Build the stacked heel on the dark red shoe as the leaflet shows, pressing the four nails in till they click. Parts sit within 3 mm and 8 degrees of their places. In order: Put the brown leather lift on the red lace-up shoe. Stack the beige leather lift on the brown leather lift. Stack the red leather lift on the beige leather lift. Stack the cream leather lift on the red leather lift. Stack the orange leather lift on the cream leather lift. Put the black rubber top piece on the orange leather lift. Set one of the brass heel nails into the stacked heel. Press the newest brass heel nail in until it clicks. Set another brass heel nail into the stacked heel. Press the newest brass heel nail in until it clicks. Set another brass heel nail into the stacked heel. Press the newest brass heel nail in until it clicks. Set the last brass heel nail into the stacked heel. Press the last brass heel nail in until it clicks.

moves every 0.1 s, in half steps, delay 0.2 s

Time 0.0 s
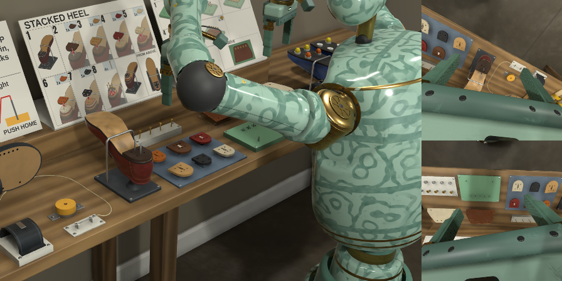C528 R554663696499600499450499413110e605620747 L494664613501600500451500413110e504627544

hold
L502500499 B501495495
B504483482
R504500505 B506470470
B506466465
B505472471
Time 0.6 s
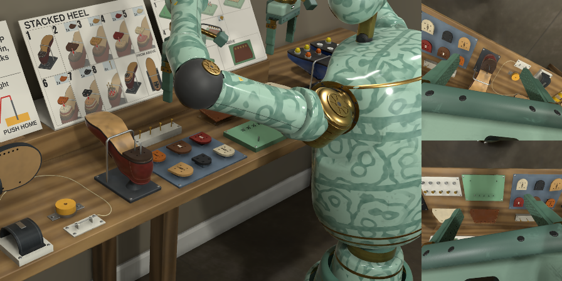C528 R558663703500600500447500415110e609620751 L495664621501600500448501415110e503627550

B503485485
hold
L495500491
hold
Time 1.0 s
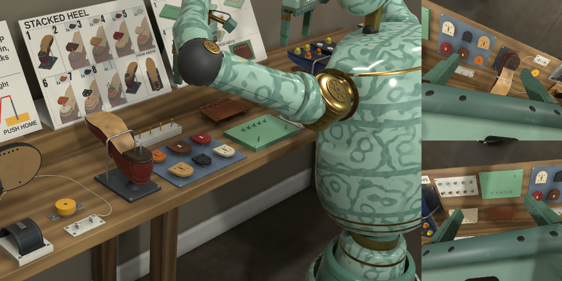C528 R568663717499600499442499419110e624620762 L500664641501600499442500419110e502627570

hold
hold
hold
hold
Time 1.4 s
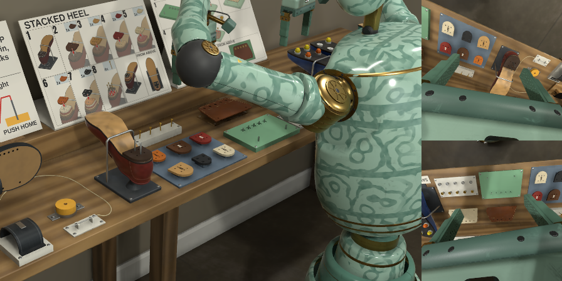C528 R568663717499600499441499419110e624620762 L499664640501600500442500419110e502627570

hold
hold
L500510506
L499522517
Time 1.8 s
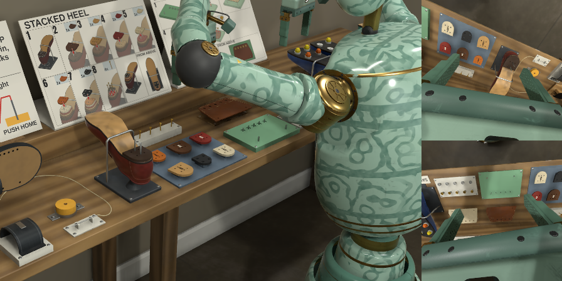C528 R568663717499600499442499419110e624620762 L499664640501600500442500419110e502627570

L495540533500502500500
L494558545500504500500
L492570554500506500500
L492576558502506501462
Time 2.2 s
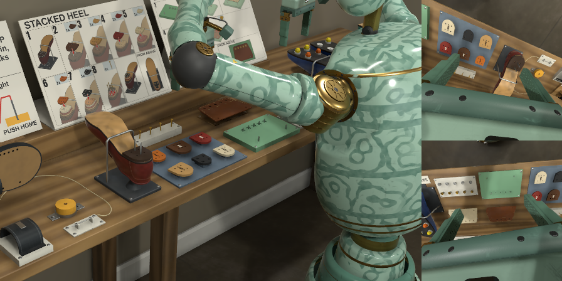C528 R568663717499600500442499419110e624620762 L498671645501600499441500419110e500629573

L492578560502506501500
L492578560502506501500
L492576558502506501500
L490578559501506502500
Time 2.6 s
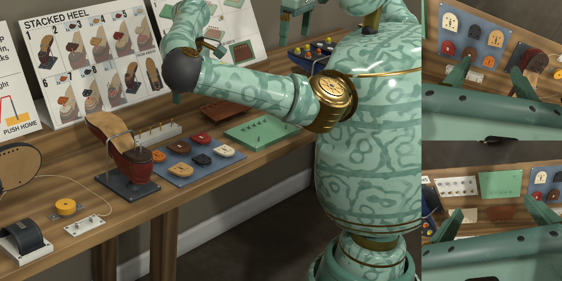C528 R568663717499600500442499419110e624620762 L496690660501600499437500422072e494638588

L490578561501508502500
L492578560502508501500
L492580558502506501500
L491578557502506499500
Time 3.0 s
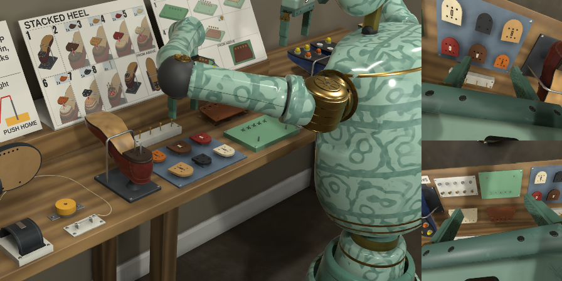C528 R568663717499600500442499419110e624620762 L494705671500600499433499425072e492645598

L493580548
L495574533502504501500
L499556517
L500534506
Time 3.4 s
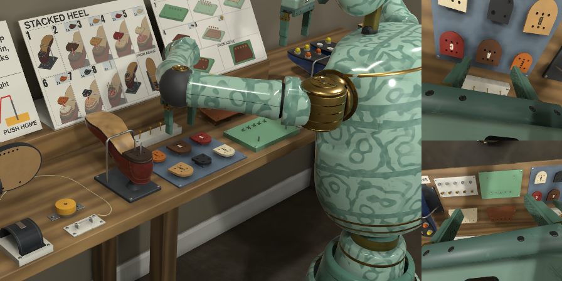C528 R568663717499600500442499419110e624620762 L492725683501600499430500428072e493659612

L501516502
L500504500
hold
hold
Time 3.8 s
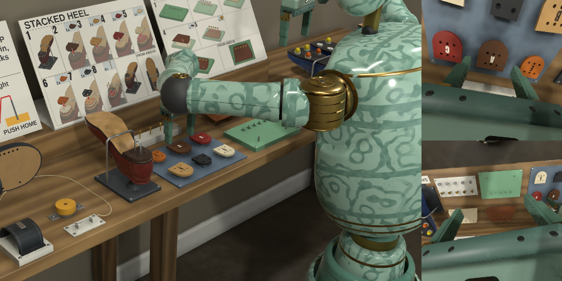C528 R568663717499600500442499419110e624620762 L492729684500600500430500429072e493662613

hold
hold
hold
L502496499
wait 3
L500508500
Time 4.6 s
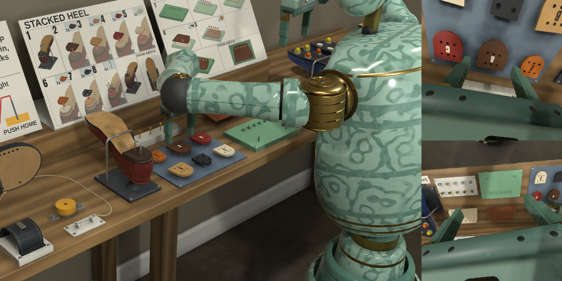C528 R568663717499600499442499419110e624620762 L492729684500600500430500429072e493662613

L500516500
L501522498
L501524498498502501500
L500520500
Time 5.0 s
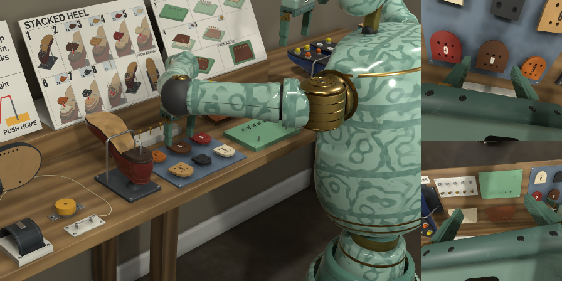C528 R568663717499600499442499419110e624620762 L492732684500600500430500429072e493663613

L500516500
hold
L502502499
hold
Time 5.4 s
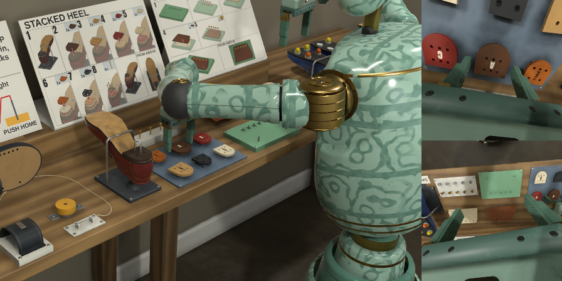C528 R568663717499600500442499419110e624620762 L492736684500600499429500429072e494666614

L502500499500500500476
hold
hold
hold
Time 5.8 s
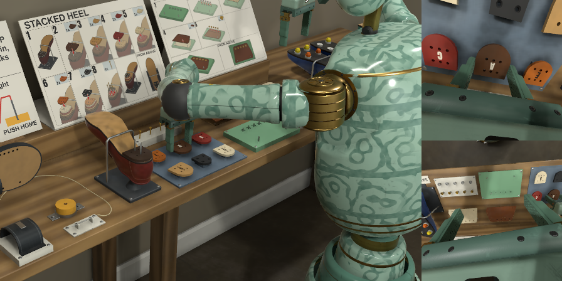C528 R568663717499600500442499419110e624620762 L492736684500600499429500429057e494666614

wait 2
L499488498
L499474496
L495456491
L488440480
L478430465
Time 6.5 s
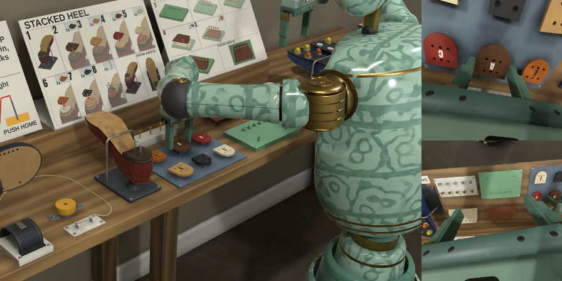C528 R568663717499600499442499419110e624620762 L492734684500600499429500429057e493665613

L470426452
L466426445
L465426441498500501500
L464428439
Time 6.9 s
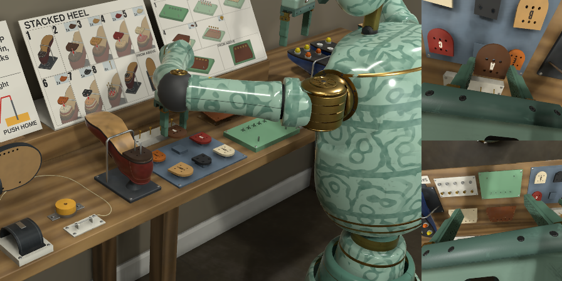C528 R568663717499600499442499419110e624620762 L487719677500600500429500429057e492657605

L462432440498500501500
L458442433
L455456428498500501500
L455474430
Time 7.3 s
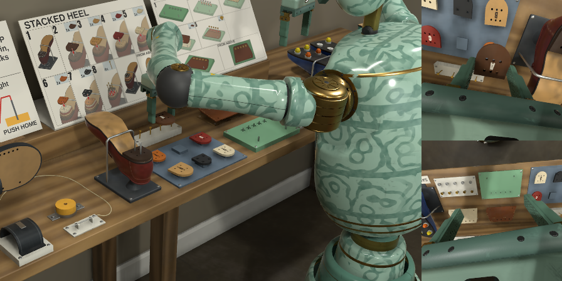C528 R568663717499600499442499419110e624620762 L479703664499600500429499429057e492649593

L462488438
L473496458
L485498475499500502500
L492500488
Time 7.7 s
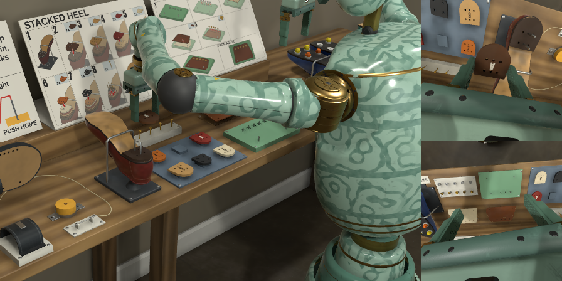C528 R568663717499600499442499419110e624620762 L469697648499600499429499429057e494647580

hold
hold
L502498499
hold
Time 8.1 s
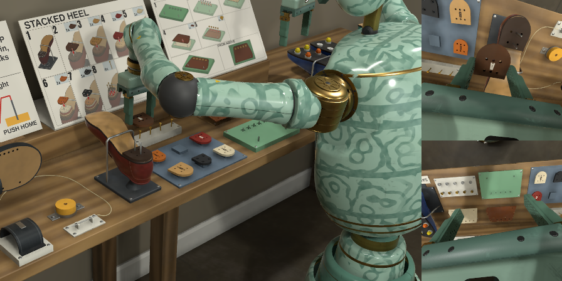C528 R568663717499600500442499419110e624620762 L468697645498600499429498429057e494647579

L502500493
L501502483
L501504468
L500504456
L500506450498500499500
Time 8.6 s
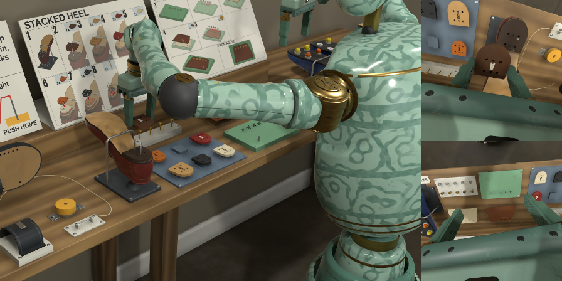C528 R568663717499600499442499419110e624620762 L468698643498600499429498429057e494648577

L501506452
L500510465
L500512479
L501514489
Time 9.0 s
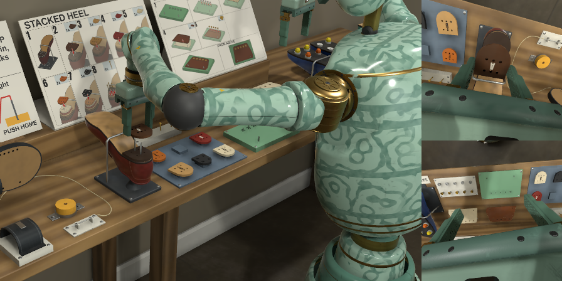C528 R568663717499600499442499419110e624620762 L468699633499600498429498429057e497649569

L501512496
L502506499
hold
hold
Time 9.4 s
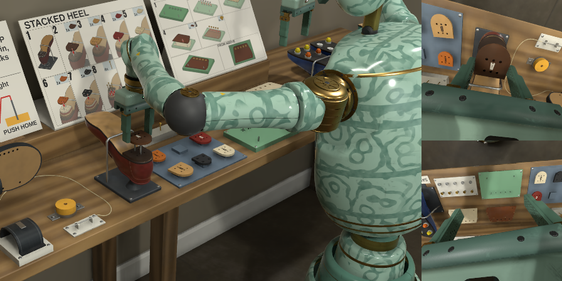C528 R568663717499600499442499419110e624620762 L468702631499600498429498429057e498651566

L500500500
L499502498502498499500
L499504498
L499506498
L500508500
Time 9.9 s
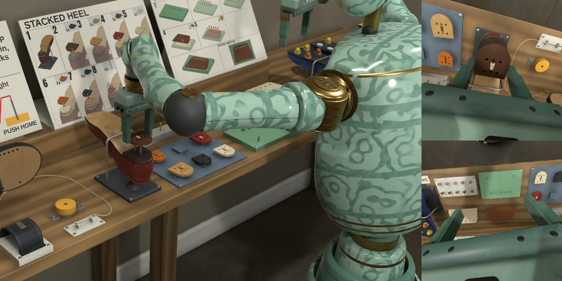C528 R568663717499600500442499419110e624620762 L468703631499600498430498429057e498651566

L500510500
L502510499
L502510499
L500510500
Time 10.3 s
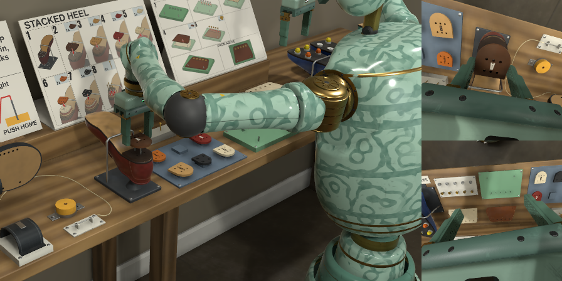C528 R568663717499600499442499419110e624620762 L468705631499600499430498429057e498652566

L500510500
L502508499
L501508498
L499510498
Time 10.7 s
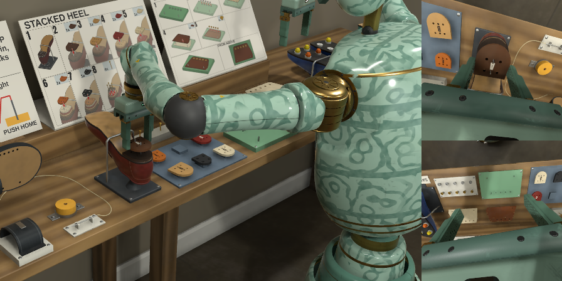C528 R568663717499600499442499419110e624620762 L468707631499600498430498429057e498653566

L500510500
L500508500
L502508499
L502510499
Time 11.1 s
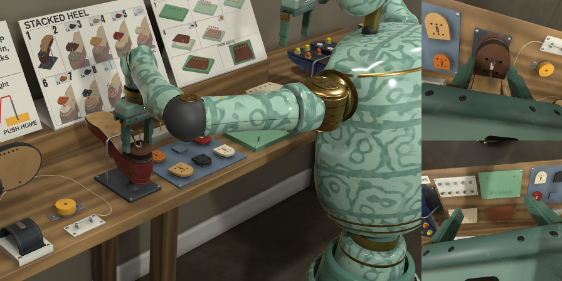C528 R568663717499600499442499419110e624620762 L468709631499600498430498429057e498654566

L502510499
L500508500
L500504500
hold
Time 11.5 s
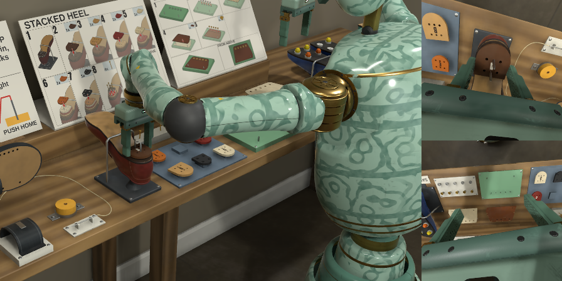C528 R568663717499600500442499419110e624620762 L468712631499600499430499429057e498655566

hold
L500500500
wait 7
L500498500500500500512
hold
hold
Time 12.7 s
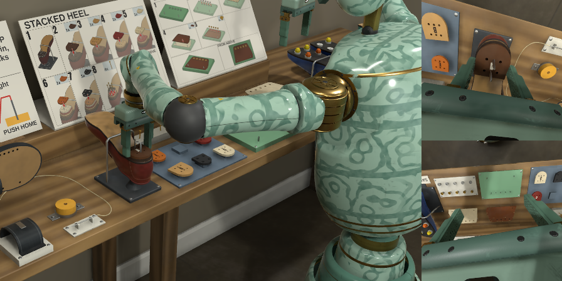C528 R568663717499600500442499419110e624620762 L468712631499600499430499429057e498655566

L502500499
L502498499
L501488498
L502474499
L510450507500498500500
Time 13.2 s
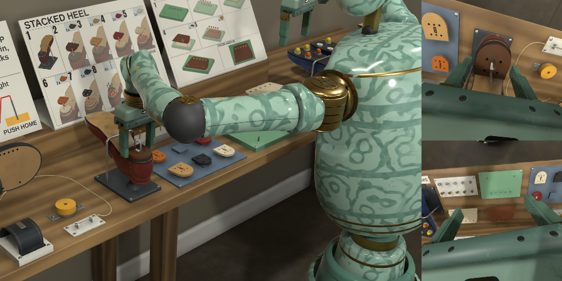C528 R568663717499600500442499419110e624620762 L468712631499600499430499429069e498655566

L524436520500496500500
L546448537500496500500
L565472552500494500500
L573494560499494498500
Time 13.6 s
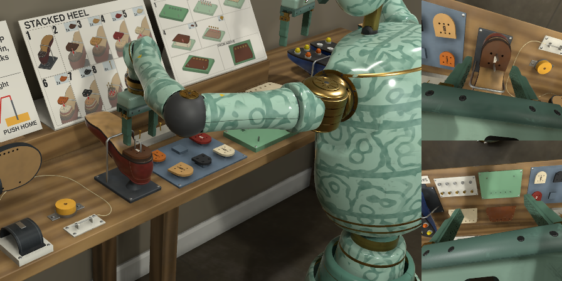C528 R568663717499600500442499419110e624620762 L470702633499600499431499428069e497651567

L573512558501494498500
L562538549502494499500
L551564540502494499500
L535582528502494499500
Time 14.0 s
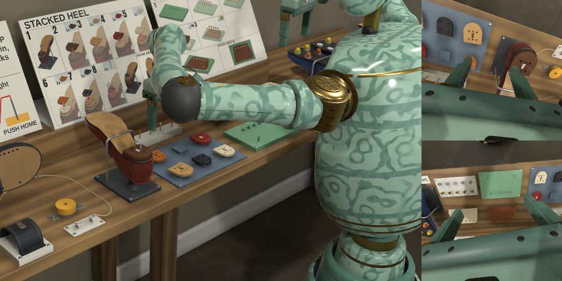C528 R568663717499600500442499419110e624620762 L485700645500600499434499425069e495647574

L521590517502494499500
L515588510
L510578507502496499500
L505556505
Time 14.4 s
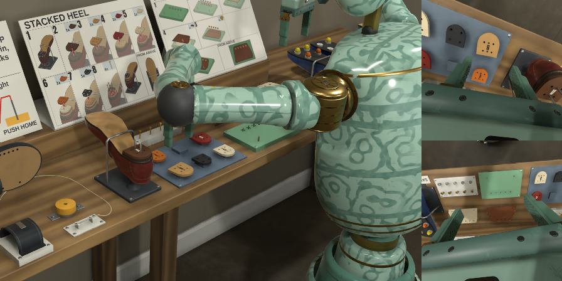C528 R568663717499600500442499419110e624620762 L493717652500600499438499422069e493655580

L502534501
L501516498
hold
hold
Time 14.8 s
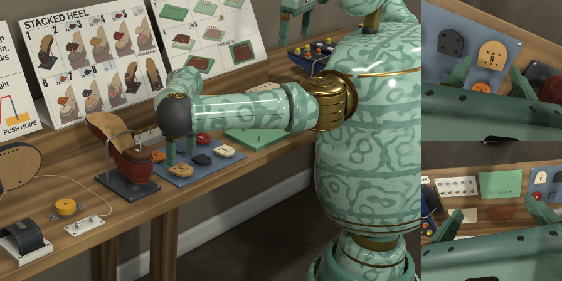C528 R568663717499600500442499419110e624620762 L495729653500600500439500421069e493661582

L500500500
L500512500
L500522500
L500526500499502498500
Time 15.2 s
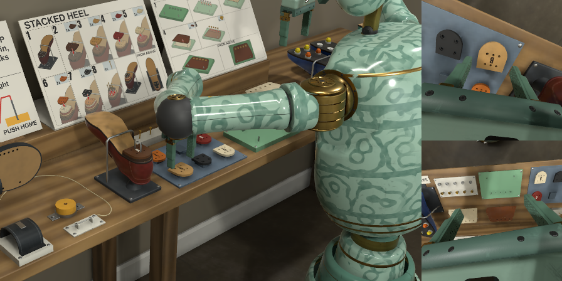C528 R568663717499600500442499419110e624620762 L495730653500600500439500421069e493662582

L502522499
L502512499
hold
L500500500
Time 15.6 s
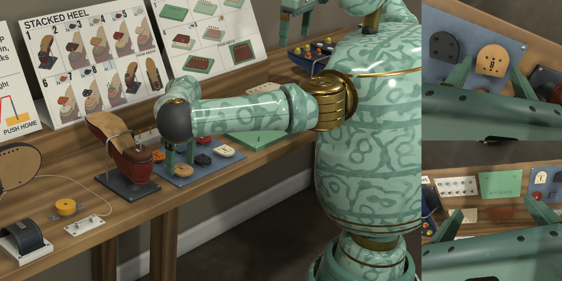C528 R568663717499600499442499419110e624620762 L495736653501600499439500421069e493665583

L500500500500500500476
hold
hold
hold
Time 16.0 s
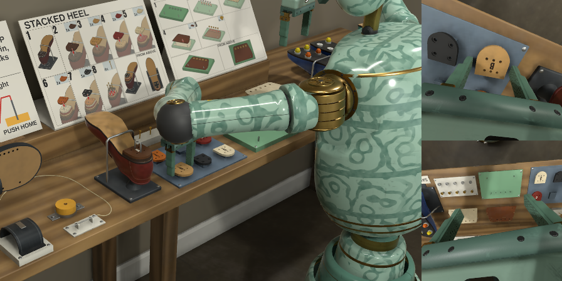C528 R568663717499600500442499419110e624620762 L495736653501600499439500421054e493665583

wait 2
L500482500
L499462498
L494436493
L488412487500502500500
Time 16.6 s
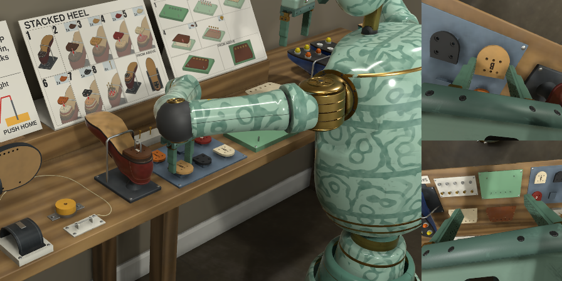C528 R568663717499600499442499419110e624620762 L494733653501600500438500421054e493664583

L482400482500504500500
L475398478498506501500
L467402472498506501500
L457416464498506499500
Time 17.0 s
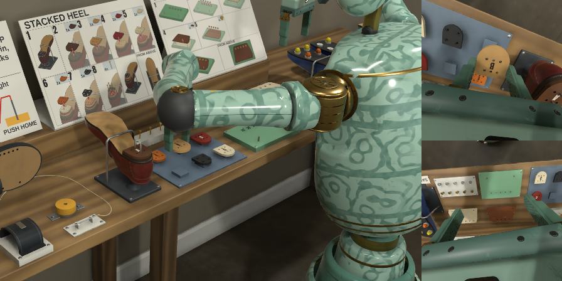C528 R568663717499600499442499419110e624620762 L491714650500600500437500422054e493655579

L445444453499508498500
L437470445500508500500
L434488444498506501500
L437498447498504501500
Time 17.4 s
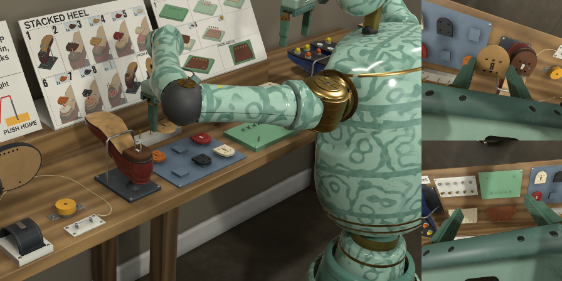C528 R568663717499600499442499419110e624620762 L481699641501600500433501426054e496648572

L454508461498504501500
L473514477
L487518489501502502500
L497516497
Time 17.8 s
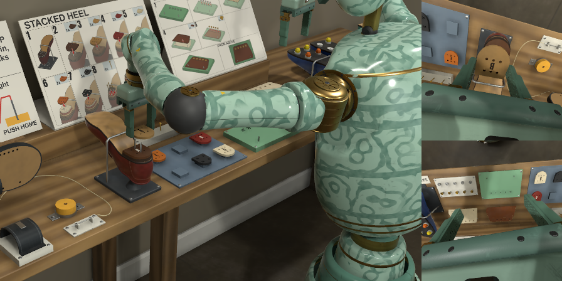C528 R568663717499600500442499419110e624620762 L469699632501600499430500429054e498650567

L501510498
hold
hold
hold
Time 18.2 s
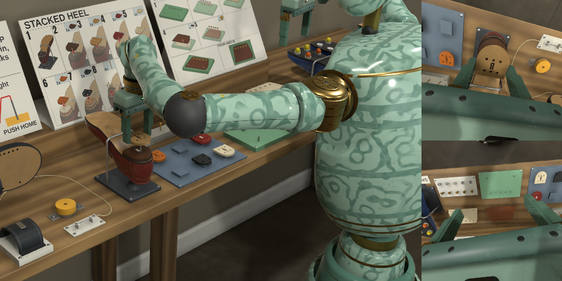C528 R568663717499600500442499419110e624620762 L468703631501600500430500429054e498652565

L501500502
L501502502
L500506500
L502508499
L502510499
L500510500
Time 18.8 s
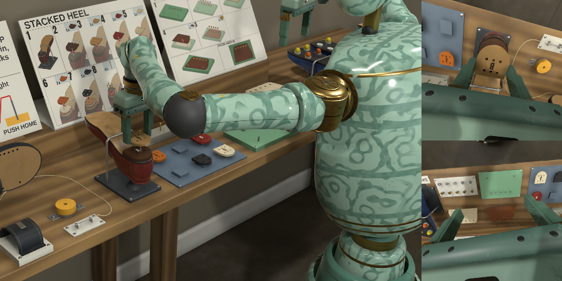C528 R568663717499600500442499419110e624620762 L468703631501600500430500429054e498652566

L500510500
L502510499
L502508499
L500508500
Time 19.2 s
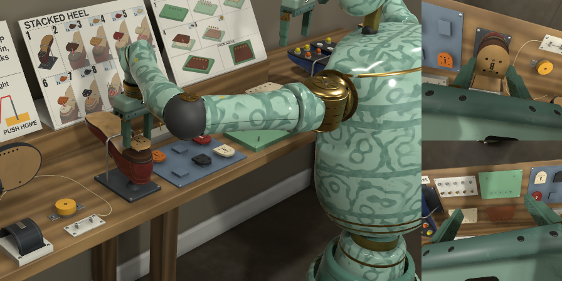C528 R568663717499600500442499419110e624620762 L468706631501600500430500429054e498653566

L500510500
L500510500
L502510499
L502510499
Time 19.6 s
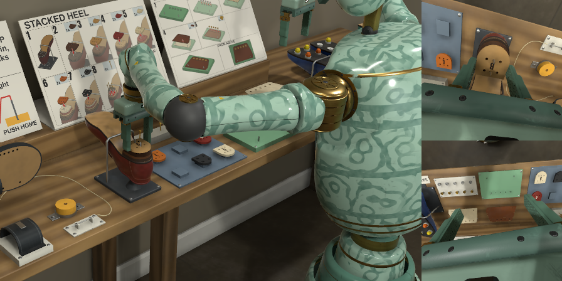C528 R568663717499600500442499419110e624620762 L468708631501600500430500429054e498654566

L500508500
hold
hold
hold
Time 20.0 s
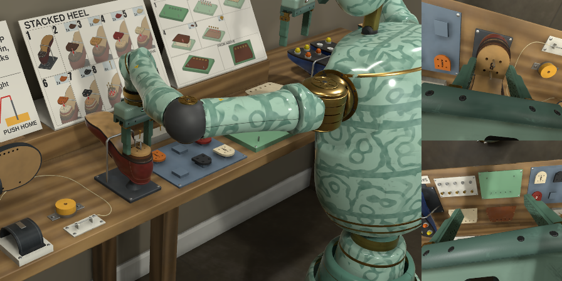C528 R568663717499600500442499419110e624620762 L468710631501600500430500429054e498655566

L500500500500500500512
hold
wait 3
L502500499
L502492499
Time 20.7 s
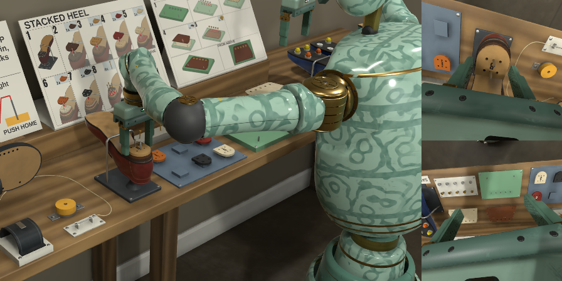C528 R568663717499600500442499419110e624620762 L468710631501600500430500429066e498655566

L502478499
L507460510
L518442528
L531446551
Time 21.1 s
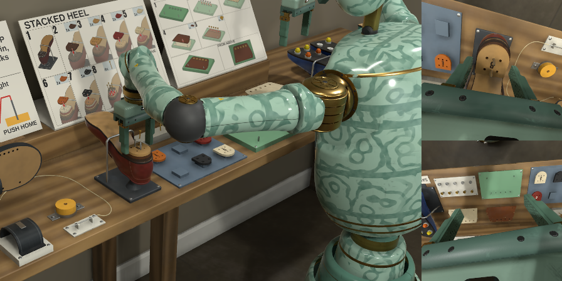C528 R568663717499600500442499419110e624620762 L468708631501600500430500429066e498654566

L543470573
L551492585
L555504591
L554514589
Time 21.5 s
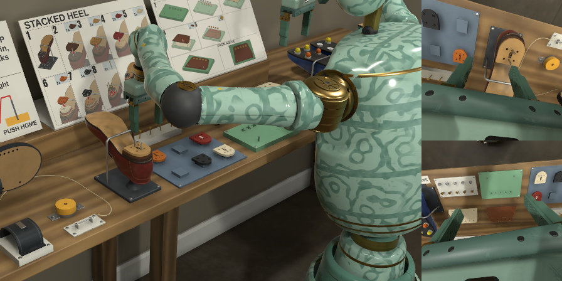C528 R568663717499600500442499419110e624620762 L474699642501600499430500429066e495649573

L551526585
L549538584
L548544582
L550546581
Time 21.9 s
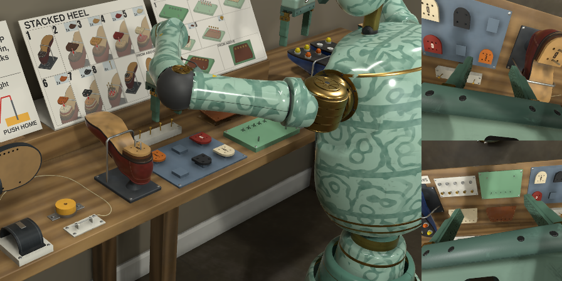C528 R568663717499600500442499419110e624620762 L485702661500600499430499429066e492648590

L548546580
L548548580
L547548578
L546552574
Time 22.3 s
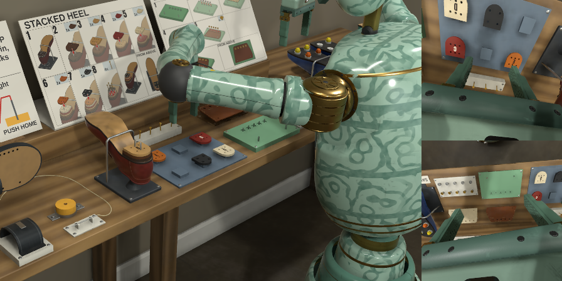C528 R568663717499600500442499419110e624620762 L497713682501600498430499429066e493654613

L539558564
L528554546
L513542523
L504526507
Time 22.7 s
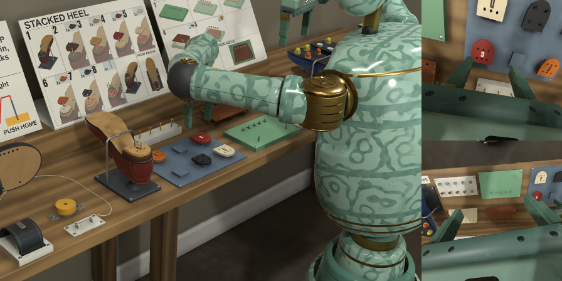C528 R568663717499600500442499419110e624620762 L505724696500600498430499429066e497659626

hold
hold
hold
L499506498
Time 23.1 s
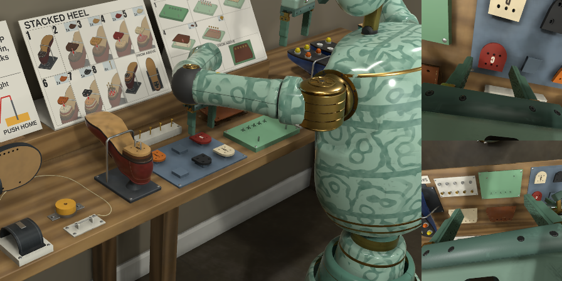C528 R568663717499600500442499419110e624620762 L507730699500600499429500429066e498663629

L499514498
L499520498
L500522500
L500518500
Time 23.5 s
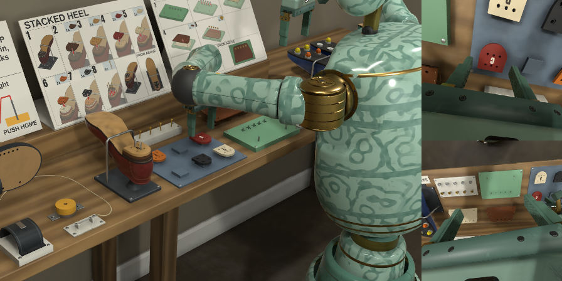C528 R568663717499600500442499419110e624620762 L507731699500600499429500429066e498664629

L499514498502500501500
hold
L502502499500500500500
hold
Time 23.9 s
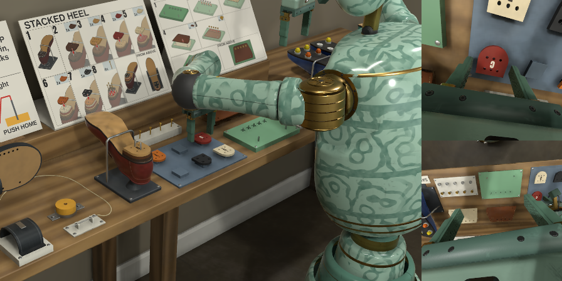C528 R568663717499600499442499419110e624620762 L507736699500600500429500429066e498667628

L500498500500500500476
hold
hold
hold
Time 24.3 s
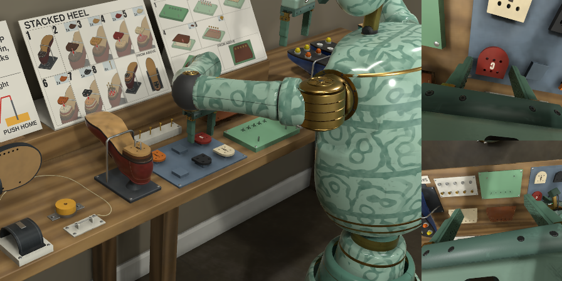C528 R568663717499600499442499419110e624620762 L507736699500600500429500429065e499667629

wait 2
L501486498
L498468494
L487450477
L475438457
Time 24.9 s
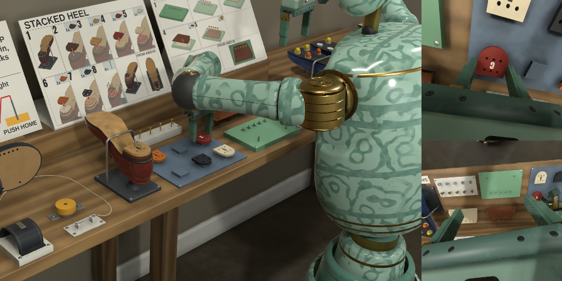C528 R568663717499600499442499419110e624620762 L507735699500600500429500429051e498666628

L466436437
L458442427
L455446421
L452446420
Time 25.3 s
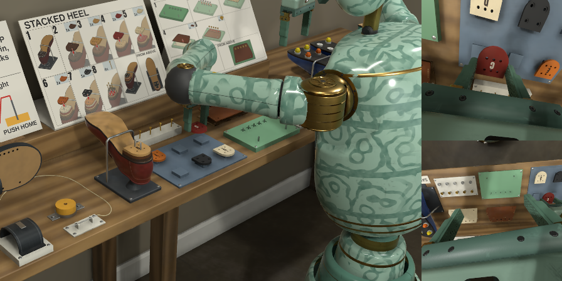C528 R568663717499600499442499419110e624620762 L502723690500600501429500429051e494659619

L452446420
L454446419
L454448417
L454452419
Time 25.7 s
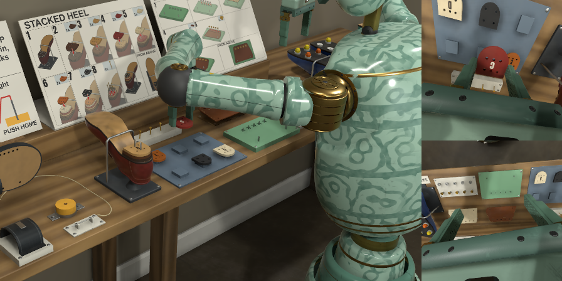C528 R568663717499600499442499419110e624620762 L492711673500600501429501429051e491652601

L452458420
L455470421
L455482423
L456492425498500501500
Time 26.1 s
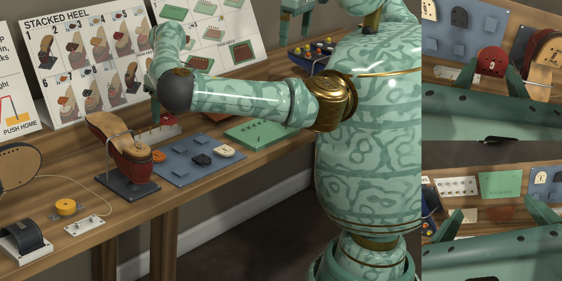C528 R568663717499600499442499419110e624620762 L482701656500600501430501429051e493648584

L458496427
L462500432
L471506450
L483512469
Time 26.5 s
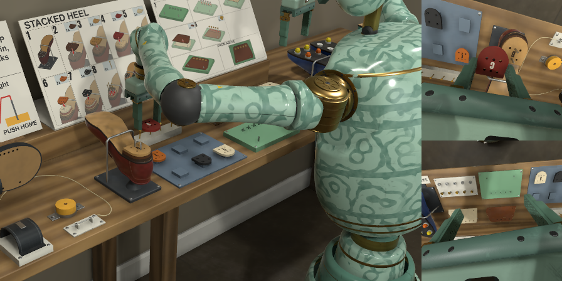C528 R568663717499600499442499419110e624620762 L472698639500600500429500429051e496649571

L492516486
L499516496
L502510499
hold
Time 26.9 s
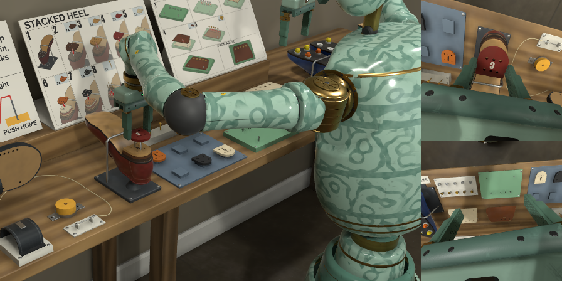C528 R568663717499600499442499419110e624620762 L468701631500600500429500429051e498651566

hold
L500498500
hold
L500500500
L502504499
L502508499
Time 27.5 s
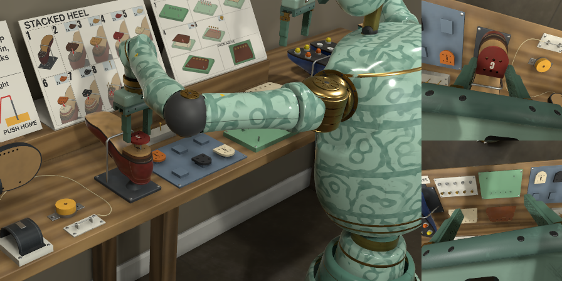C528 R568663717499600500442499419110e624620762 L467702631500600500430500429051e498651566

L501508498
L499508498
L500508500
L500510500
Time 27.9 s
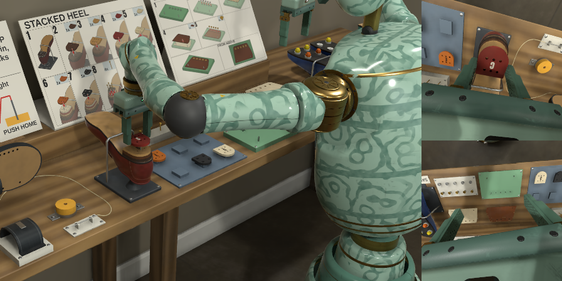C528 R568663717499600500442499419110e624620762 L468704631500600500430500429051e498652566

L502510499
L502510499
L500510500
L500508500
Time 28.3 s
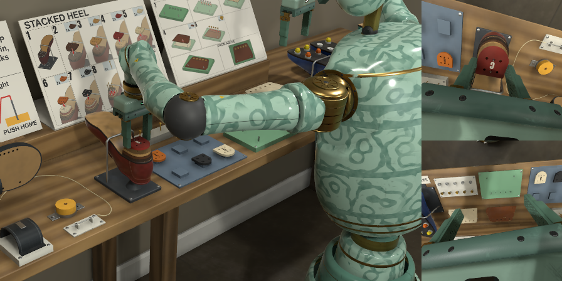C528 R568663717499600500442499419110e624620762 L468706631500600500430500429051e498653566

L502508499
hold
hold
L500500500
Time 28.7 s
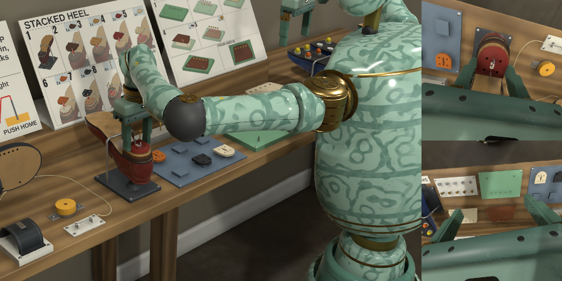C528 R568663717499600500442499419110e624620762 L468709631500600500430500429051e498654565

hold
hold
hold
L502500499500500500512
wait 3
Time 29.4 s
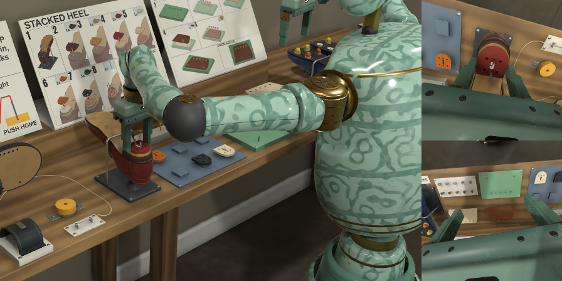C528 R568663717499600500442499419110e624620762 L468709631500600500430500429063e498654566

L500492500
L500480500
L511464509
L530448525
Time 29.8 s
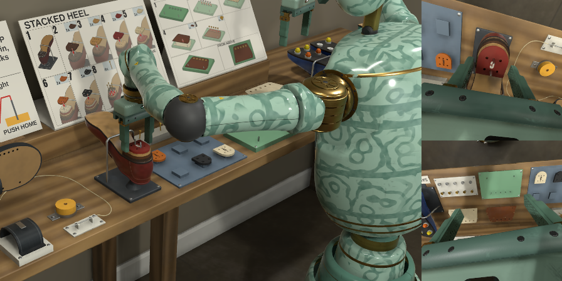C528 R568663717499600500442499419110e624620762 L468707631500600500430500429063e498653566

L549454542
L564474559
L573496567
L575508566
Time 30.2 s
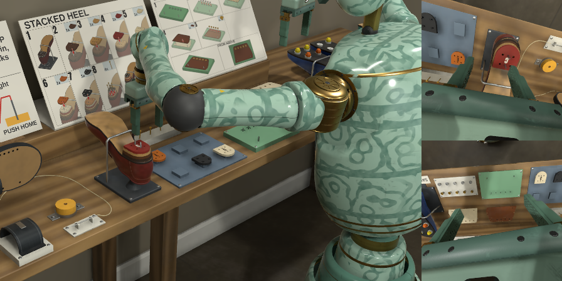C528 R568663717499600500442499419110e624620762 L477698640500600500430500429063e496649571

L574516564
L572528565
L569538561
L569544560
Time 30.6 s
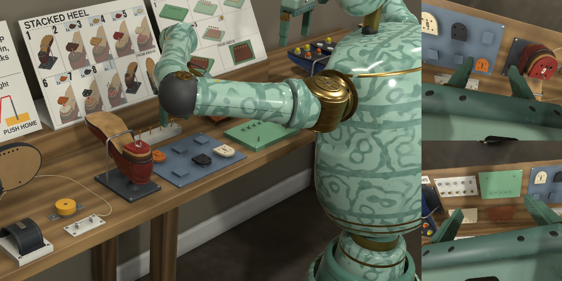C528 R568663717499600500442499419110e624620762 L491701653500600499430499429063e494647579

L569546560
L567546562
L567548562502500499500
L567550560
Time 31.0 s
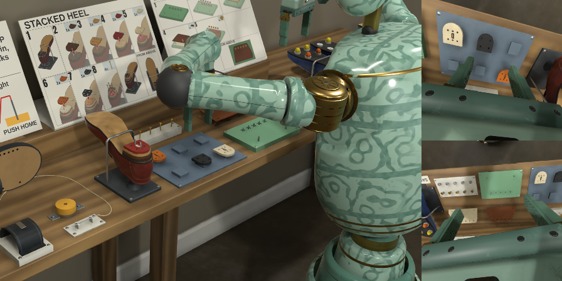C528 R568663717499600500442499419110e624620762 L506711666500600499430499429063e491650594

L561550553
L553556547
L539552535
L519540515
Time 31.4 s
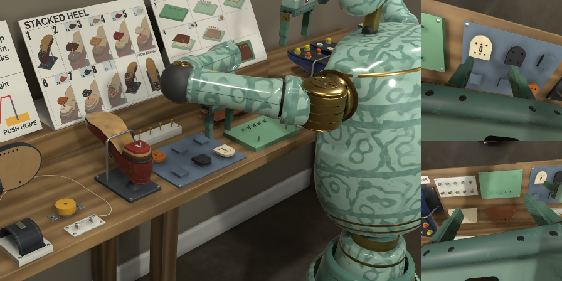C528 R568663717499600500442499419110e624620762 L520722679500600499430499429063e493655612

L505524505
L500510500
L500502500
hold
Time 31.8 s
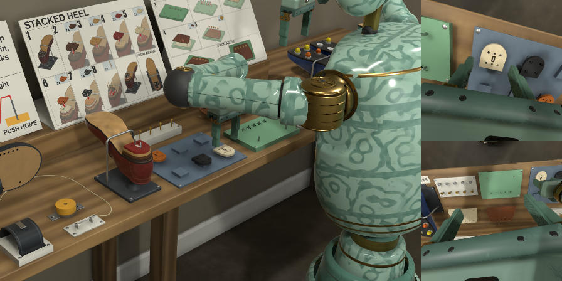C528 R568663717499600500442499419110e624620762 L524730682500600499430500429063e494661618

hold
L499506498
L501514498
L501518498
L501520496
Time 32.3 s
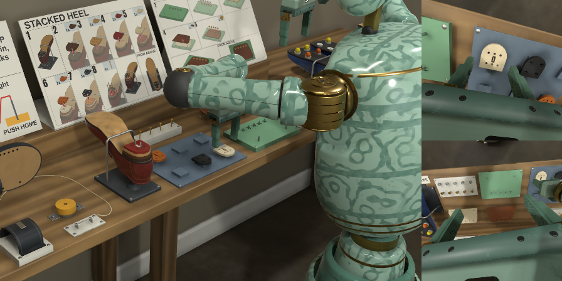C528 R568663717499600500442499419110e624620762 L524731682500600500430500429063e494662618

L499518498
L499514498
L502508499
hold
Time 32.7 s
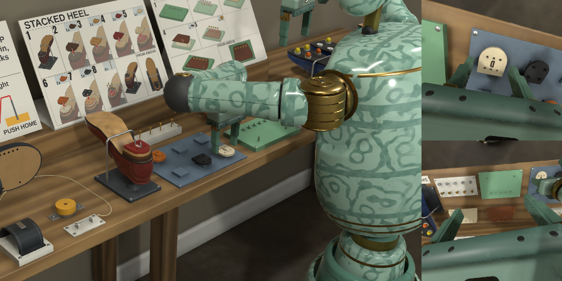C528 R568663717499600499442499419110e624620762 L524735682500600500430500429063e494664618

hold
L500498500500500500476
hold
hold
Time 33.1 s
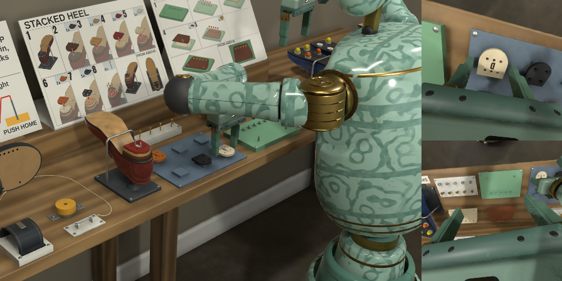C528 R568663717499600499442499419110e624620762 L524736682500600500430500429063e495665618

hold
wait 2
L499486498
L496470495
L482452482
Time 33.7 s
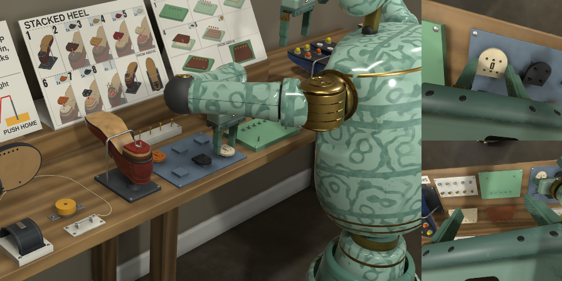C528 R568663717499600500442499419110e624620762 L524736682500600500430500429048e495665618

L466438468
L450438454
L439442445
L435446439498500501500
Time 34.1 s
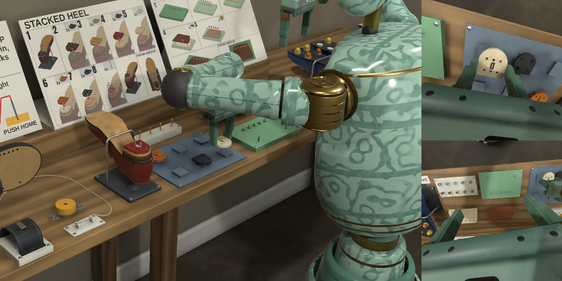C528 R568663717499600499442499419110e624620762 L518724677500600500430500429048e492656609

L435448439
L435446439
L433446440
L433448438
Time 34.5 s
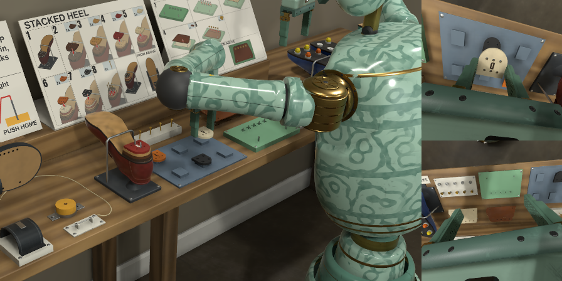C528 R568663717499600499442499419110e624620762 L506714666500600500430500429048e491651595

L433450438
L433460440
L433470440496498501500
L435482439
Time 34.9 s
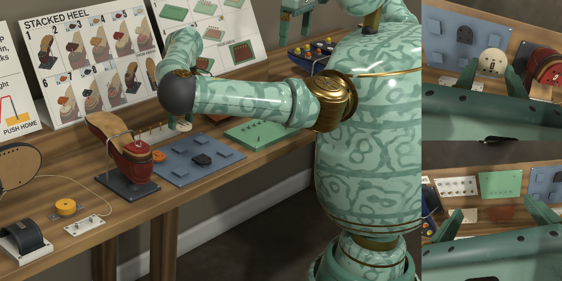C528 R568663717499600499442499419110e624620762 L491703653500600500430500429048e493647580

L438492443
L441496444
L446500449
L461506465
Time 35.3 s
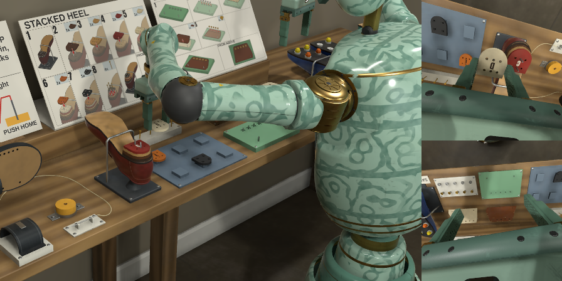C528 R568663717499600499442499419110e624620762 L475698638500600499430500428048e497648569

L478514479
L489518491
L497516497
L499508498
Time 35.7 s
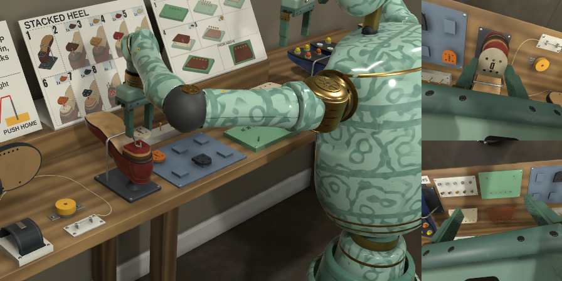C528 R568663717499600499442499419110e624620762 L468701631500600499430499428048e498650566

hold
hold
L502500499
L502502499
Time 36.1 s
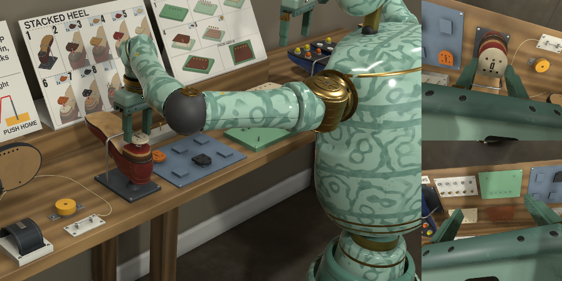C528 R568663717499600500442499419110e624620762 L468702631500600499430499428048e498650566

L502504499
L502506499
L502508499
L500508500
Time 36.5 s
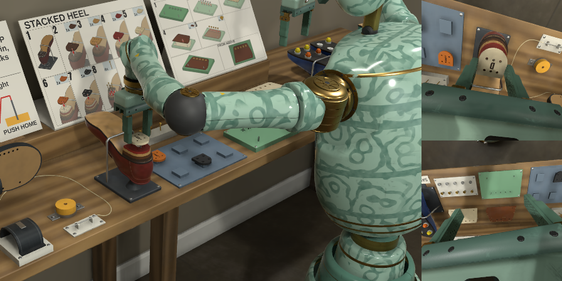C528 R568663717499600500442499419110e624620762 L468703631500600499430499428048e498651566

L500508500
L502508499
L502510499
L500510500
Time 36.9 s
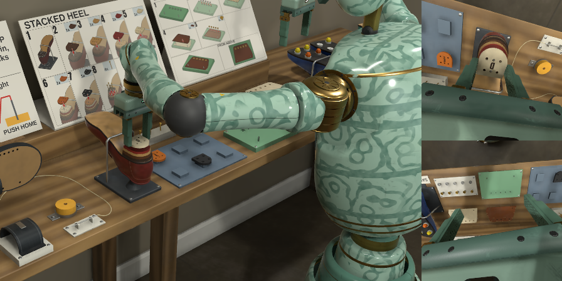C528 R568663717499600500442499419110e624620762 L468705631500600499430499428048e498651566

L500508500
L502504499501500502500
hold
hold
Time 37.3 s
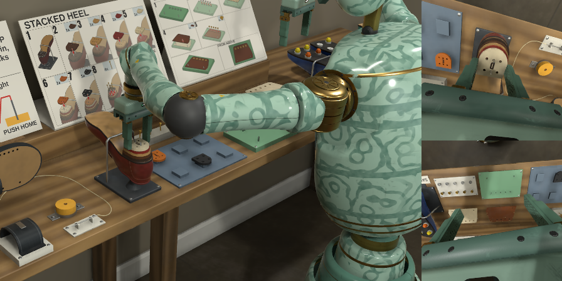C528 R568663717499600500442499419110e624620762 L468707631500600499430499428048e498652566

L500500500
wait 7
L500500500500500500512
hold
hold
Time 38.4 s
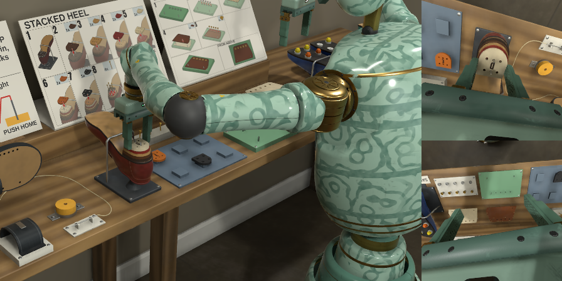C528 R568663717499600500442499419110e624620762 L468707631500600499430499429050e498652566

L502498499
hold
L502492499
L501480502
L505468517
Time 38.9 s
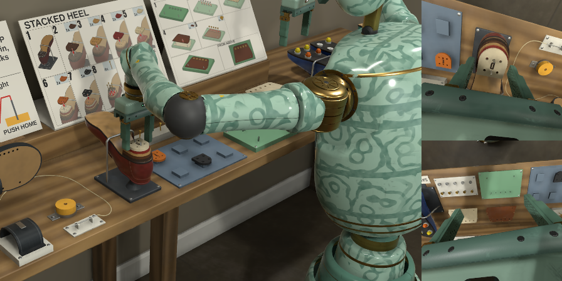C528 R568663717499600500442499419110e624620762 L468707631499600499430499429060e498652566

L511456540
L518462564
L523480583
L524498591502500499500
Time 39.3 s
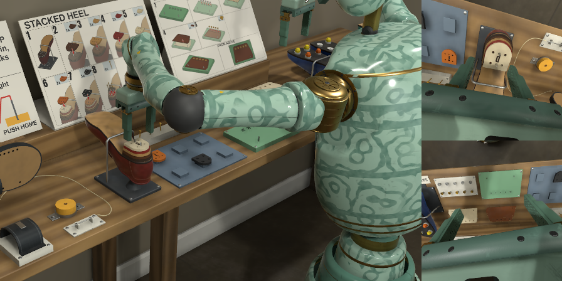C528 R568663717499600500442499419110e624620762 L469701635499600499430499428060e496649569

L524508593
L523526583
L520552569502500499500
L514574550
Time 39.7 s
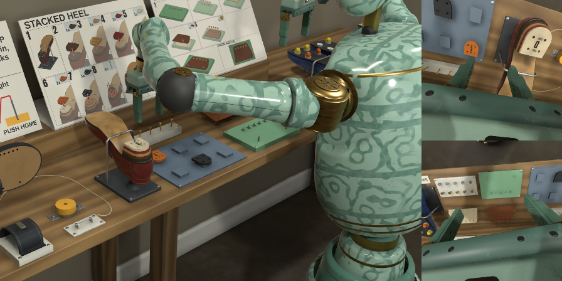C528 R568663717499600500442499419110e624620762 L473699655500600499430499428060e493647586

L509588533502500499500
L505592519
L504586513
L504568507
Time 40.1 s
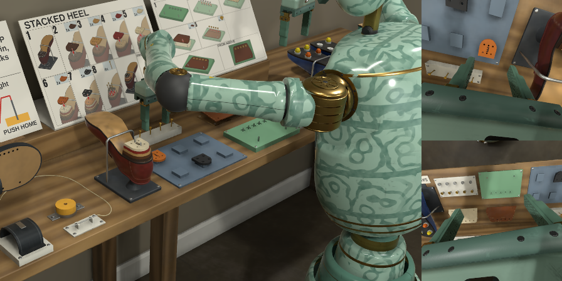C528 R568663717499600500442499419110e624620762 L477716667501600499430500428060e491657598

L502544501
L499524498
hold
hold
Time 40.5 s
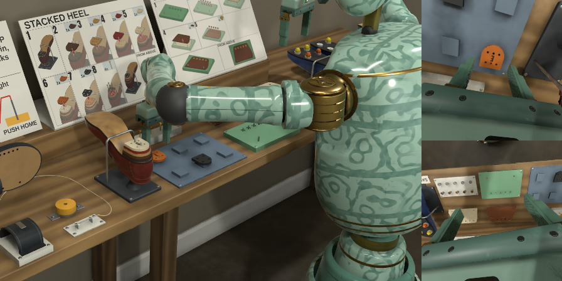C528 R568663717499600500442499419110e624620762 L477729669500600500430500429060e491663599

L502500499
L500506500
L500514500
L500518500500502500500
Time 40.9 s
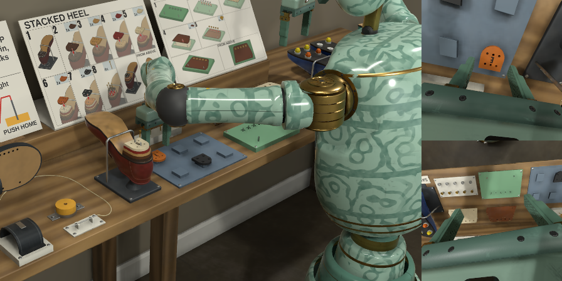C528 R568663717499600500442499419110e624620762 L477730669500600500430500429060e491663599

L500520500
L502518499
L502514499
hold
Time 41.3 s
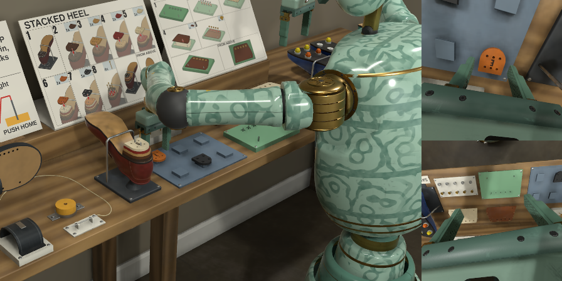C528 R568663717499600499442499419110e624620762 L477735669500600500429500429060e492666600

hold
L500500500500500500476
hold
hold
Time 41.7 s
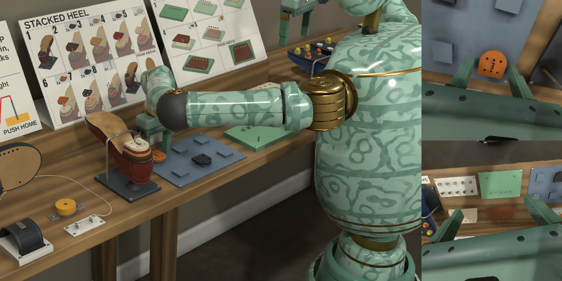C528 R568663717499600500442499419110e624620762 L477736669500600500429500429060e492666600

hold
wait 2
L501486498
L501468498
L498442492
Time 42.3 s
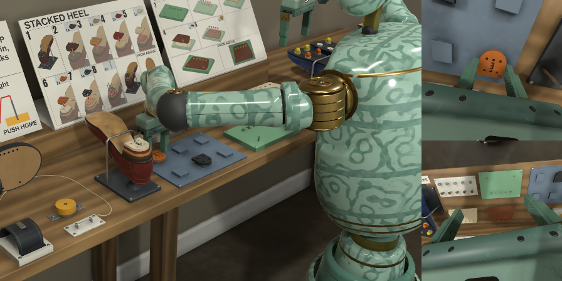C528 R568663717499600499442499419110e624620762 L477735669500600500429500429045e492666600

L496420487
L496408478
L494402471
L492404463
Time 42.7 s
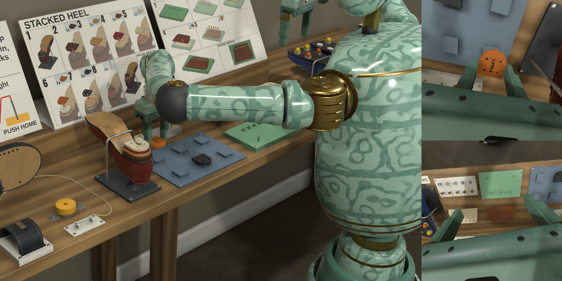C528 R568663717499600499442499419110e624620762 L476722667500600500429500429045e491660597

L489412455
L486432442
L484458430
L482480422
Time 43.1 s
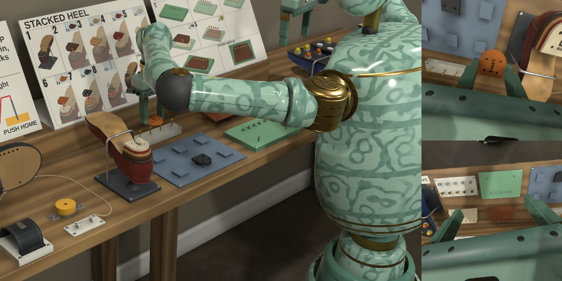C528 R568663717499600499442499419110e624620762 L474701656500600500430500429045e492648586

L479492419
L480498421498500501500
L482500428
L488508449
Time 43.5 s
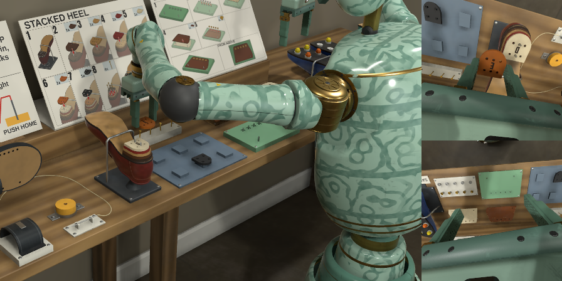C528 R568663717499600499442499419110e624620762 L470698641500600500430500429045e495648575

L493514469
L498516486
L501516496
L499510498
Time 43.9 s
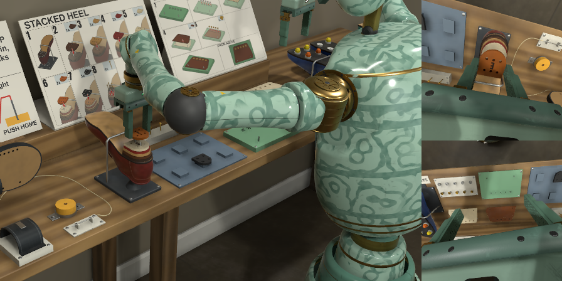C528 R568663717499600499442499419110e624620762 L468700631500600500430500429045e498650566

hold
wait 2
L502500499
L502502499
L502504499
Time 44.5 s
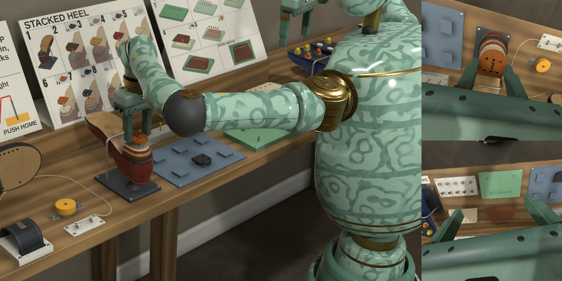C528 R568663717499600500442499419110e624620762 L468702631500600499430500429045e498651566

L502506499
L500508500
L500508500
L502508499
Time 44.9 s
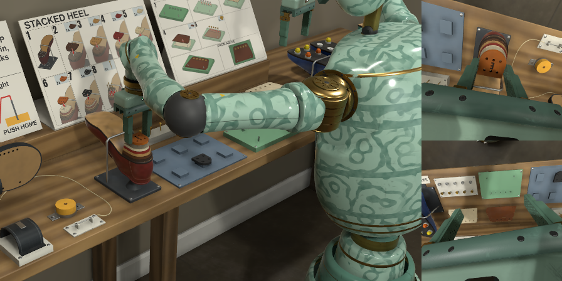C528 R568663717499600500442499419110e624620762 L468703631500600499430500429045e498652566

L502508499
hold
L500502500
hold
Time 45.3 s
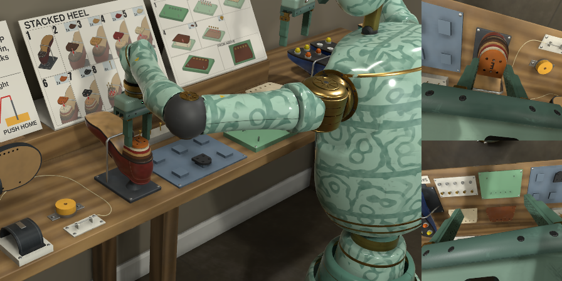C528 R568663717499600500442499419110e624620762 L468706631500600499430500429045e498653566

hold
L500500500500500500512
hold
hold
L502500499
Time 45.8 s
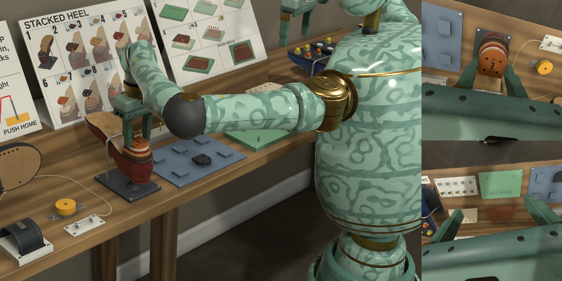C528 R568663717499600500442499419110e624620762 L468706631500600499430500429057e498653566

L502496499
L502486501
L508474506
L530466525
L552464544
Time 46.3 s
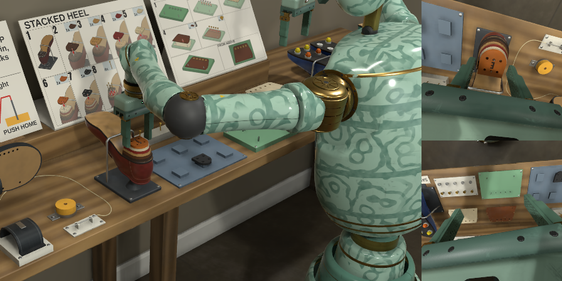C528 R568663717499600500442499419110e624620762 L468704632500600499430500429057e498651566

L568478558
L577496566
L577514566
L574530562
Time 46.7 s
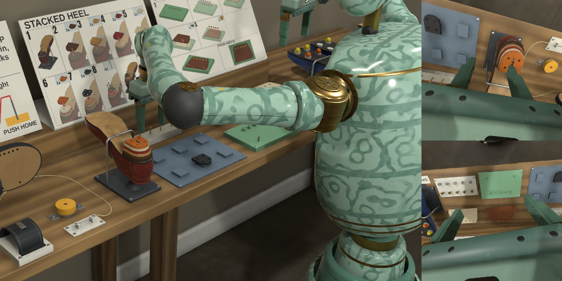C528 R568663717499600500442499419110e624620762 L478698640500600499430499429057e496648571

L569548560
L561562555
L560570552
L557572546504500499500
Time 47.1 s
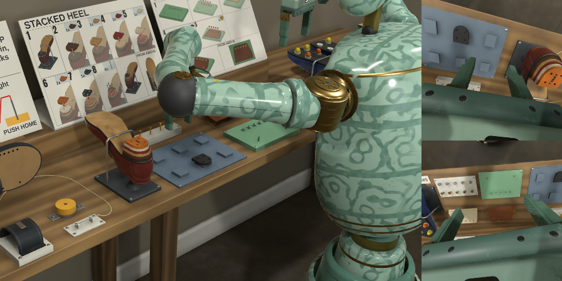C528 R568663717499600500442499419110e624620762 L495707656500600499430499429057e492650586

L549574542
L539572535
L522556521
L508536508
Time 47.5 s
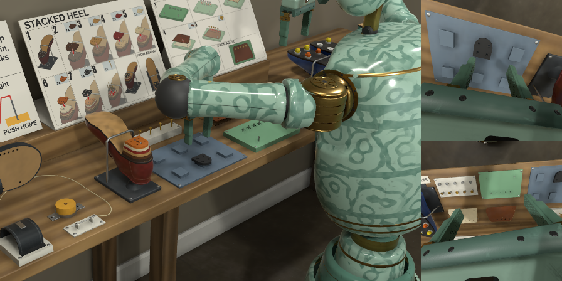C528 R568663717499600500442499419110e624620762 L506721665500600499430500429057e491656595

L502518499
hold
hold
hold
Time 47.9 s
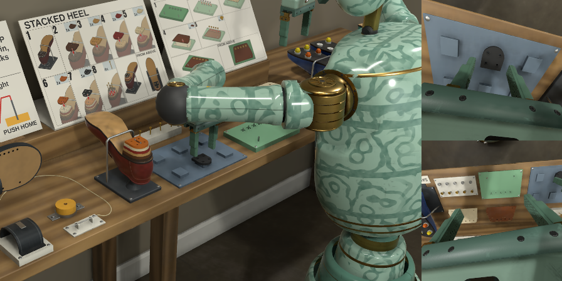C528 R568663717499600500442499419110e624620762 L509730667500600500430500429057e491662599

L500506500
L501514498
L501520498
L501522498
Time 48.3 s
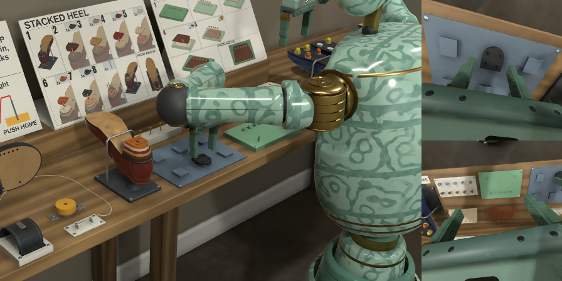C528 R568663717499600500442499419110e624620762 L509731667500600500430500429057e491662598

L502518499
L500514500500500500500
hold
hold
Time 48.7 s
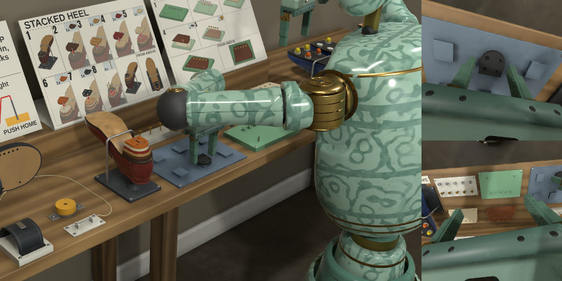C528 R568663717499600499442499419110e624620762 L509735667500600500429500429057e492665598

L502498499500500500476
hold
hold
hold
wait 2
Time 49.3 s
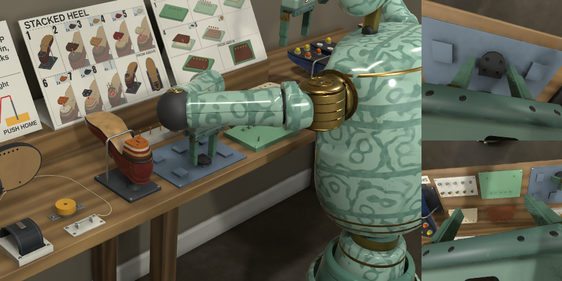C528 R568663717499600500442499419110e624620762 L509736667501600500429500429057e492666599

hold
hold
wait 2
L499484498500500500490
L496466495
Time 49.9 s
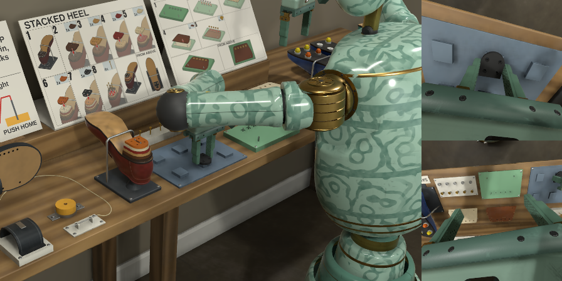C528 R568663717499600500442499419110e624620762 L509736667501600500429500429040e492666599

L483442484
L467422472
L456418461498500501500
L447418453
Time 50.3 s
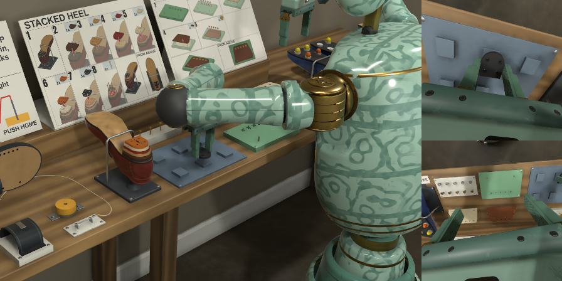C528 R568663717499600499442499419110e624620762 L507729665500600500430500429040e491661596

L442420448496500501500
L439422447
L439432445499500502500
L436446443497500503500
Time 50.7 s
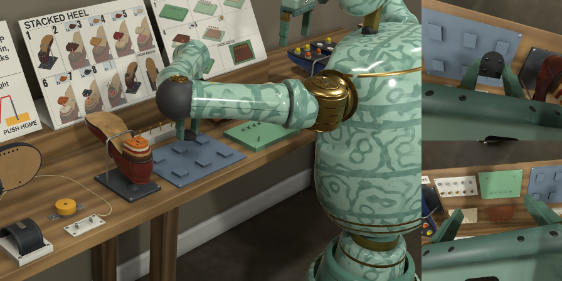C528 R568663717499600499442499419110e624620762 L496711656500600499430500429040e492651584

L431464440
L431480440
L434492442499500502500
L439498447
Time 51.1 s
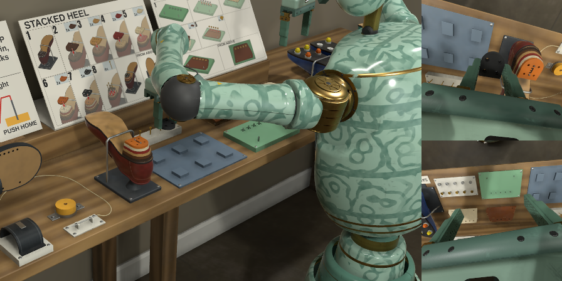C528 R568663717499600499442499419110e624620762 L482699643499600498430498429040e495647573

L456508461497500503500
L475514476
L489518491
L497516497
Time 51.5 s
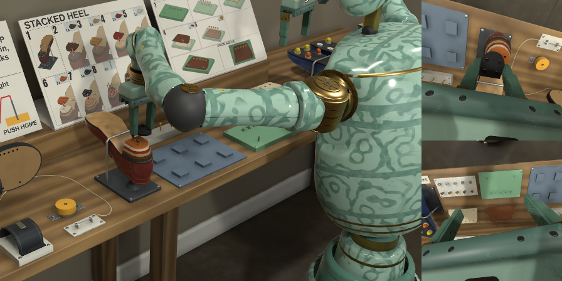C528 R568663717499600500442499419110e624620762 L469699632498600497429497429040e497649567

L499510498
hold
hold
hold
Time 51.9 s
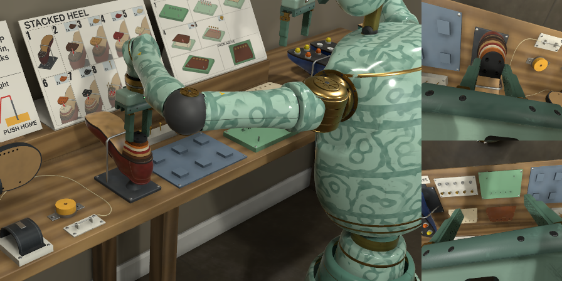C528 R568663717499600500442499419110e624620762 L468703631498600497430496429040e498651566

L502500499
L502502499
L502504499
L502506499
L502506499
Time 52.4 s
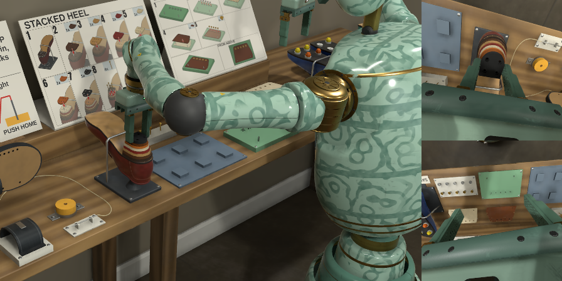C528 R568663717499600500442499419110e624620762 L468703631497600497430496429040e498651566

L500504500
L502504499502500499500
hold
L502502499
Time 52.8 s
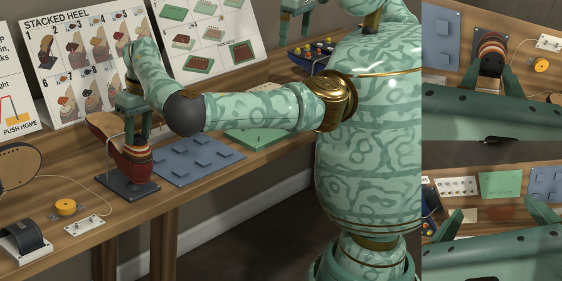C528 R568663717499600500442499419110e624620762 L468704631497600497430496429040e498651566

hold
hold
L500498500
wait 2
L502500499
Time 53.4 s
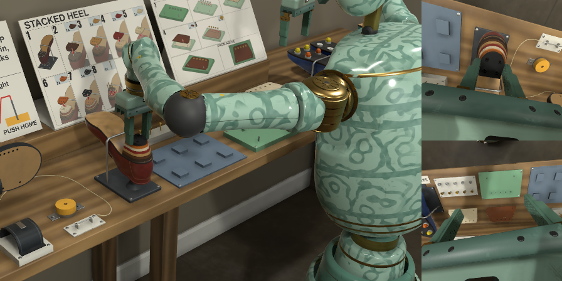C528 R568663717499600500442499419110e624620762 L468704631498600497430496429040e498652566

L502500499500500500514
hold
hold
hold
L501494502
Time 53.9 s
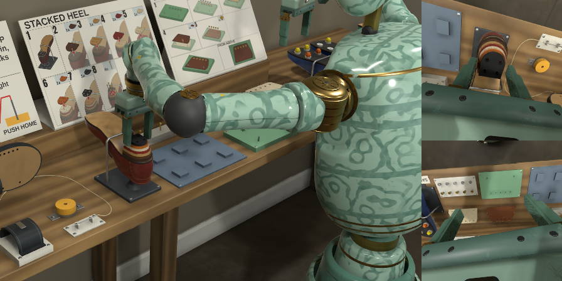C528 R568663717499600500442499419110e624620762 L468704631498600497430497429054e498652566

L501482504
L500474521
L499472554
L497478584500500500464
L495488599502500499500
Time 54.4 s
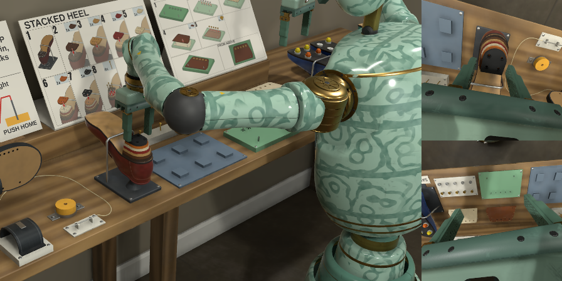C528 R568663717499600500442499419110e624620762 L468700635498600497430497429054e496649572

L494498605
L497504607502500499500
L496514605501500498500
L494534597
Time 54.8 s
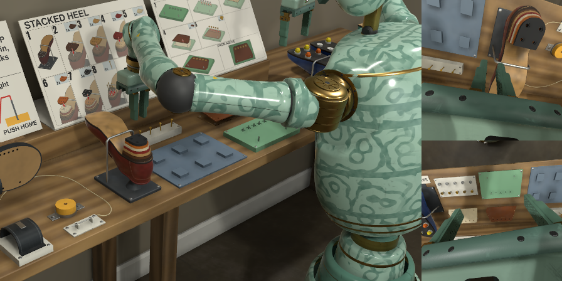C528 R568663717499600500442499419110e624620762 L466699657498600498430497429018e492647593

L495552593504500499500
L497566584
L498574573
L497578561502500501500
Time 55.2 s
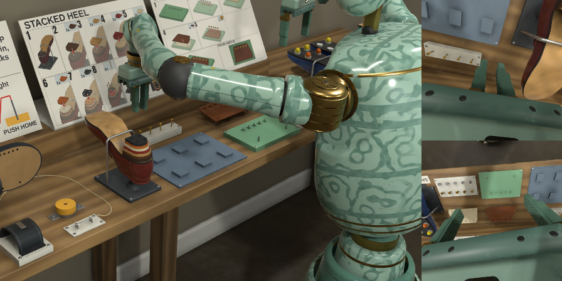C528 R568663717499600500442499419110e624620762 L465705676501600498430499429018e492651610

L498572546
L499554525
L498532509502500501500
L500514500
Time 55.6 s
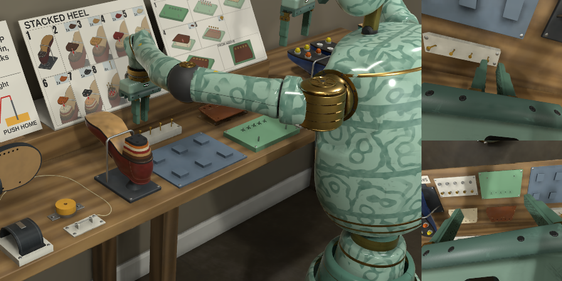C528 R568663717499600500442499419110e624620762 L464721690501600499430500429018e497661626

hold
L500500500
hold
hold
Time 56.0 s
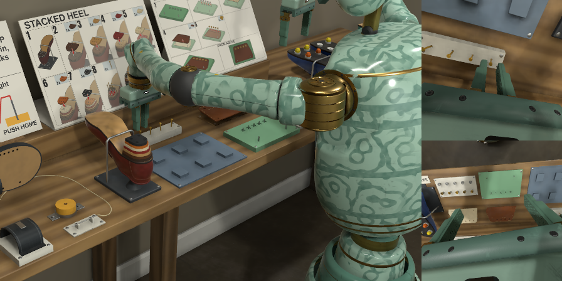C528 R568663717499600500442499419110e624620762 L464726691501600500430500429018e498664627

L500506500
L500512500
L500514500
L500512500
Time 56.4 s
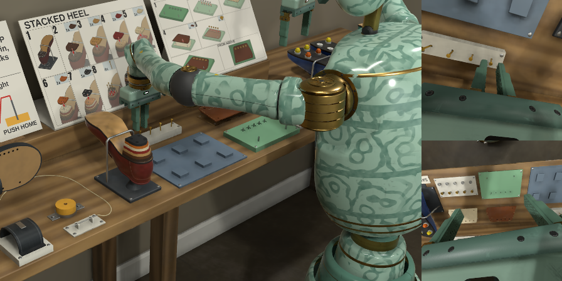C528 R568663717499600500442499419110e624620762 L464727691500600500430500429018e498664628

L500508500
hold
hold
L502498499500500500482
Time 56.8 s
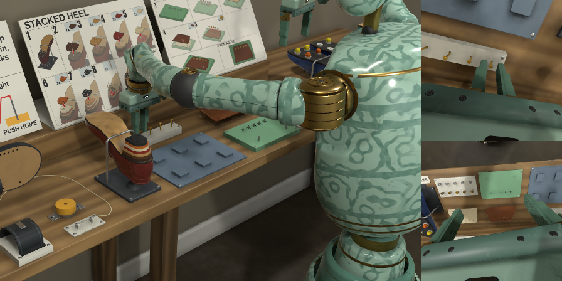C528 R568663717499600499442499419110e624620762 L463729691500600500430500429018e498666628

hold
hold
hold
hold
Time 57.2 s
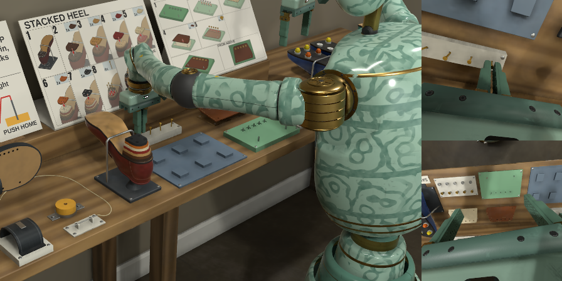C528 R568663717499600499442499419110e624620762 L464729691500600500430500429006e498666628

hold
L500484500
L499468498
L501446496
L501426489
L501420468
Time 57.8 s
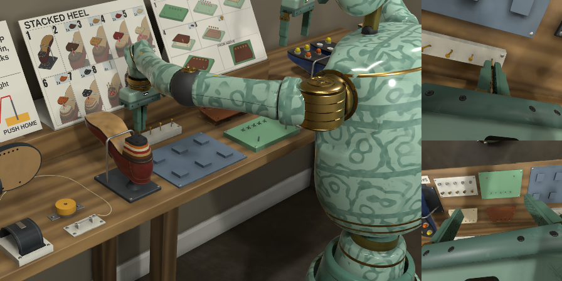C528 R568663717499600499442499419110e624620762 L463726691500600500430500429006e498664628

L501422446e478450438
L501424429
L501426423498502499500
L501430421
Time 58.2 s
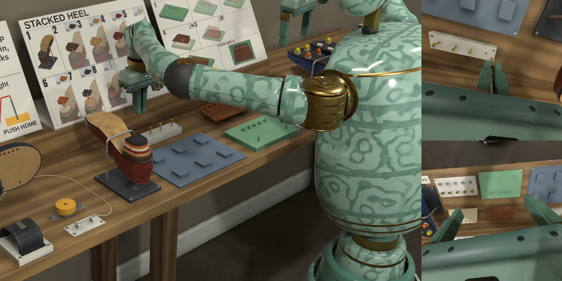C528 R568663717499600499442499419110e624620762 L464708683500600501430500429006e493652614

L500434419
L501446415
L502460410
L501476406497500497500
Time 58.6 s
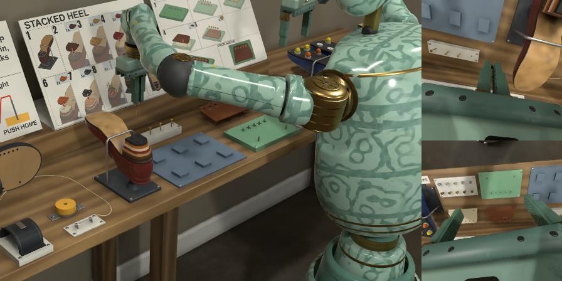C528 R568663717499600499442499419110e624620762 L464693665500600500429500429005e492645597

L500488404
L501496406
L502500410
L502504427498498499500
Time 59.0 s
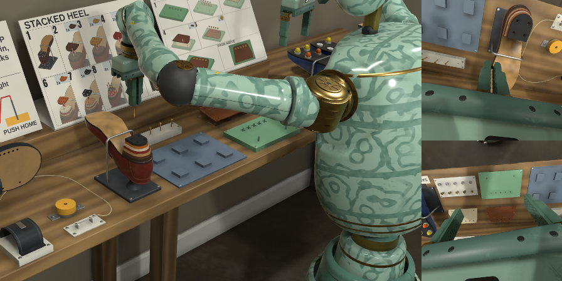C528 R568663717499600499442499419110e624620762 L464689648501600499429500429006e493644583

L502508448
L500514471
L501516489
L501510498
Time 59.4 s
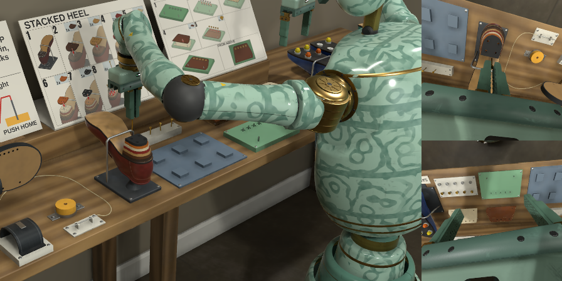C528 R568663717499600499442499419110e624620762 L465689632502600499430500429005e497646569

hold
hold
L499502498502500499500
L499506498
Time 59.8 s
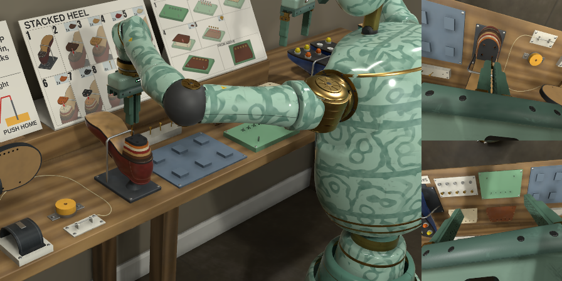C528 R568663717499600500442499419110e624620762 L465692631502600498430500429005e497647568

L501510498502500501500
L502514499
L502522499
L500528500
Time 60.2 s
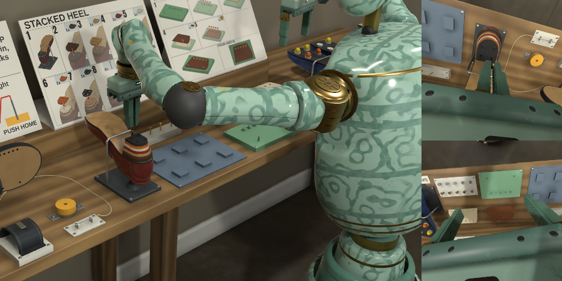C528 R568663717499600500442499419110e624620762 L464694630502600500430501429005e497648567

L500530500
L500526500
L502520499
L502512499
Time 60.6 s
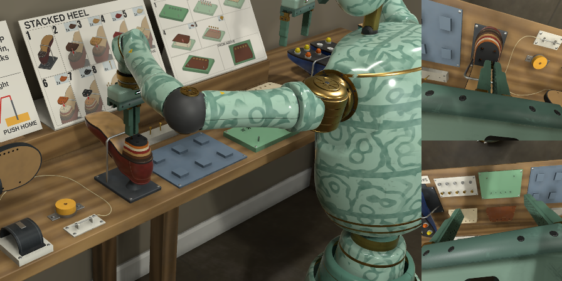C528 R568663717499600500442499419110e624620762 L464701630502600500430501429006e497651567

L502506499
hold
hold
L500498500500500500510
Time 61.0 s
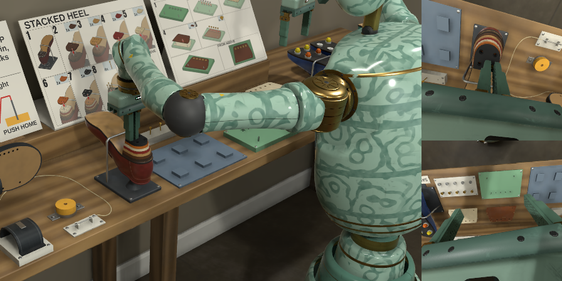C528 R568663717499600500442499419110e624620762 L465703630501600500430501429005e497652567

L500498500500500500508
hold
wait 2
L502494499
L500490500501500502500
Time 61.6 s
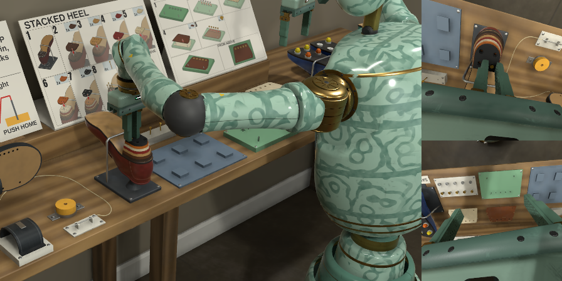C528 R568663717499600500442499419110e624620762 L464702630501600500430501429013e497652567

L500490500
hold
hold
L502498499500500500487
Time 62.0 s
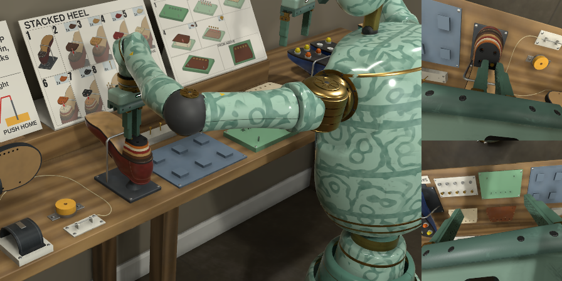C528 R568663717499600500442499419110e624620762 L464701630501600500430500429013e497651567

hold
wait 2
L499500498
L499506498
L502512499
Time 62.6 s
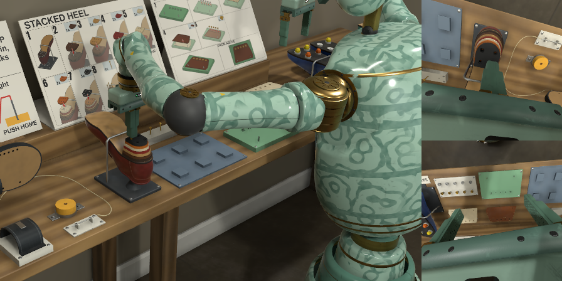C528 R568663717499600500442499419110e624620762 L465701631501600500430500429000e497651567

L502514499
L502514499
hold
L500514500
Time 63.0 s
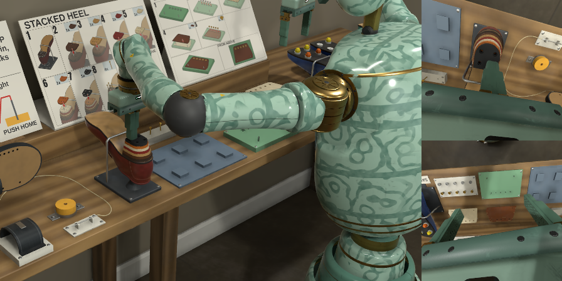C528 R568663717499600500442499419110e624620762 L464702630500600500430500429000e498652566

hold
hold
L501502504
L501490512
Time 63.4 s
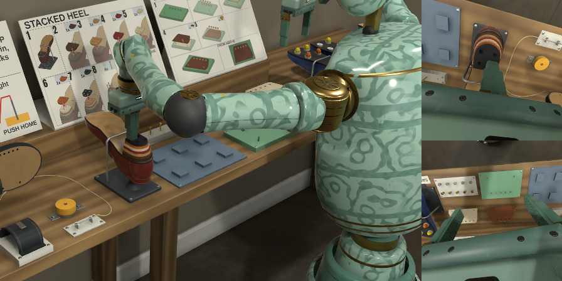C528 R568663717499600500442499419110e624620762 L464702630500600500430500429000e498652566

L505478540
L509474570501500502518
L510484588
L511494597500500500500
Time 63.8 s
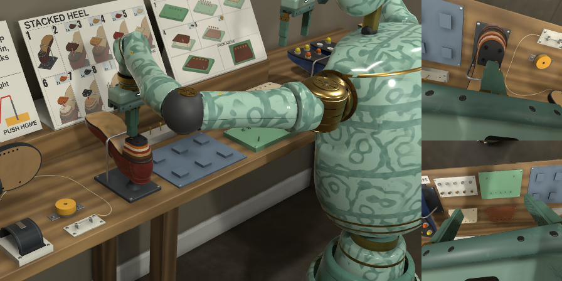C528 R568663717499600500442499419110e624620762 L465700634501600500430501429000e496651570

L511504599
L511512599
L513524596
L512536592
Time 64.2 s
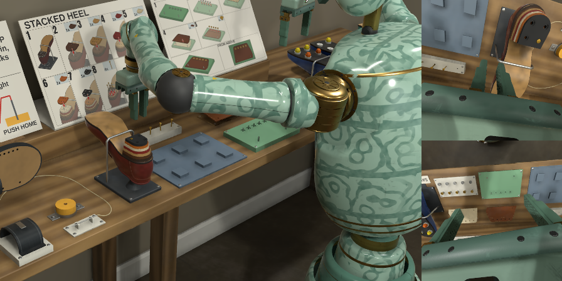C528 R568663717499600500442499419110e624620762 L467699658500600499430500429018e492649593

L509544589502502499500
L510548587
L510552587
L509552583
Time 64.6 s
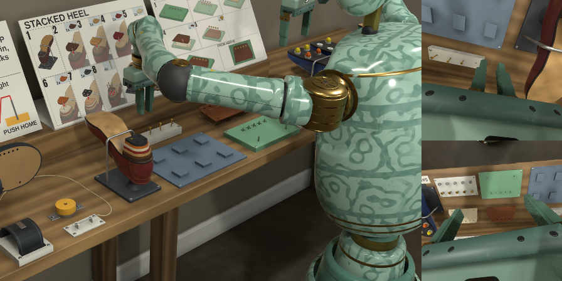C528 R568663717499600500442499419110e624620762 L468706676501600499429500429018e492652608

L507556571
L506560559
L503550534
L501532512
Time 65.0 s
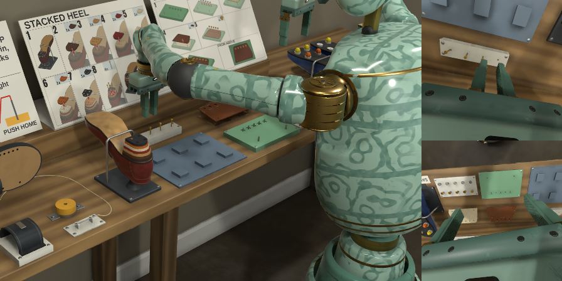C528 R568663717499600500442499419110e624620762 L470718694501600499429500429018e497659627

L501516502
L500504500500500500500
hold
hold
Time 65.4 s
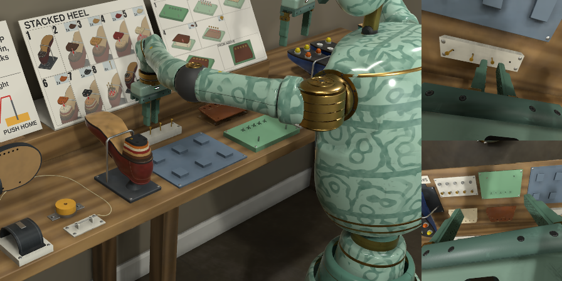C528 R568663717499600500442499419110e624620762 L471726698501600500429500430018e501664633

L501506498
L503512495
L503514495
L501512498
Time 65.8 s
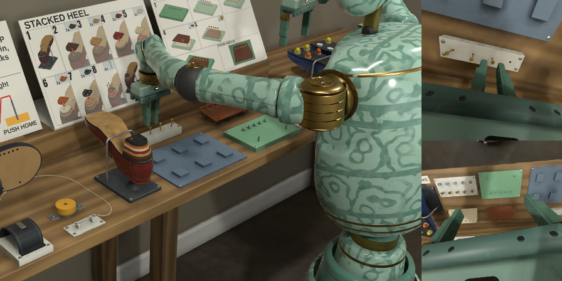C528 R568663717499600500442499419110e624620762 L471726698501600500429500430018e501664633

L500508500500498500500
hold
hold
L502498499500500500482
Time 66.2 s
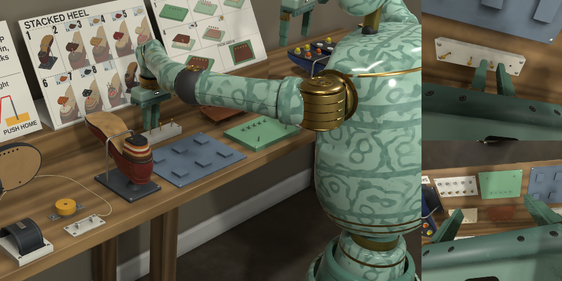C528 R568663717499600499442499419110e624620762 L471729698501600500429500429018e501666633

hold
hold
hold
hold
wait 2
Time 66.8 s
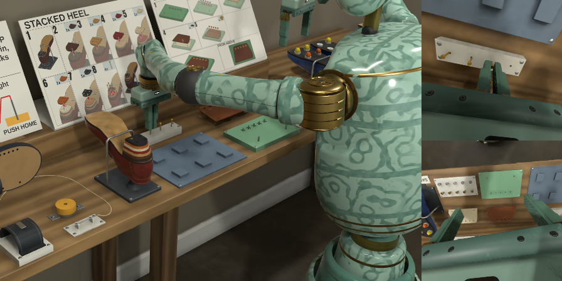C528 R568663717499600499442499419110e624620762 L471729698501600499430500429006e501666633

hold
L501486498
L501468498
L499444496
L499428490
L500426465e479454454
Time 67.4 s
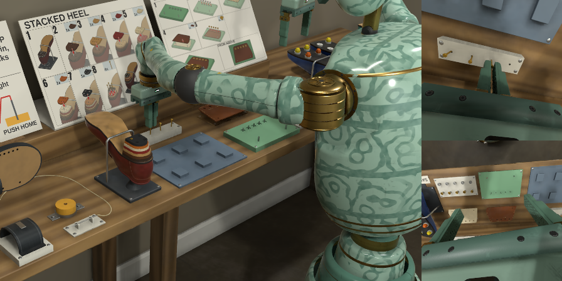C528 R568663717499600499442499419110e624620762 L471726698501600500430500429005e500664632

L497432437500500500500e469454428
L496436418
L496442414
L498444413
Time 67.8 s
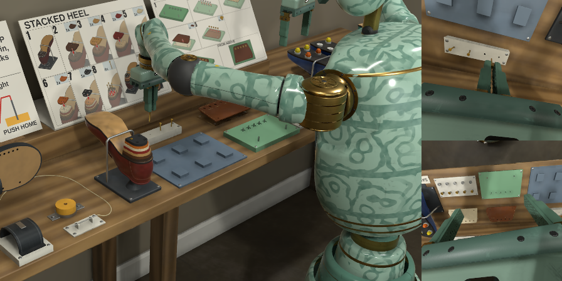C528 R568663717499600499442499419110e624620762 L470709688500600500430500429005e494653617

L498444411497502497500
L497444409
L497448407495500497500
L496460405
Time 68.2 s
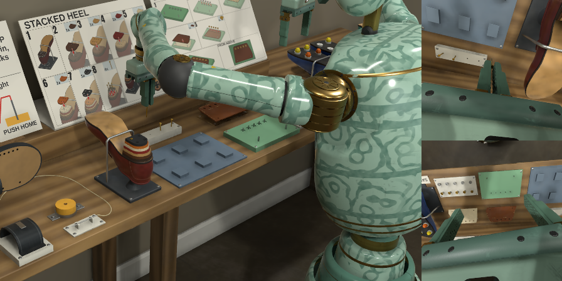C528 R568663717499600499442499419110e624620762 L470698672500600500429500429005e492648603

L496474405497500497500
L496486405497500497500
L496494412
L497502430
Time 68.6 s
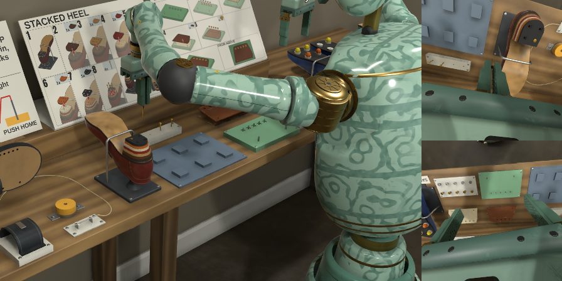C528 R568663717499600499442499419110e624620762 L469689651502600499429500429005e493643585

L499508452497500497500
L501514473
L501516489
L501510496
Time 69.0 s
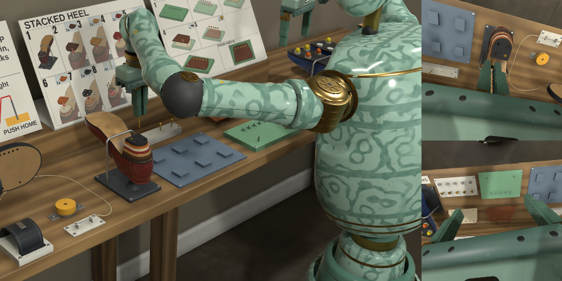C528 R568663717499600499442499419110e624620762 L469689636503600497429501429005e496645572

hold
hold
hold
L500502500498500501500
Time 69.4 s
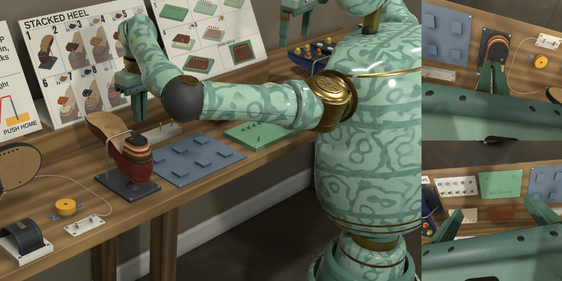C528 R568663717499600500442499419110e624620762 L469692634504600497429501429005e496646571

L500506500
L500510500
L500514500
L502522499
L502528499
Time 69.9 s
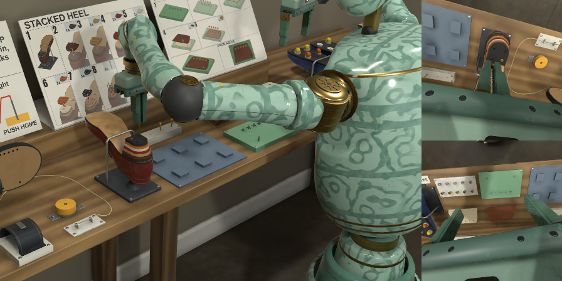C528 R568663717499600500442499419110e624620762 L468694634504600496429500429005e496647571

L499530498
L500528500
L502520499
L502512499
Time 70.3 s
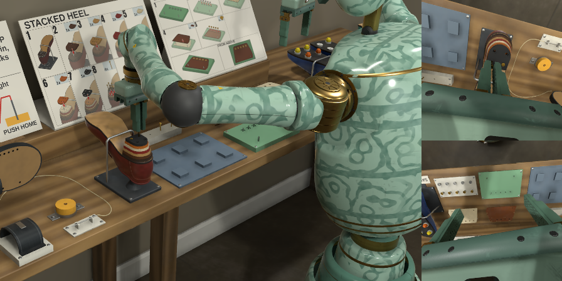C528 R568663717499600500442499419110e624620762 L468699634504600496429500429005e496649571

hold
hold
hold
L500500500500500500510
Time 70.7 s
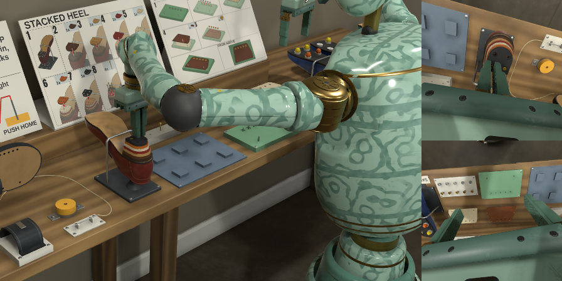C528 R568663717499600500442499419110e624620762 L468702634504600496429500429005e496651571

L500500500500500500508
hold
hold
L501496498502500501500
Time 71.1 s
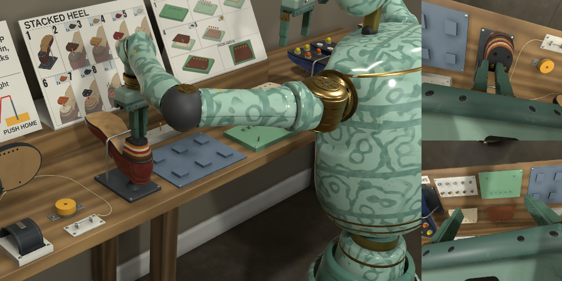C528 R568663717499600500442499419110e624620762 L468703635504600496429500429013e496651571

L501490498506500507500
L502488499506500507500
L502492499503500503500
hold
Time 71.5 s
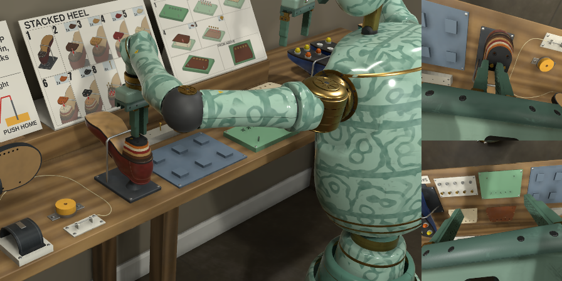C528 R568663717499600500442499419110e624620762 L468701634501600499429500429013e496651569

hold
L500498500502500499487
hold
hold
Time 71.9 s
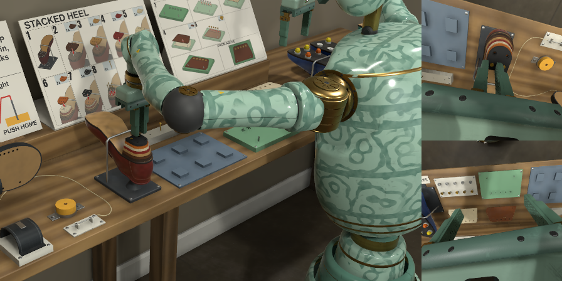C528 R568663717499600499442499419110e624620762 L468701634500600500429500429013e497651568

hold
L502500499
L502506499
L502512499
L502514499
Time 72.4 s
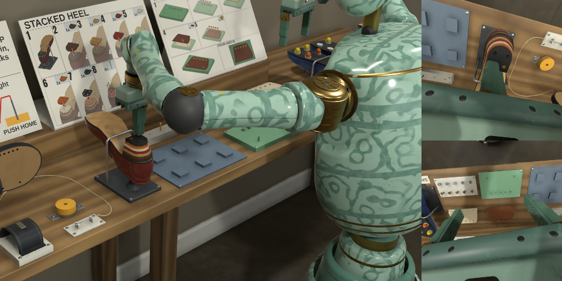C528 R568663717499600500442499419110e624620762 L468701634500600500429500429000e497651568

L501514498
hold
hold
hold
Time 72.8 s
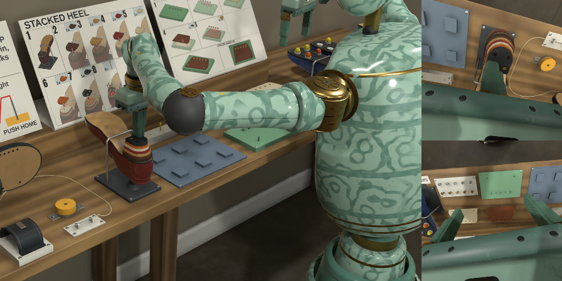C528 R568663717499600500442499419110e624620762 L469702634500600501429500429000e497652568

hold
L501500502
L503488512
L508478542
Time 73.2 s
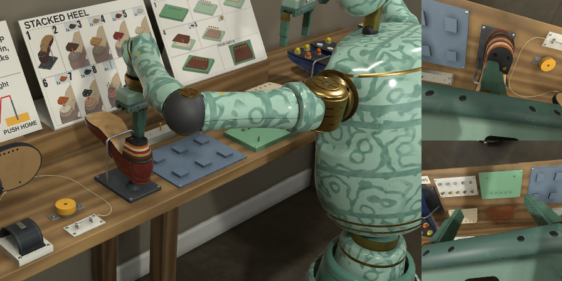C528 R568663717499600499442499419110e624620762 L469702634500600500429500429000e497652568

L512476571500500500518
L513488590
L513502598
L516514599
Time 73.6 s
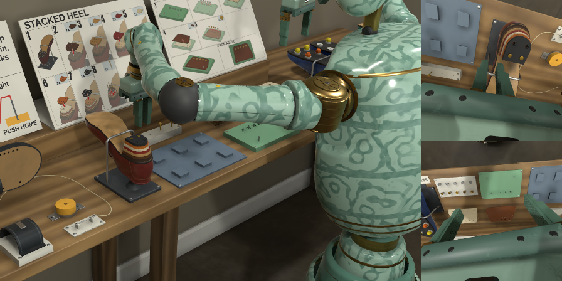C528 R568663717499600500442499419110e624620762 L470699648501600500429500429018e493649580

L515524596
L515532596
L514538594
L515542591
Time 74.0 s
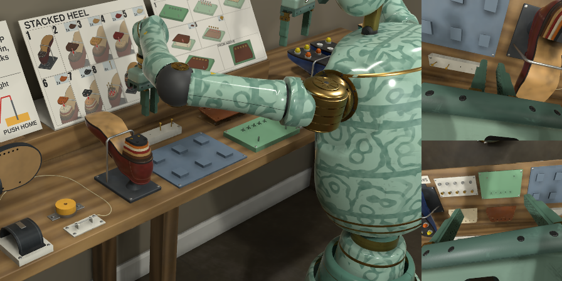C528 R568663717499600500442499419110e624620762 L473703667501600499429500429018e491649596

L513542590
L513542592
L515542591500500500500
L513548582
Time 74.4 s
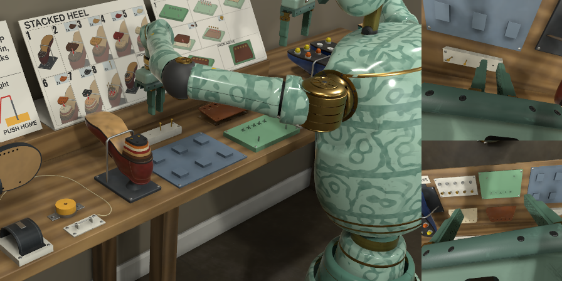C528 R568663717499600500442499419110e624620762 L475712688501600499429500429018e493654616

L510554566
L505546538
L502532514
L499516502
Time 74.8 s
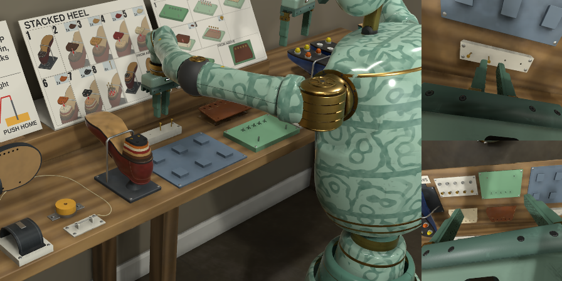C528 R568663717499600500442499419110e624620762 L478722705501600499429500429018e502661636

L500506500
hold
hold
L499506498
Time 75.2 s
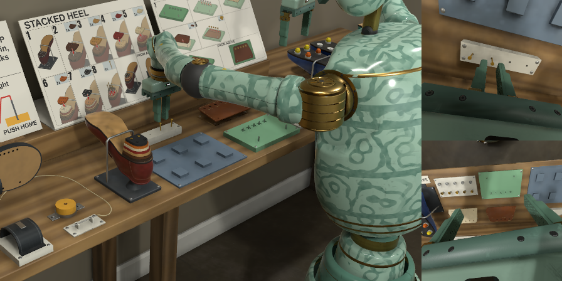C528 R568663717499600500442499419110e624620762 L478726705500600499429500429018e504664639

L499512498
L500514500
L500512500
L500506500
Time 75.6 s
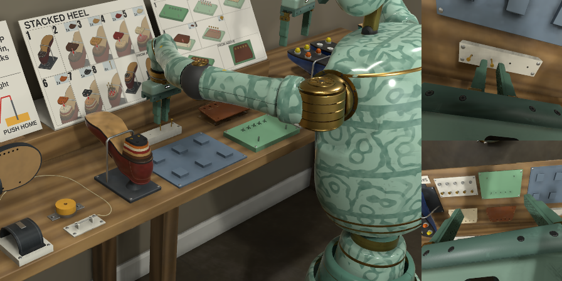C528 R568663717499600499442499419110e624620762 L477728705500600499429500429018e504664639

hold
hold
L501500498502500499482
hold
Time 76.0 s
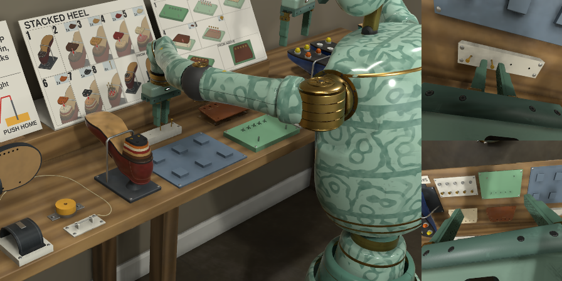C528 R568663717499600499442499419110e624620762 L477729706500600499429500429018e504665639

hold
hold
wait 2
L500484500
L500466500
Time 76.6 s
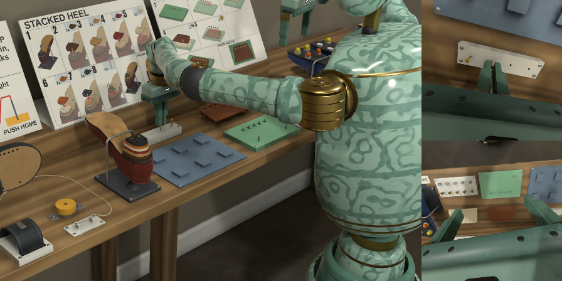C528 R568663717499600499442499419110e624620762 L477729705501600500429501429005e503666638

L501442496
L500426484
L494428456
L490438428e462456425
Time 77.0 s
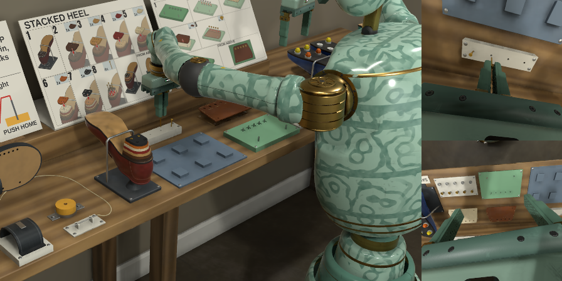C528 R568663717499600499442499419110e624620762 L477718704500600501429500429005e501660635

L489444410
L490448405
L489448403498500501500
L487450404
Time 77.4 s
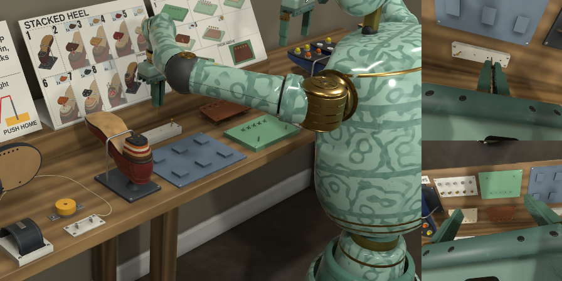C528 R568663717499600499442499419110e624620762 L475707689500600501429501429005e495653621

L487450404
L489450403500500500500
L489458403
L488464399
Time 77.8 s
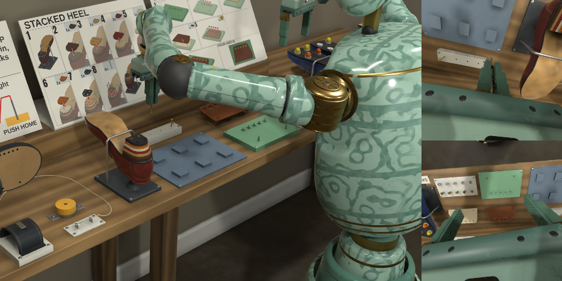C528 R568663717499600499442499419110e624620762 L473695668499600501429500429005e492647600

L489476401
L489486403500498500500
L487494404
L488498408
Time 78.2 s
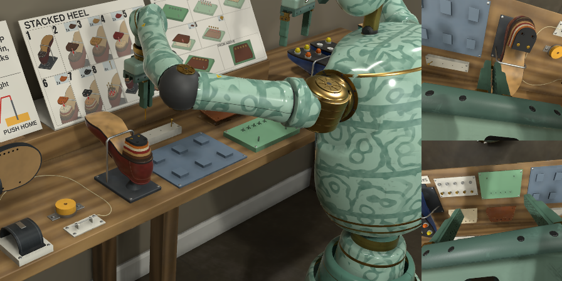C528 R568663717499600499442499419110e624620762 L471689647499600502429500429005e494644580

L491504424498500501500
L494510448
L498514471
L499516488500500500500
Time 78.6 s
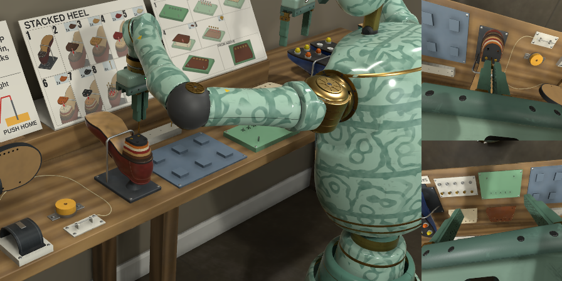C528 R568663717499600499442499419110e624620762 L469690628498600502430500429005e500647563

L501510496
hold
hold
hold
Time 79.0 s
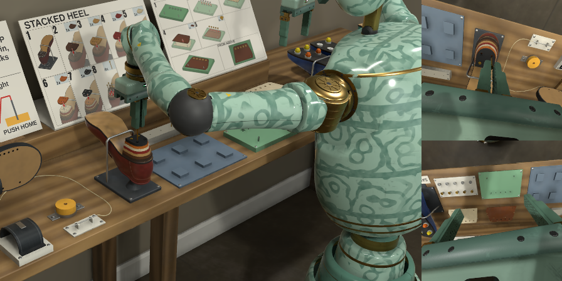C528 R568663717499600500442499419110e624620762 L469692626498600502430500429005e500648561

L500502500499500502500
L500506500
L500510500
L500514500
L500522500
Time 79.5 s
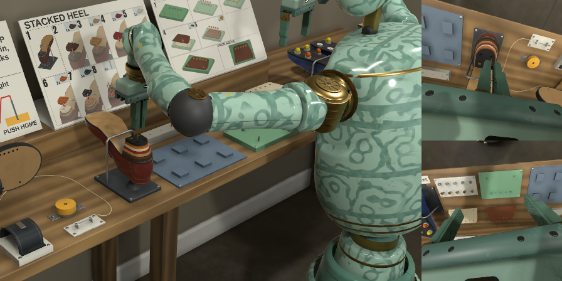C528 R568663717499600500442499419110e624620762 L468693626497600501430499429005e500648561

L502528499
L502530499
L502528499
L502520499
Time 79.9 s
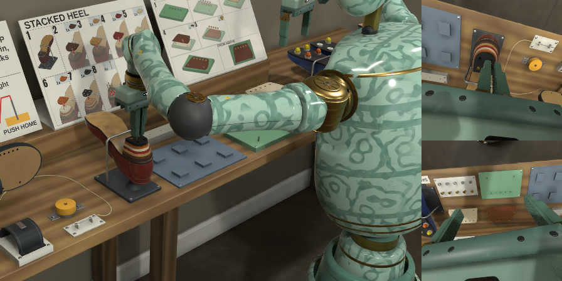C528 R568663717499600500442499419110e624620762 L468698626497600501430499429005e500650561

L500512500
hold
hold
hold
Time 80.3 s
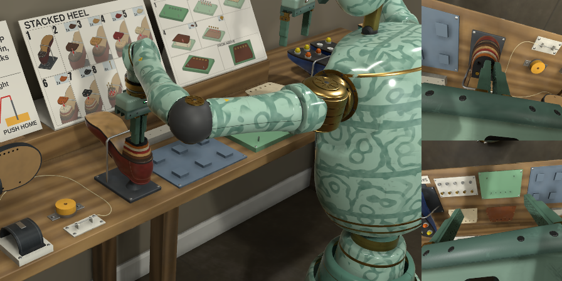C528 R568663717499600500442499419110e624620762 L468703626497600501430499429005e500652560

L502498499500500500510
L502498499500500500508
hold
hold
L500496500499500498500
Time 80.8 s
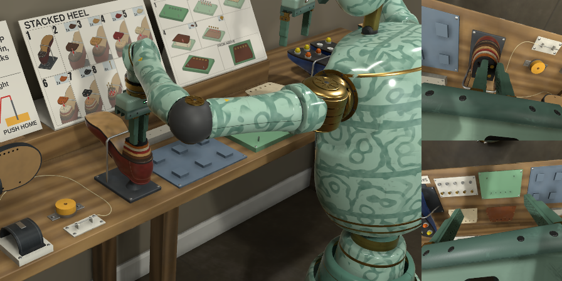C528 R568663717499600500442499419110e624620762 L468702626497600501430499429013e500652560

L500492500499500496500
L502490499496500495500
hold
L500496500500500500500
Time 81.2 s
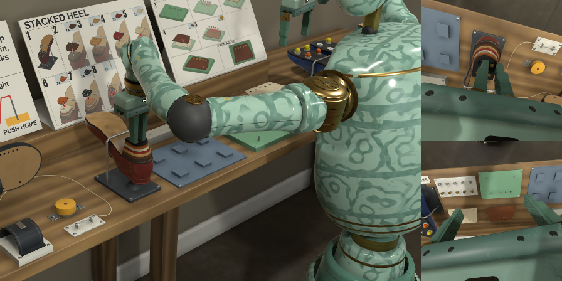C528 R568663717499600500442499419110e624620762 L468701626499600500430500429013e500652561

hold
L500498500500500500487
hold
hold
hold
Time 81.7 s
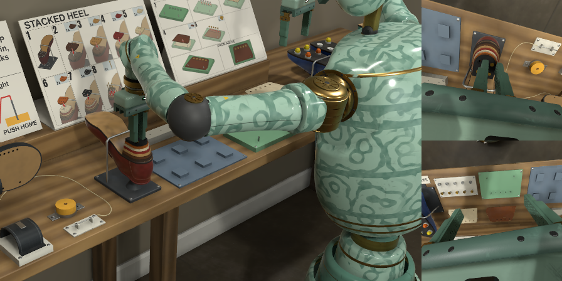C528 R568663717499600500442499419110e624620762 L468701627500600500430500429012e500651562

L501502498
L501508498
L502514499
L500514500
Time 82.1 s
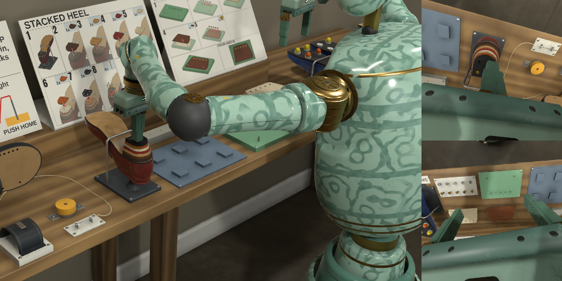C528 R568663717499600500442499419110e624620762 L468701626500600500430500429000e500651562

L502514499
hold
hold
hold
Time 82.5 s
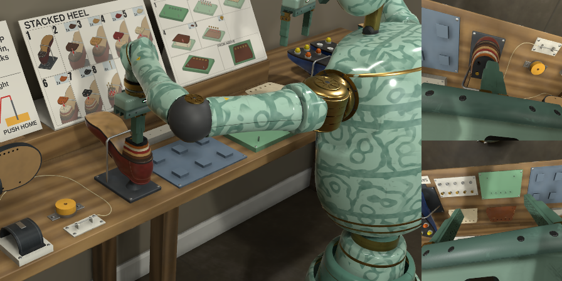C528 R568663717499600500442499419110e624620762 L468702626500600500430500429000e500652562

L501500504
L504488513
L511478545
L517476574
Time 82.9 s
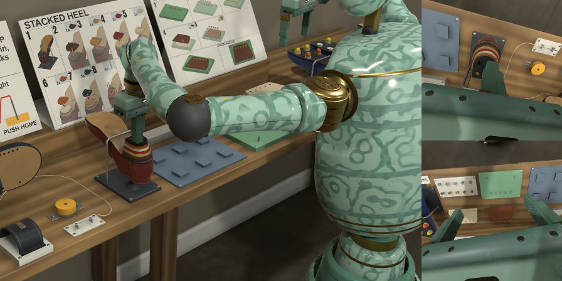C528 R568663717499600500442499419110e624620762 L468702627500600499430500429000e500652562

L520486594
L521496602502500499518
L521506602
L522514602
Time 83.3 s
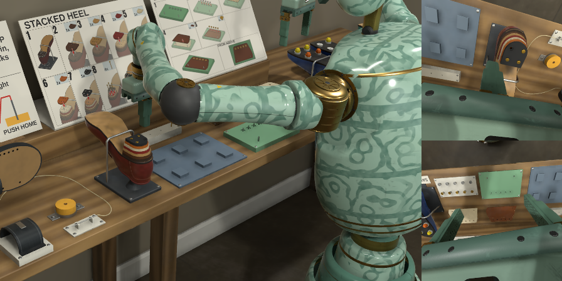C528 R568663717499600500442499419110e624620762 L472699647501600499430500429000e494648578

L522524600
L521530598
L521534596
L519534596
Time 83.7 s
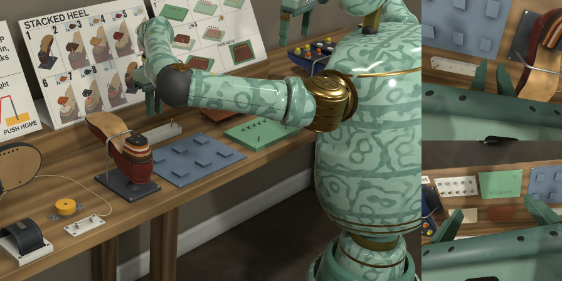C528 R568663717499600500442499419110e624620762 L476703667501600499430500429018e492649594

L519536596
L521536598
L521536598
L521538596502500499500
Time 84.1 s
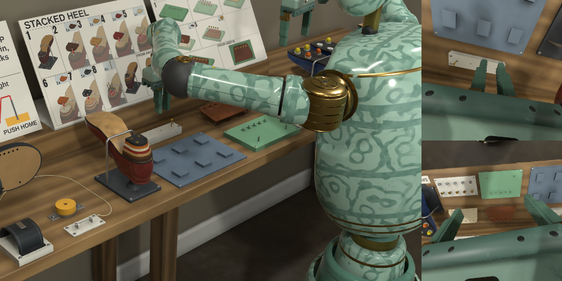C528 R568663717499600500442499419110e624620762 L480710688501600499430500429018e493653615

L518544584
L516550570
L510546543
L503534518
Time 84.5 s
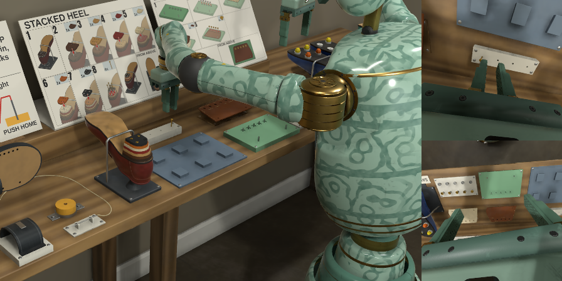C528 R568663717499600500442499419110e624620762 L484719708501600499430501429018e502659637

L499518504501500502500
hold
hold
hold
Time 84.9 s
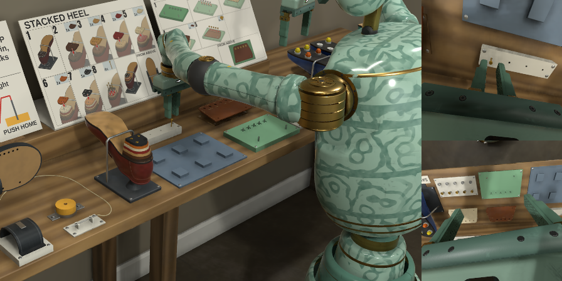C528 R568663717499600500442499419110e624620762 L485726712501600500430500429018e507664644

L499506498
L501512498
L502514499
L502512499
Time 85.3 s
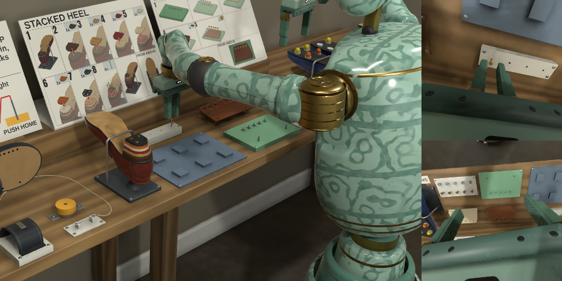C528 R568663717499600500442499419110e624620762 L485727712501600500430500429018e507664644

hold
hold
hold
L500500500500500500482
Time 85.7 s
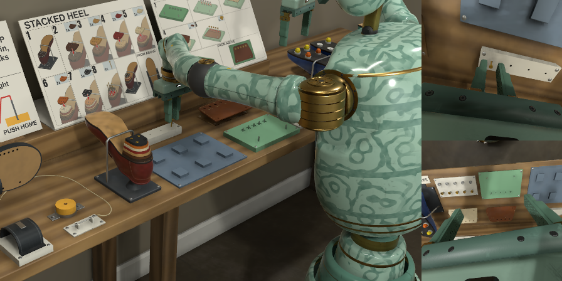C528 R568663717499600499442499419110e624620762 L485729712500600500430500429018e508665644

hold
hold
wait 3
L502484499
L501466498
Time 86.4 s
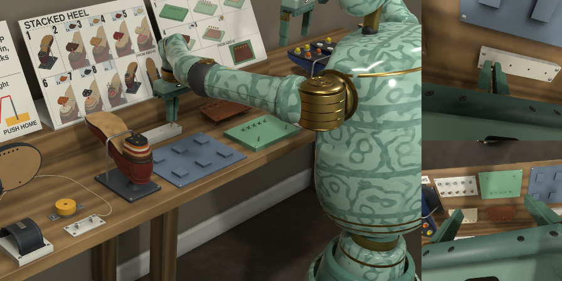C528 R568663717499600500442499419110e624620762 L485729712500600500430500429005e508665644

L498442492
L498426484
L493430454e463454444
L487442425500500500500
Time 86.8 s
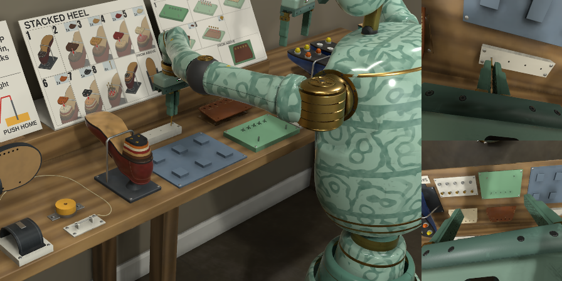C528 R568663717499600499442499419110e624620762 L485722712500600500430500429005e506662643

L484450407
L484454401
L484458401
L484458401
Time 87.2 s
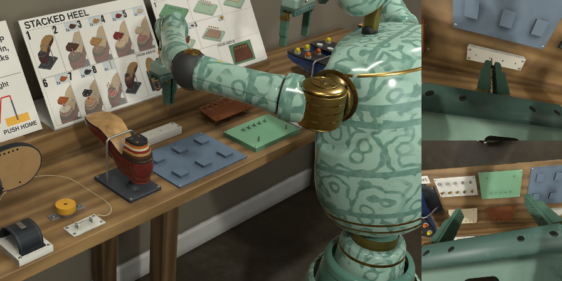C528 R568663717499600499442499419110e624620762 L482709697499600501430500429005e497653626

L484456401497500497500
L484458401
L484458401
L484458401498500499500
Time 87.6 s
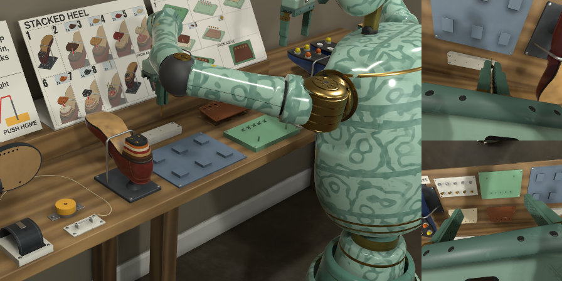C528 R568663717499600499442499419110e624620762 L479699676500600500430500429005e492647604

L484464399
L484474399495500497500
L485484402
L484492407
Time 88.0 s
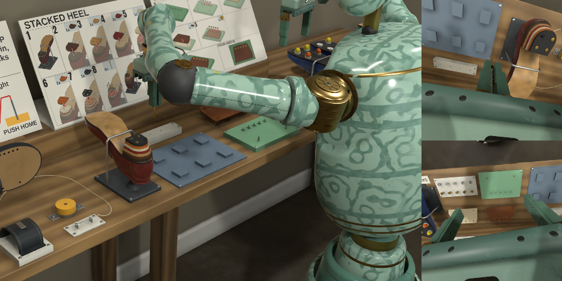C528 R568663717499600499442499419110e624620762 L476691654501600500430501429005e493644584

L487502425
L493508446
L496512470
L499514488
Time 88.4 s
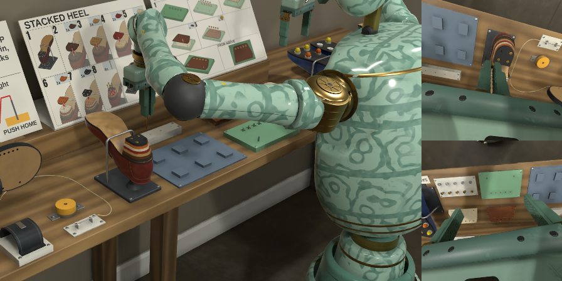C528 R568663717499600499442499419110e624620762 L473689633502600498430500429005e498645567

L499510496
hold
hold
hold
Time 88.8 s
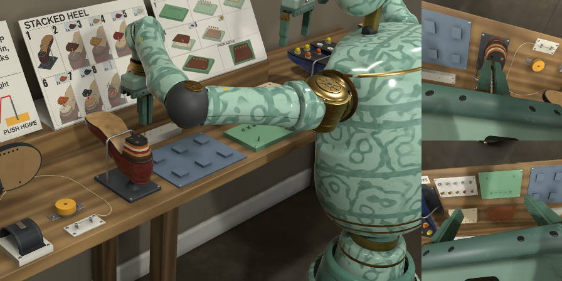C528 R568663717499600499442499419110e624620762 L472692631503600498430500429005e498647566

L502502499498500499500
L502506499
L500510500498500499500
L499514498
L500522500
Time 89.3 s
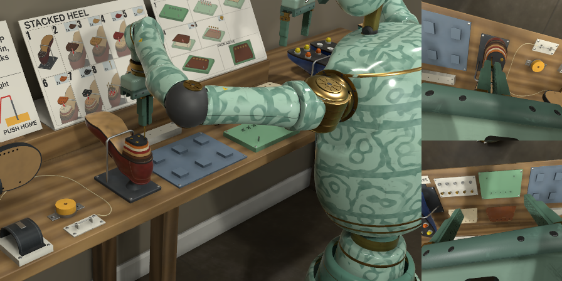C528 R568663717499600500442499419110e624620762 L472692631503600497430500429005e498647566

L502528499
L502530499
L502526499
L500520500
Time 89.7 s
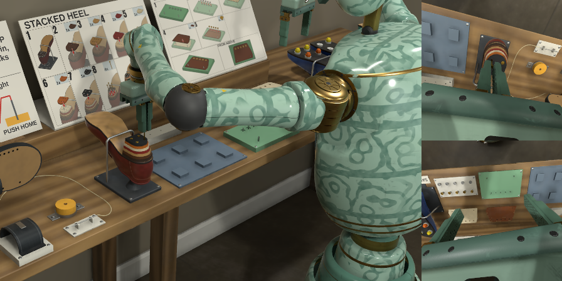C528 R568663717499600500442499419110e624620762 L472697631504600496429500429005e498649566

L500512500
L502506499
hold
hold
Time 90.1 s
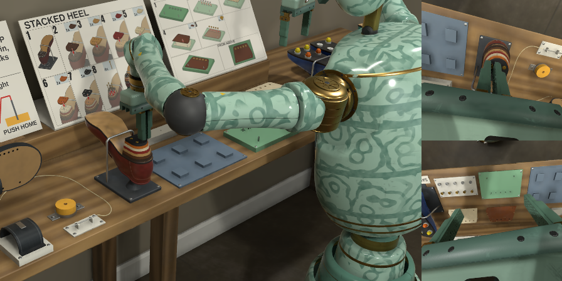C528 R568663717499600500442499419110e624620762 L472702631504600496429500429005e498651566

L500498500500500500510
L500498500500500500508
hold
hold
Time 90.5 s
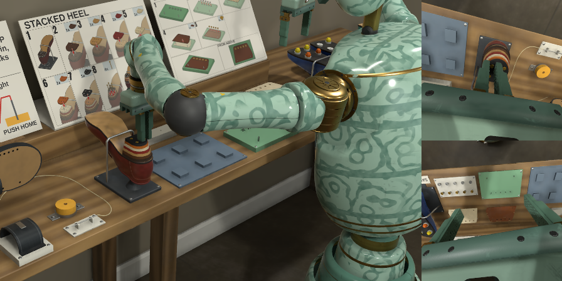C528 R568663717499600500442499419110e624620762 L472702631504600496429500429016e498651566

L502498499501500502500
L501494498505500505500
L501490498508500506500
L501490498
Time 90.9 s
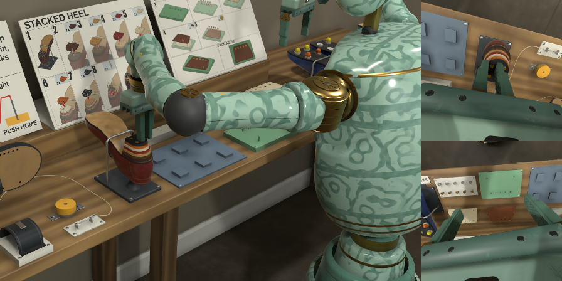C528 R568663717499600499442499419110e624620762 L472702631502600498430500429013e498651565

hold
hold
L502498499500500500487
L502498499
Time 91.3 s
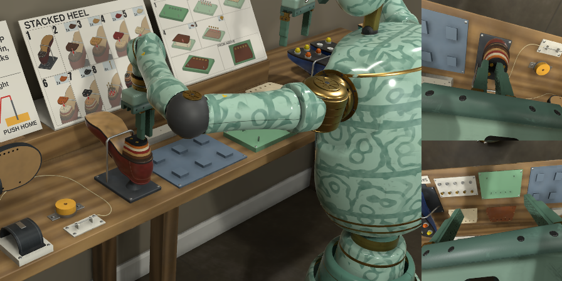C528 R568663717499600499442499419110e624620762 L472701630500600499429500429013e499651564

hold
hold
L500500500
L500506500
L502512499
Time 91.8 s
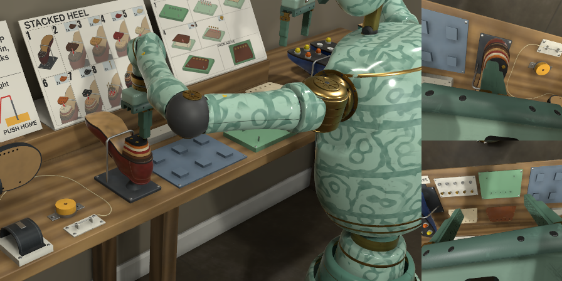C528 R568663717499600500442499419110e624620762 L472701630500600499429500429000e499651564

L502514499
L500512500
L500514500500500500500
hold
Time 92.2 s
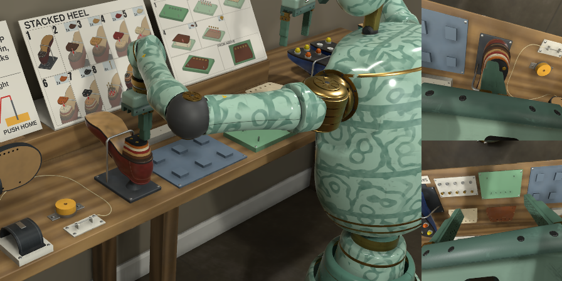C528 R568663717499600500442499419110e624620762 L472702630500600500429500429000e499651564

hold
L499500498
L501484498499500498540
L503452497500500500540
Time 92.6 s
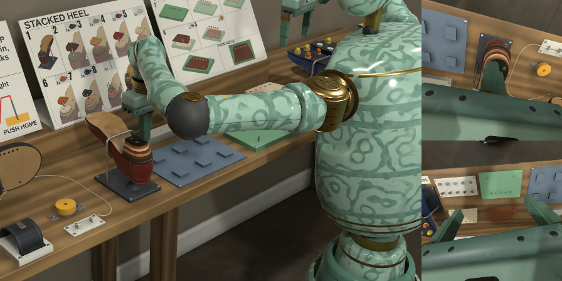C528 R568663717499600500442499419110e624620762 L472702631500600500429500429000e499652563

L509424493501500502540
L517418485500500500526
L519426480
L518446482
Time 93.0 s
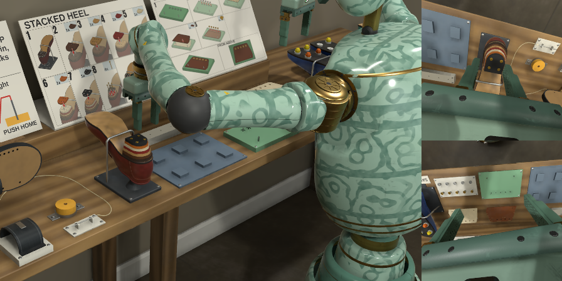C528 R568663717499600500442499419110e624620762 L474691629500600500429500429056e499648563

L513466488
L507484494
L501496498500500500500
hold
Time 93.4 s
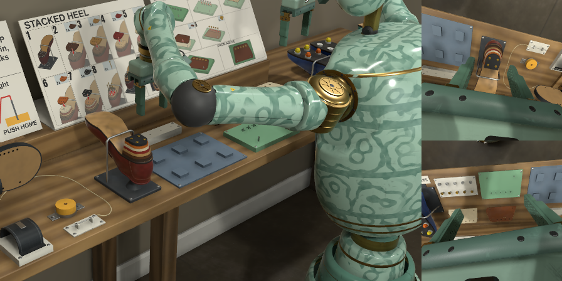C528 R568663717499600500442499419110e624620762 L477680626500600500429500429060e501643561

hold
hold
hold
hold
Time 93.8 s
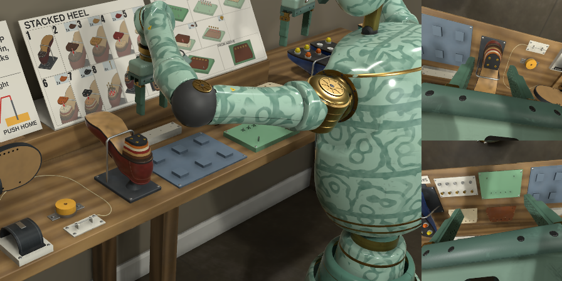C528 R568663717499600500442499419110e624620762 L477680626500600500429500429060e501643560

hold
hold
hold
hold
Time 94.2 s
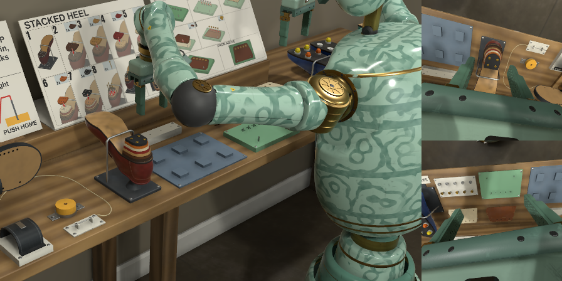C528 R568663717499600500442499419110e624620762 L477680626500600500429500429060e501643560

done
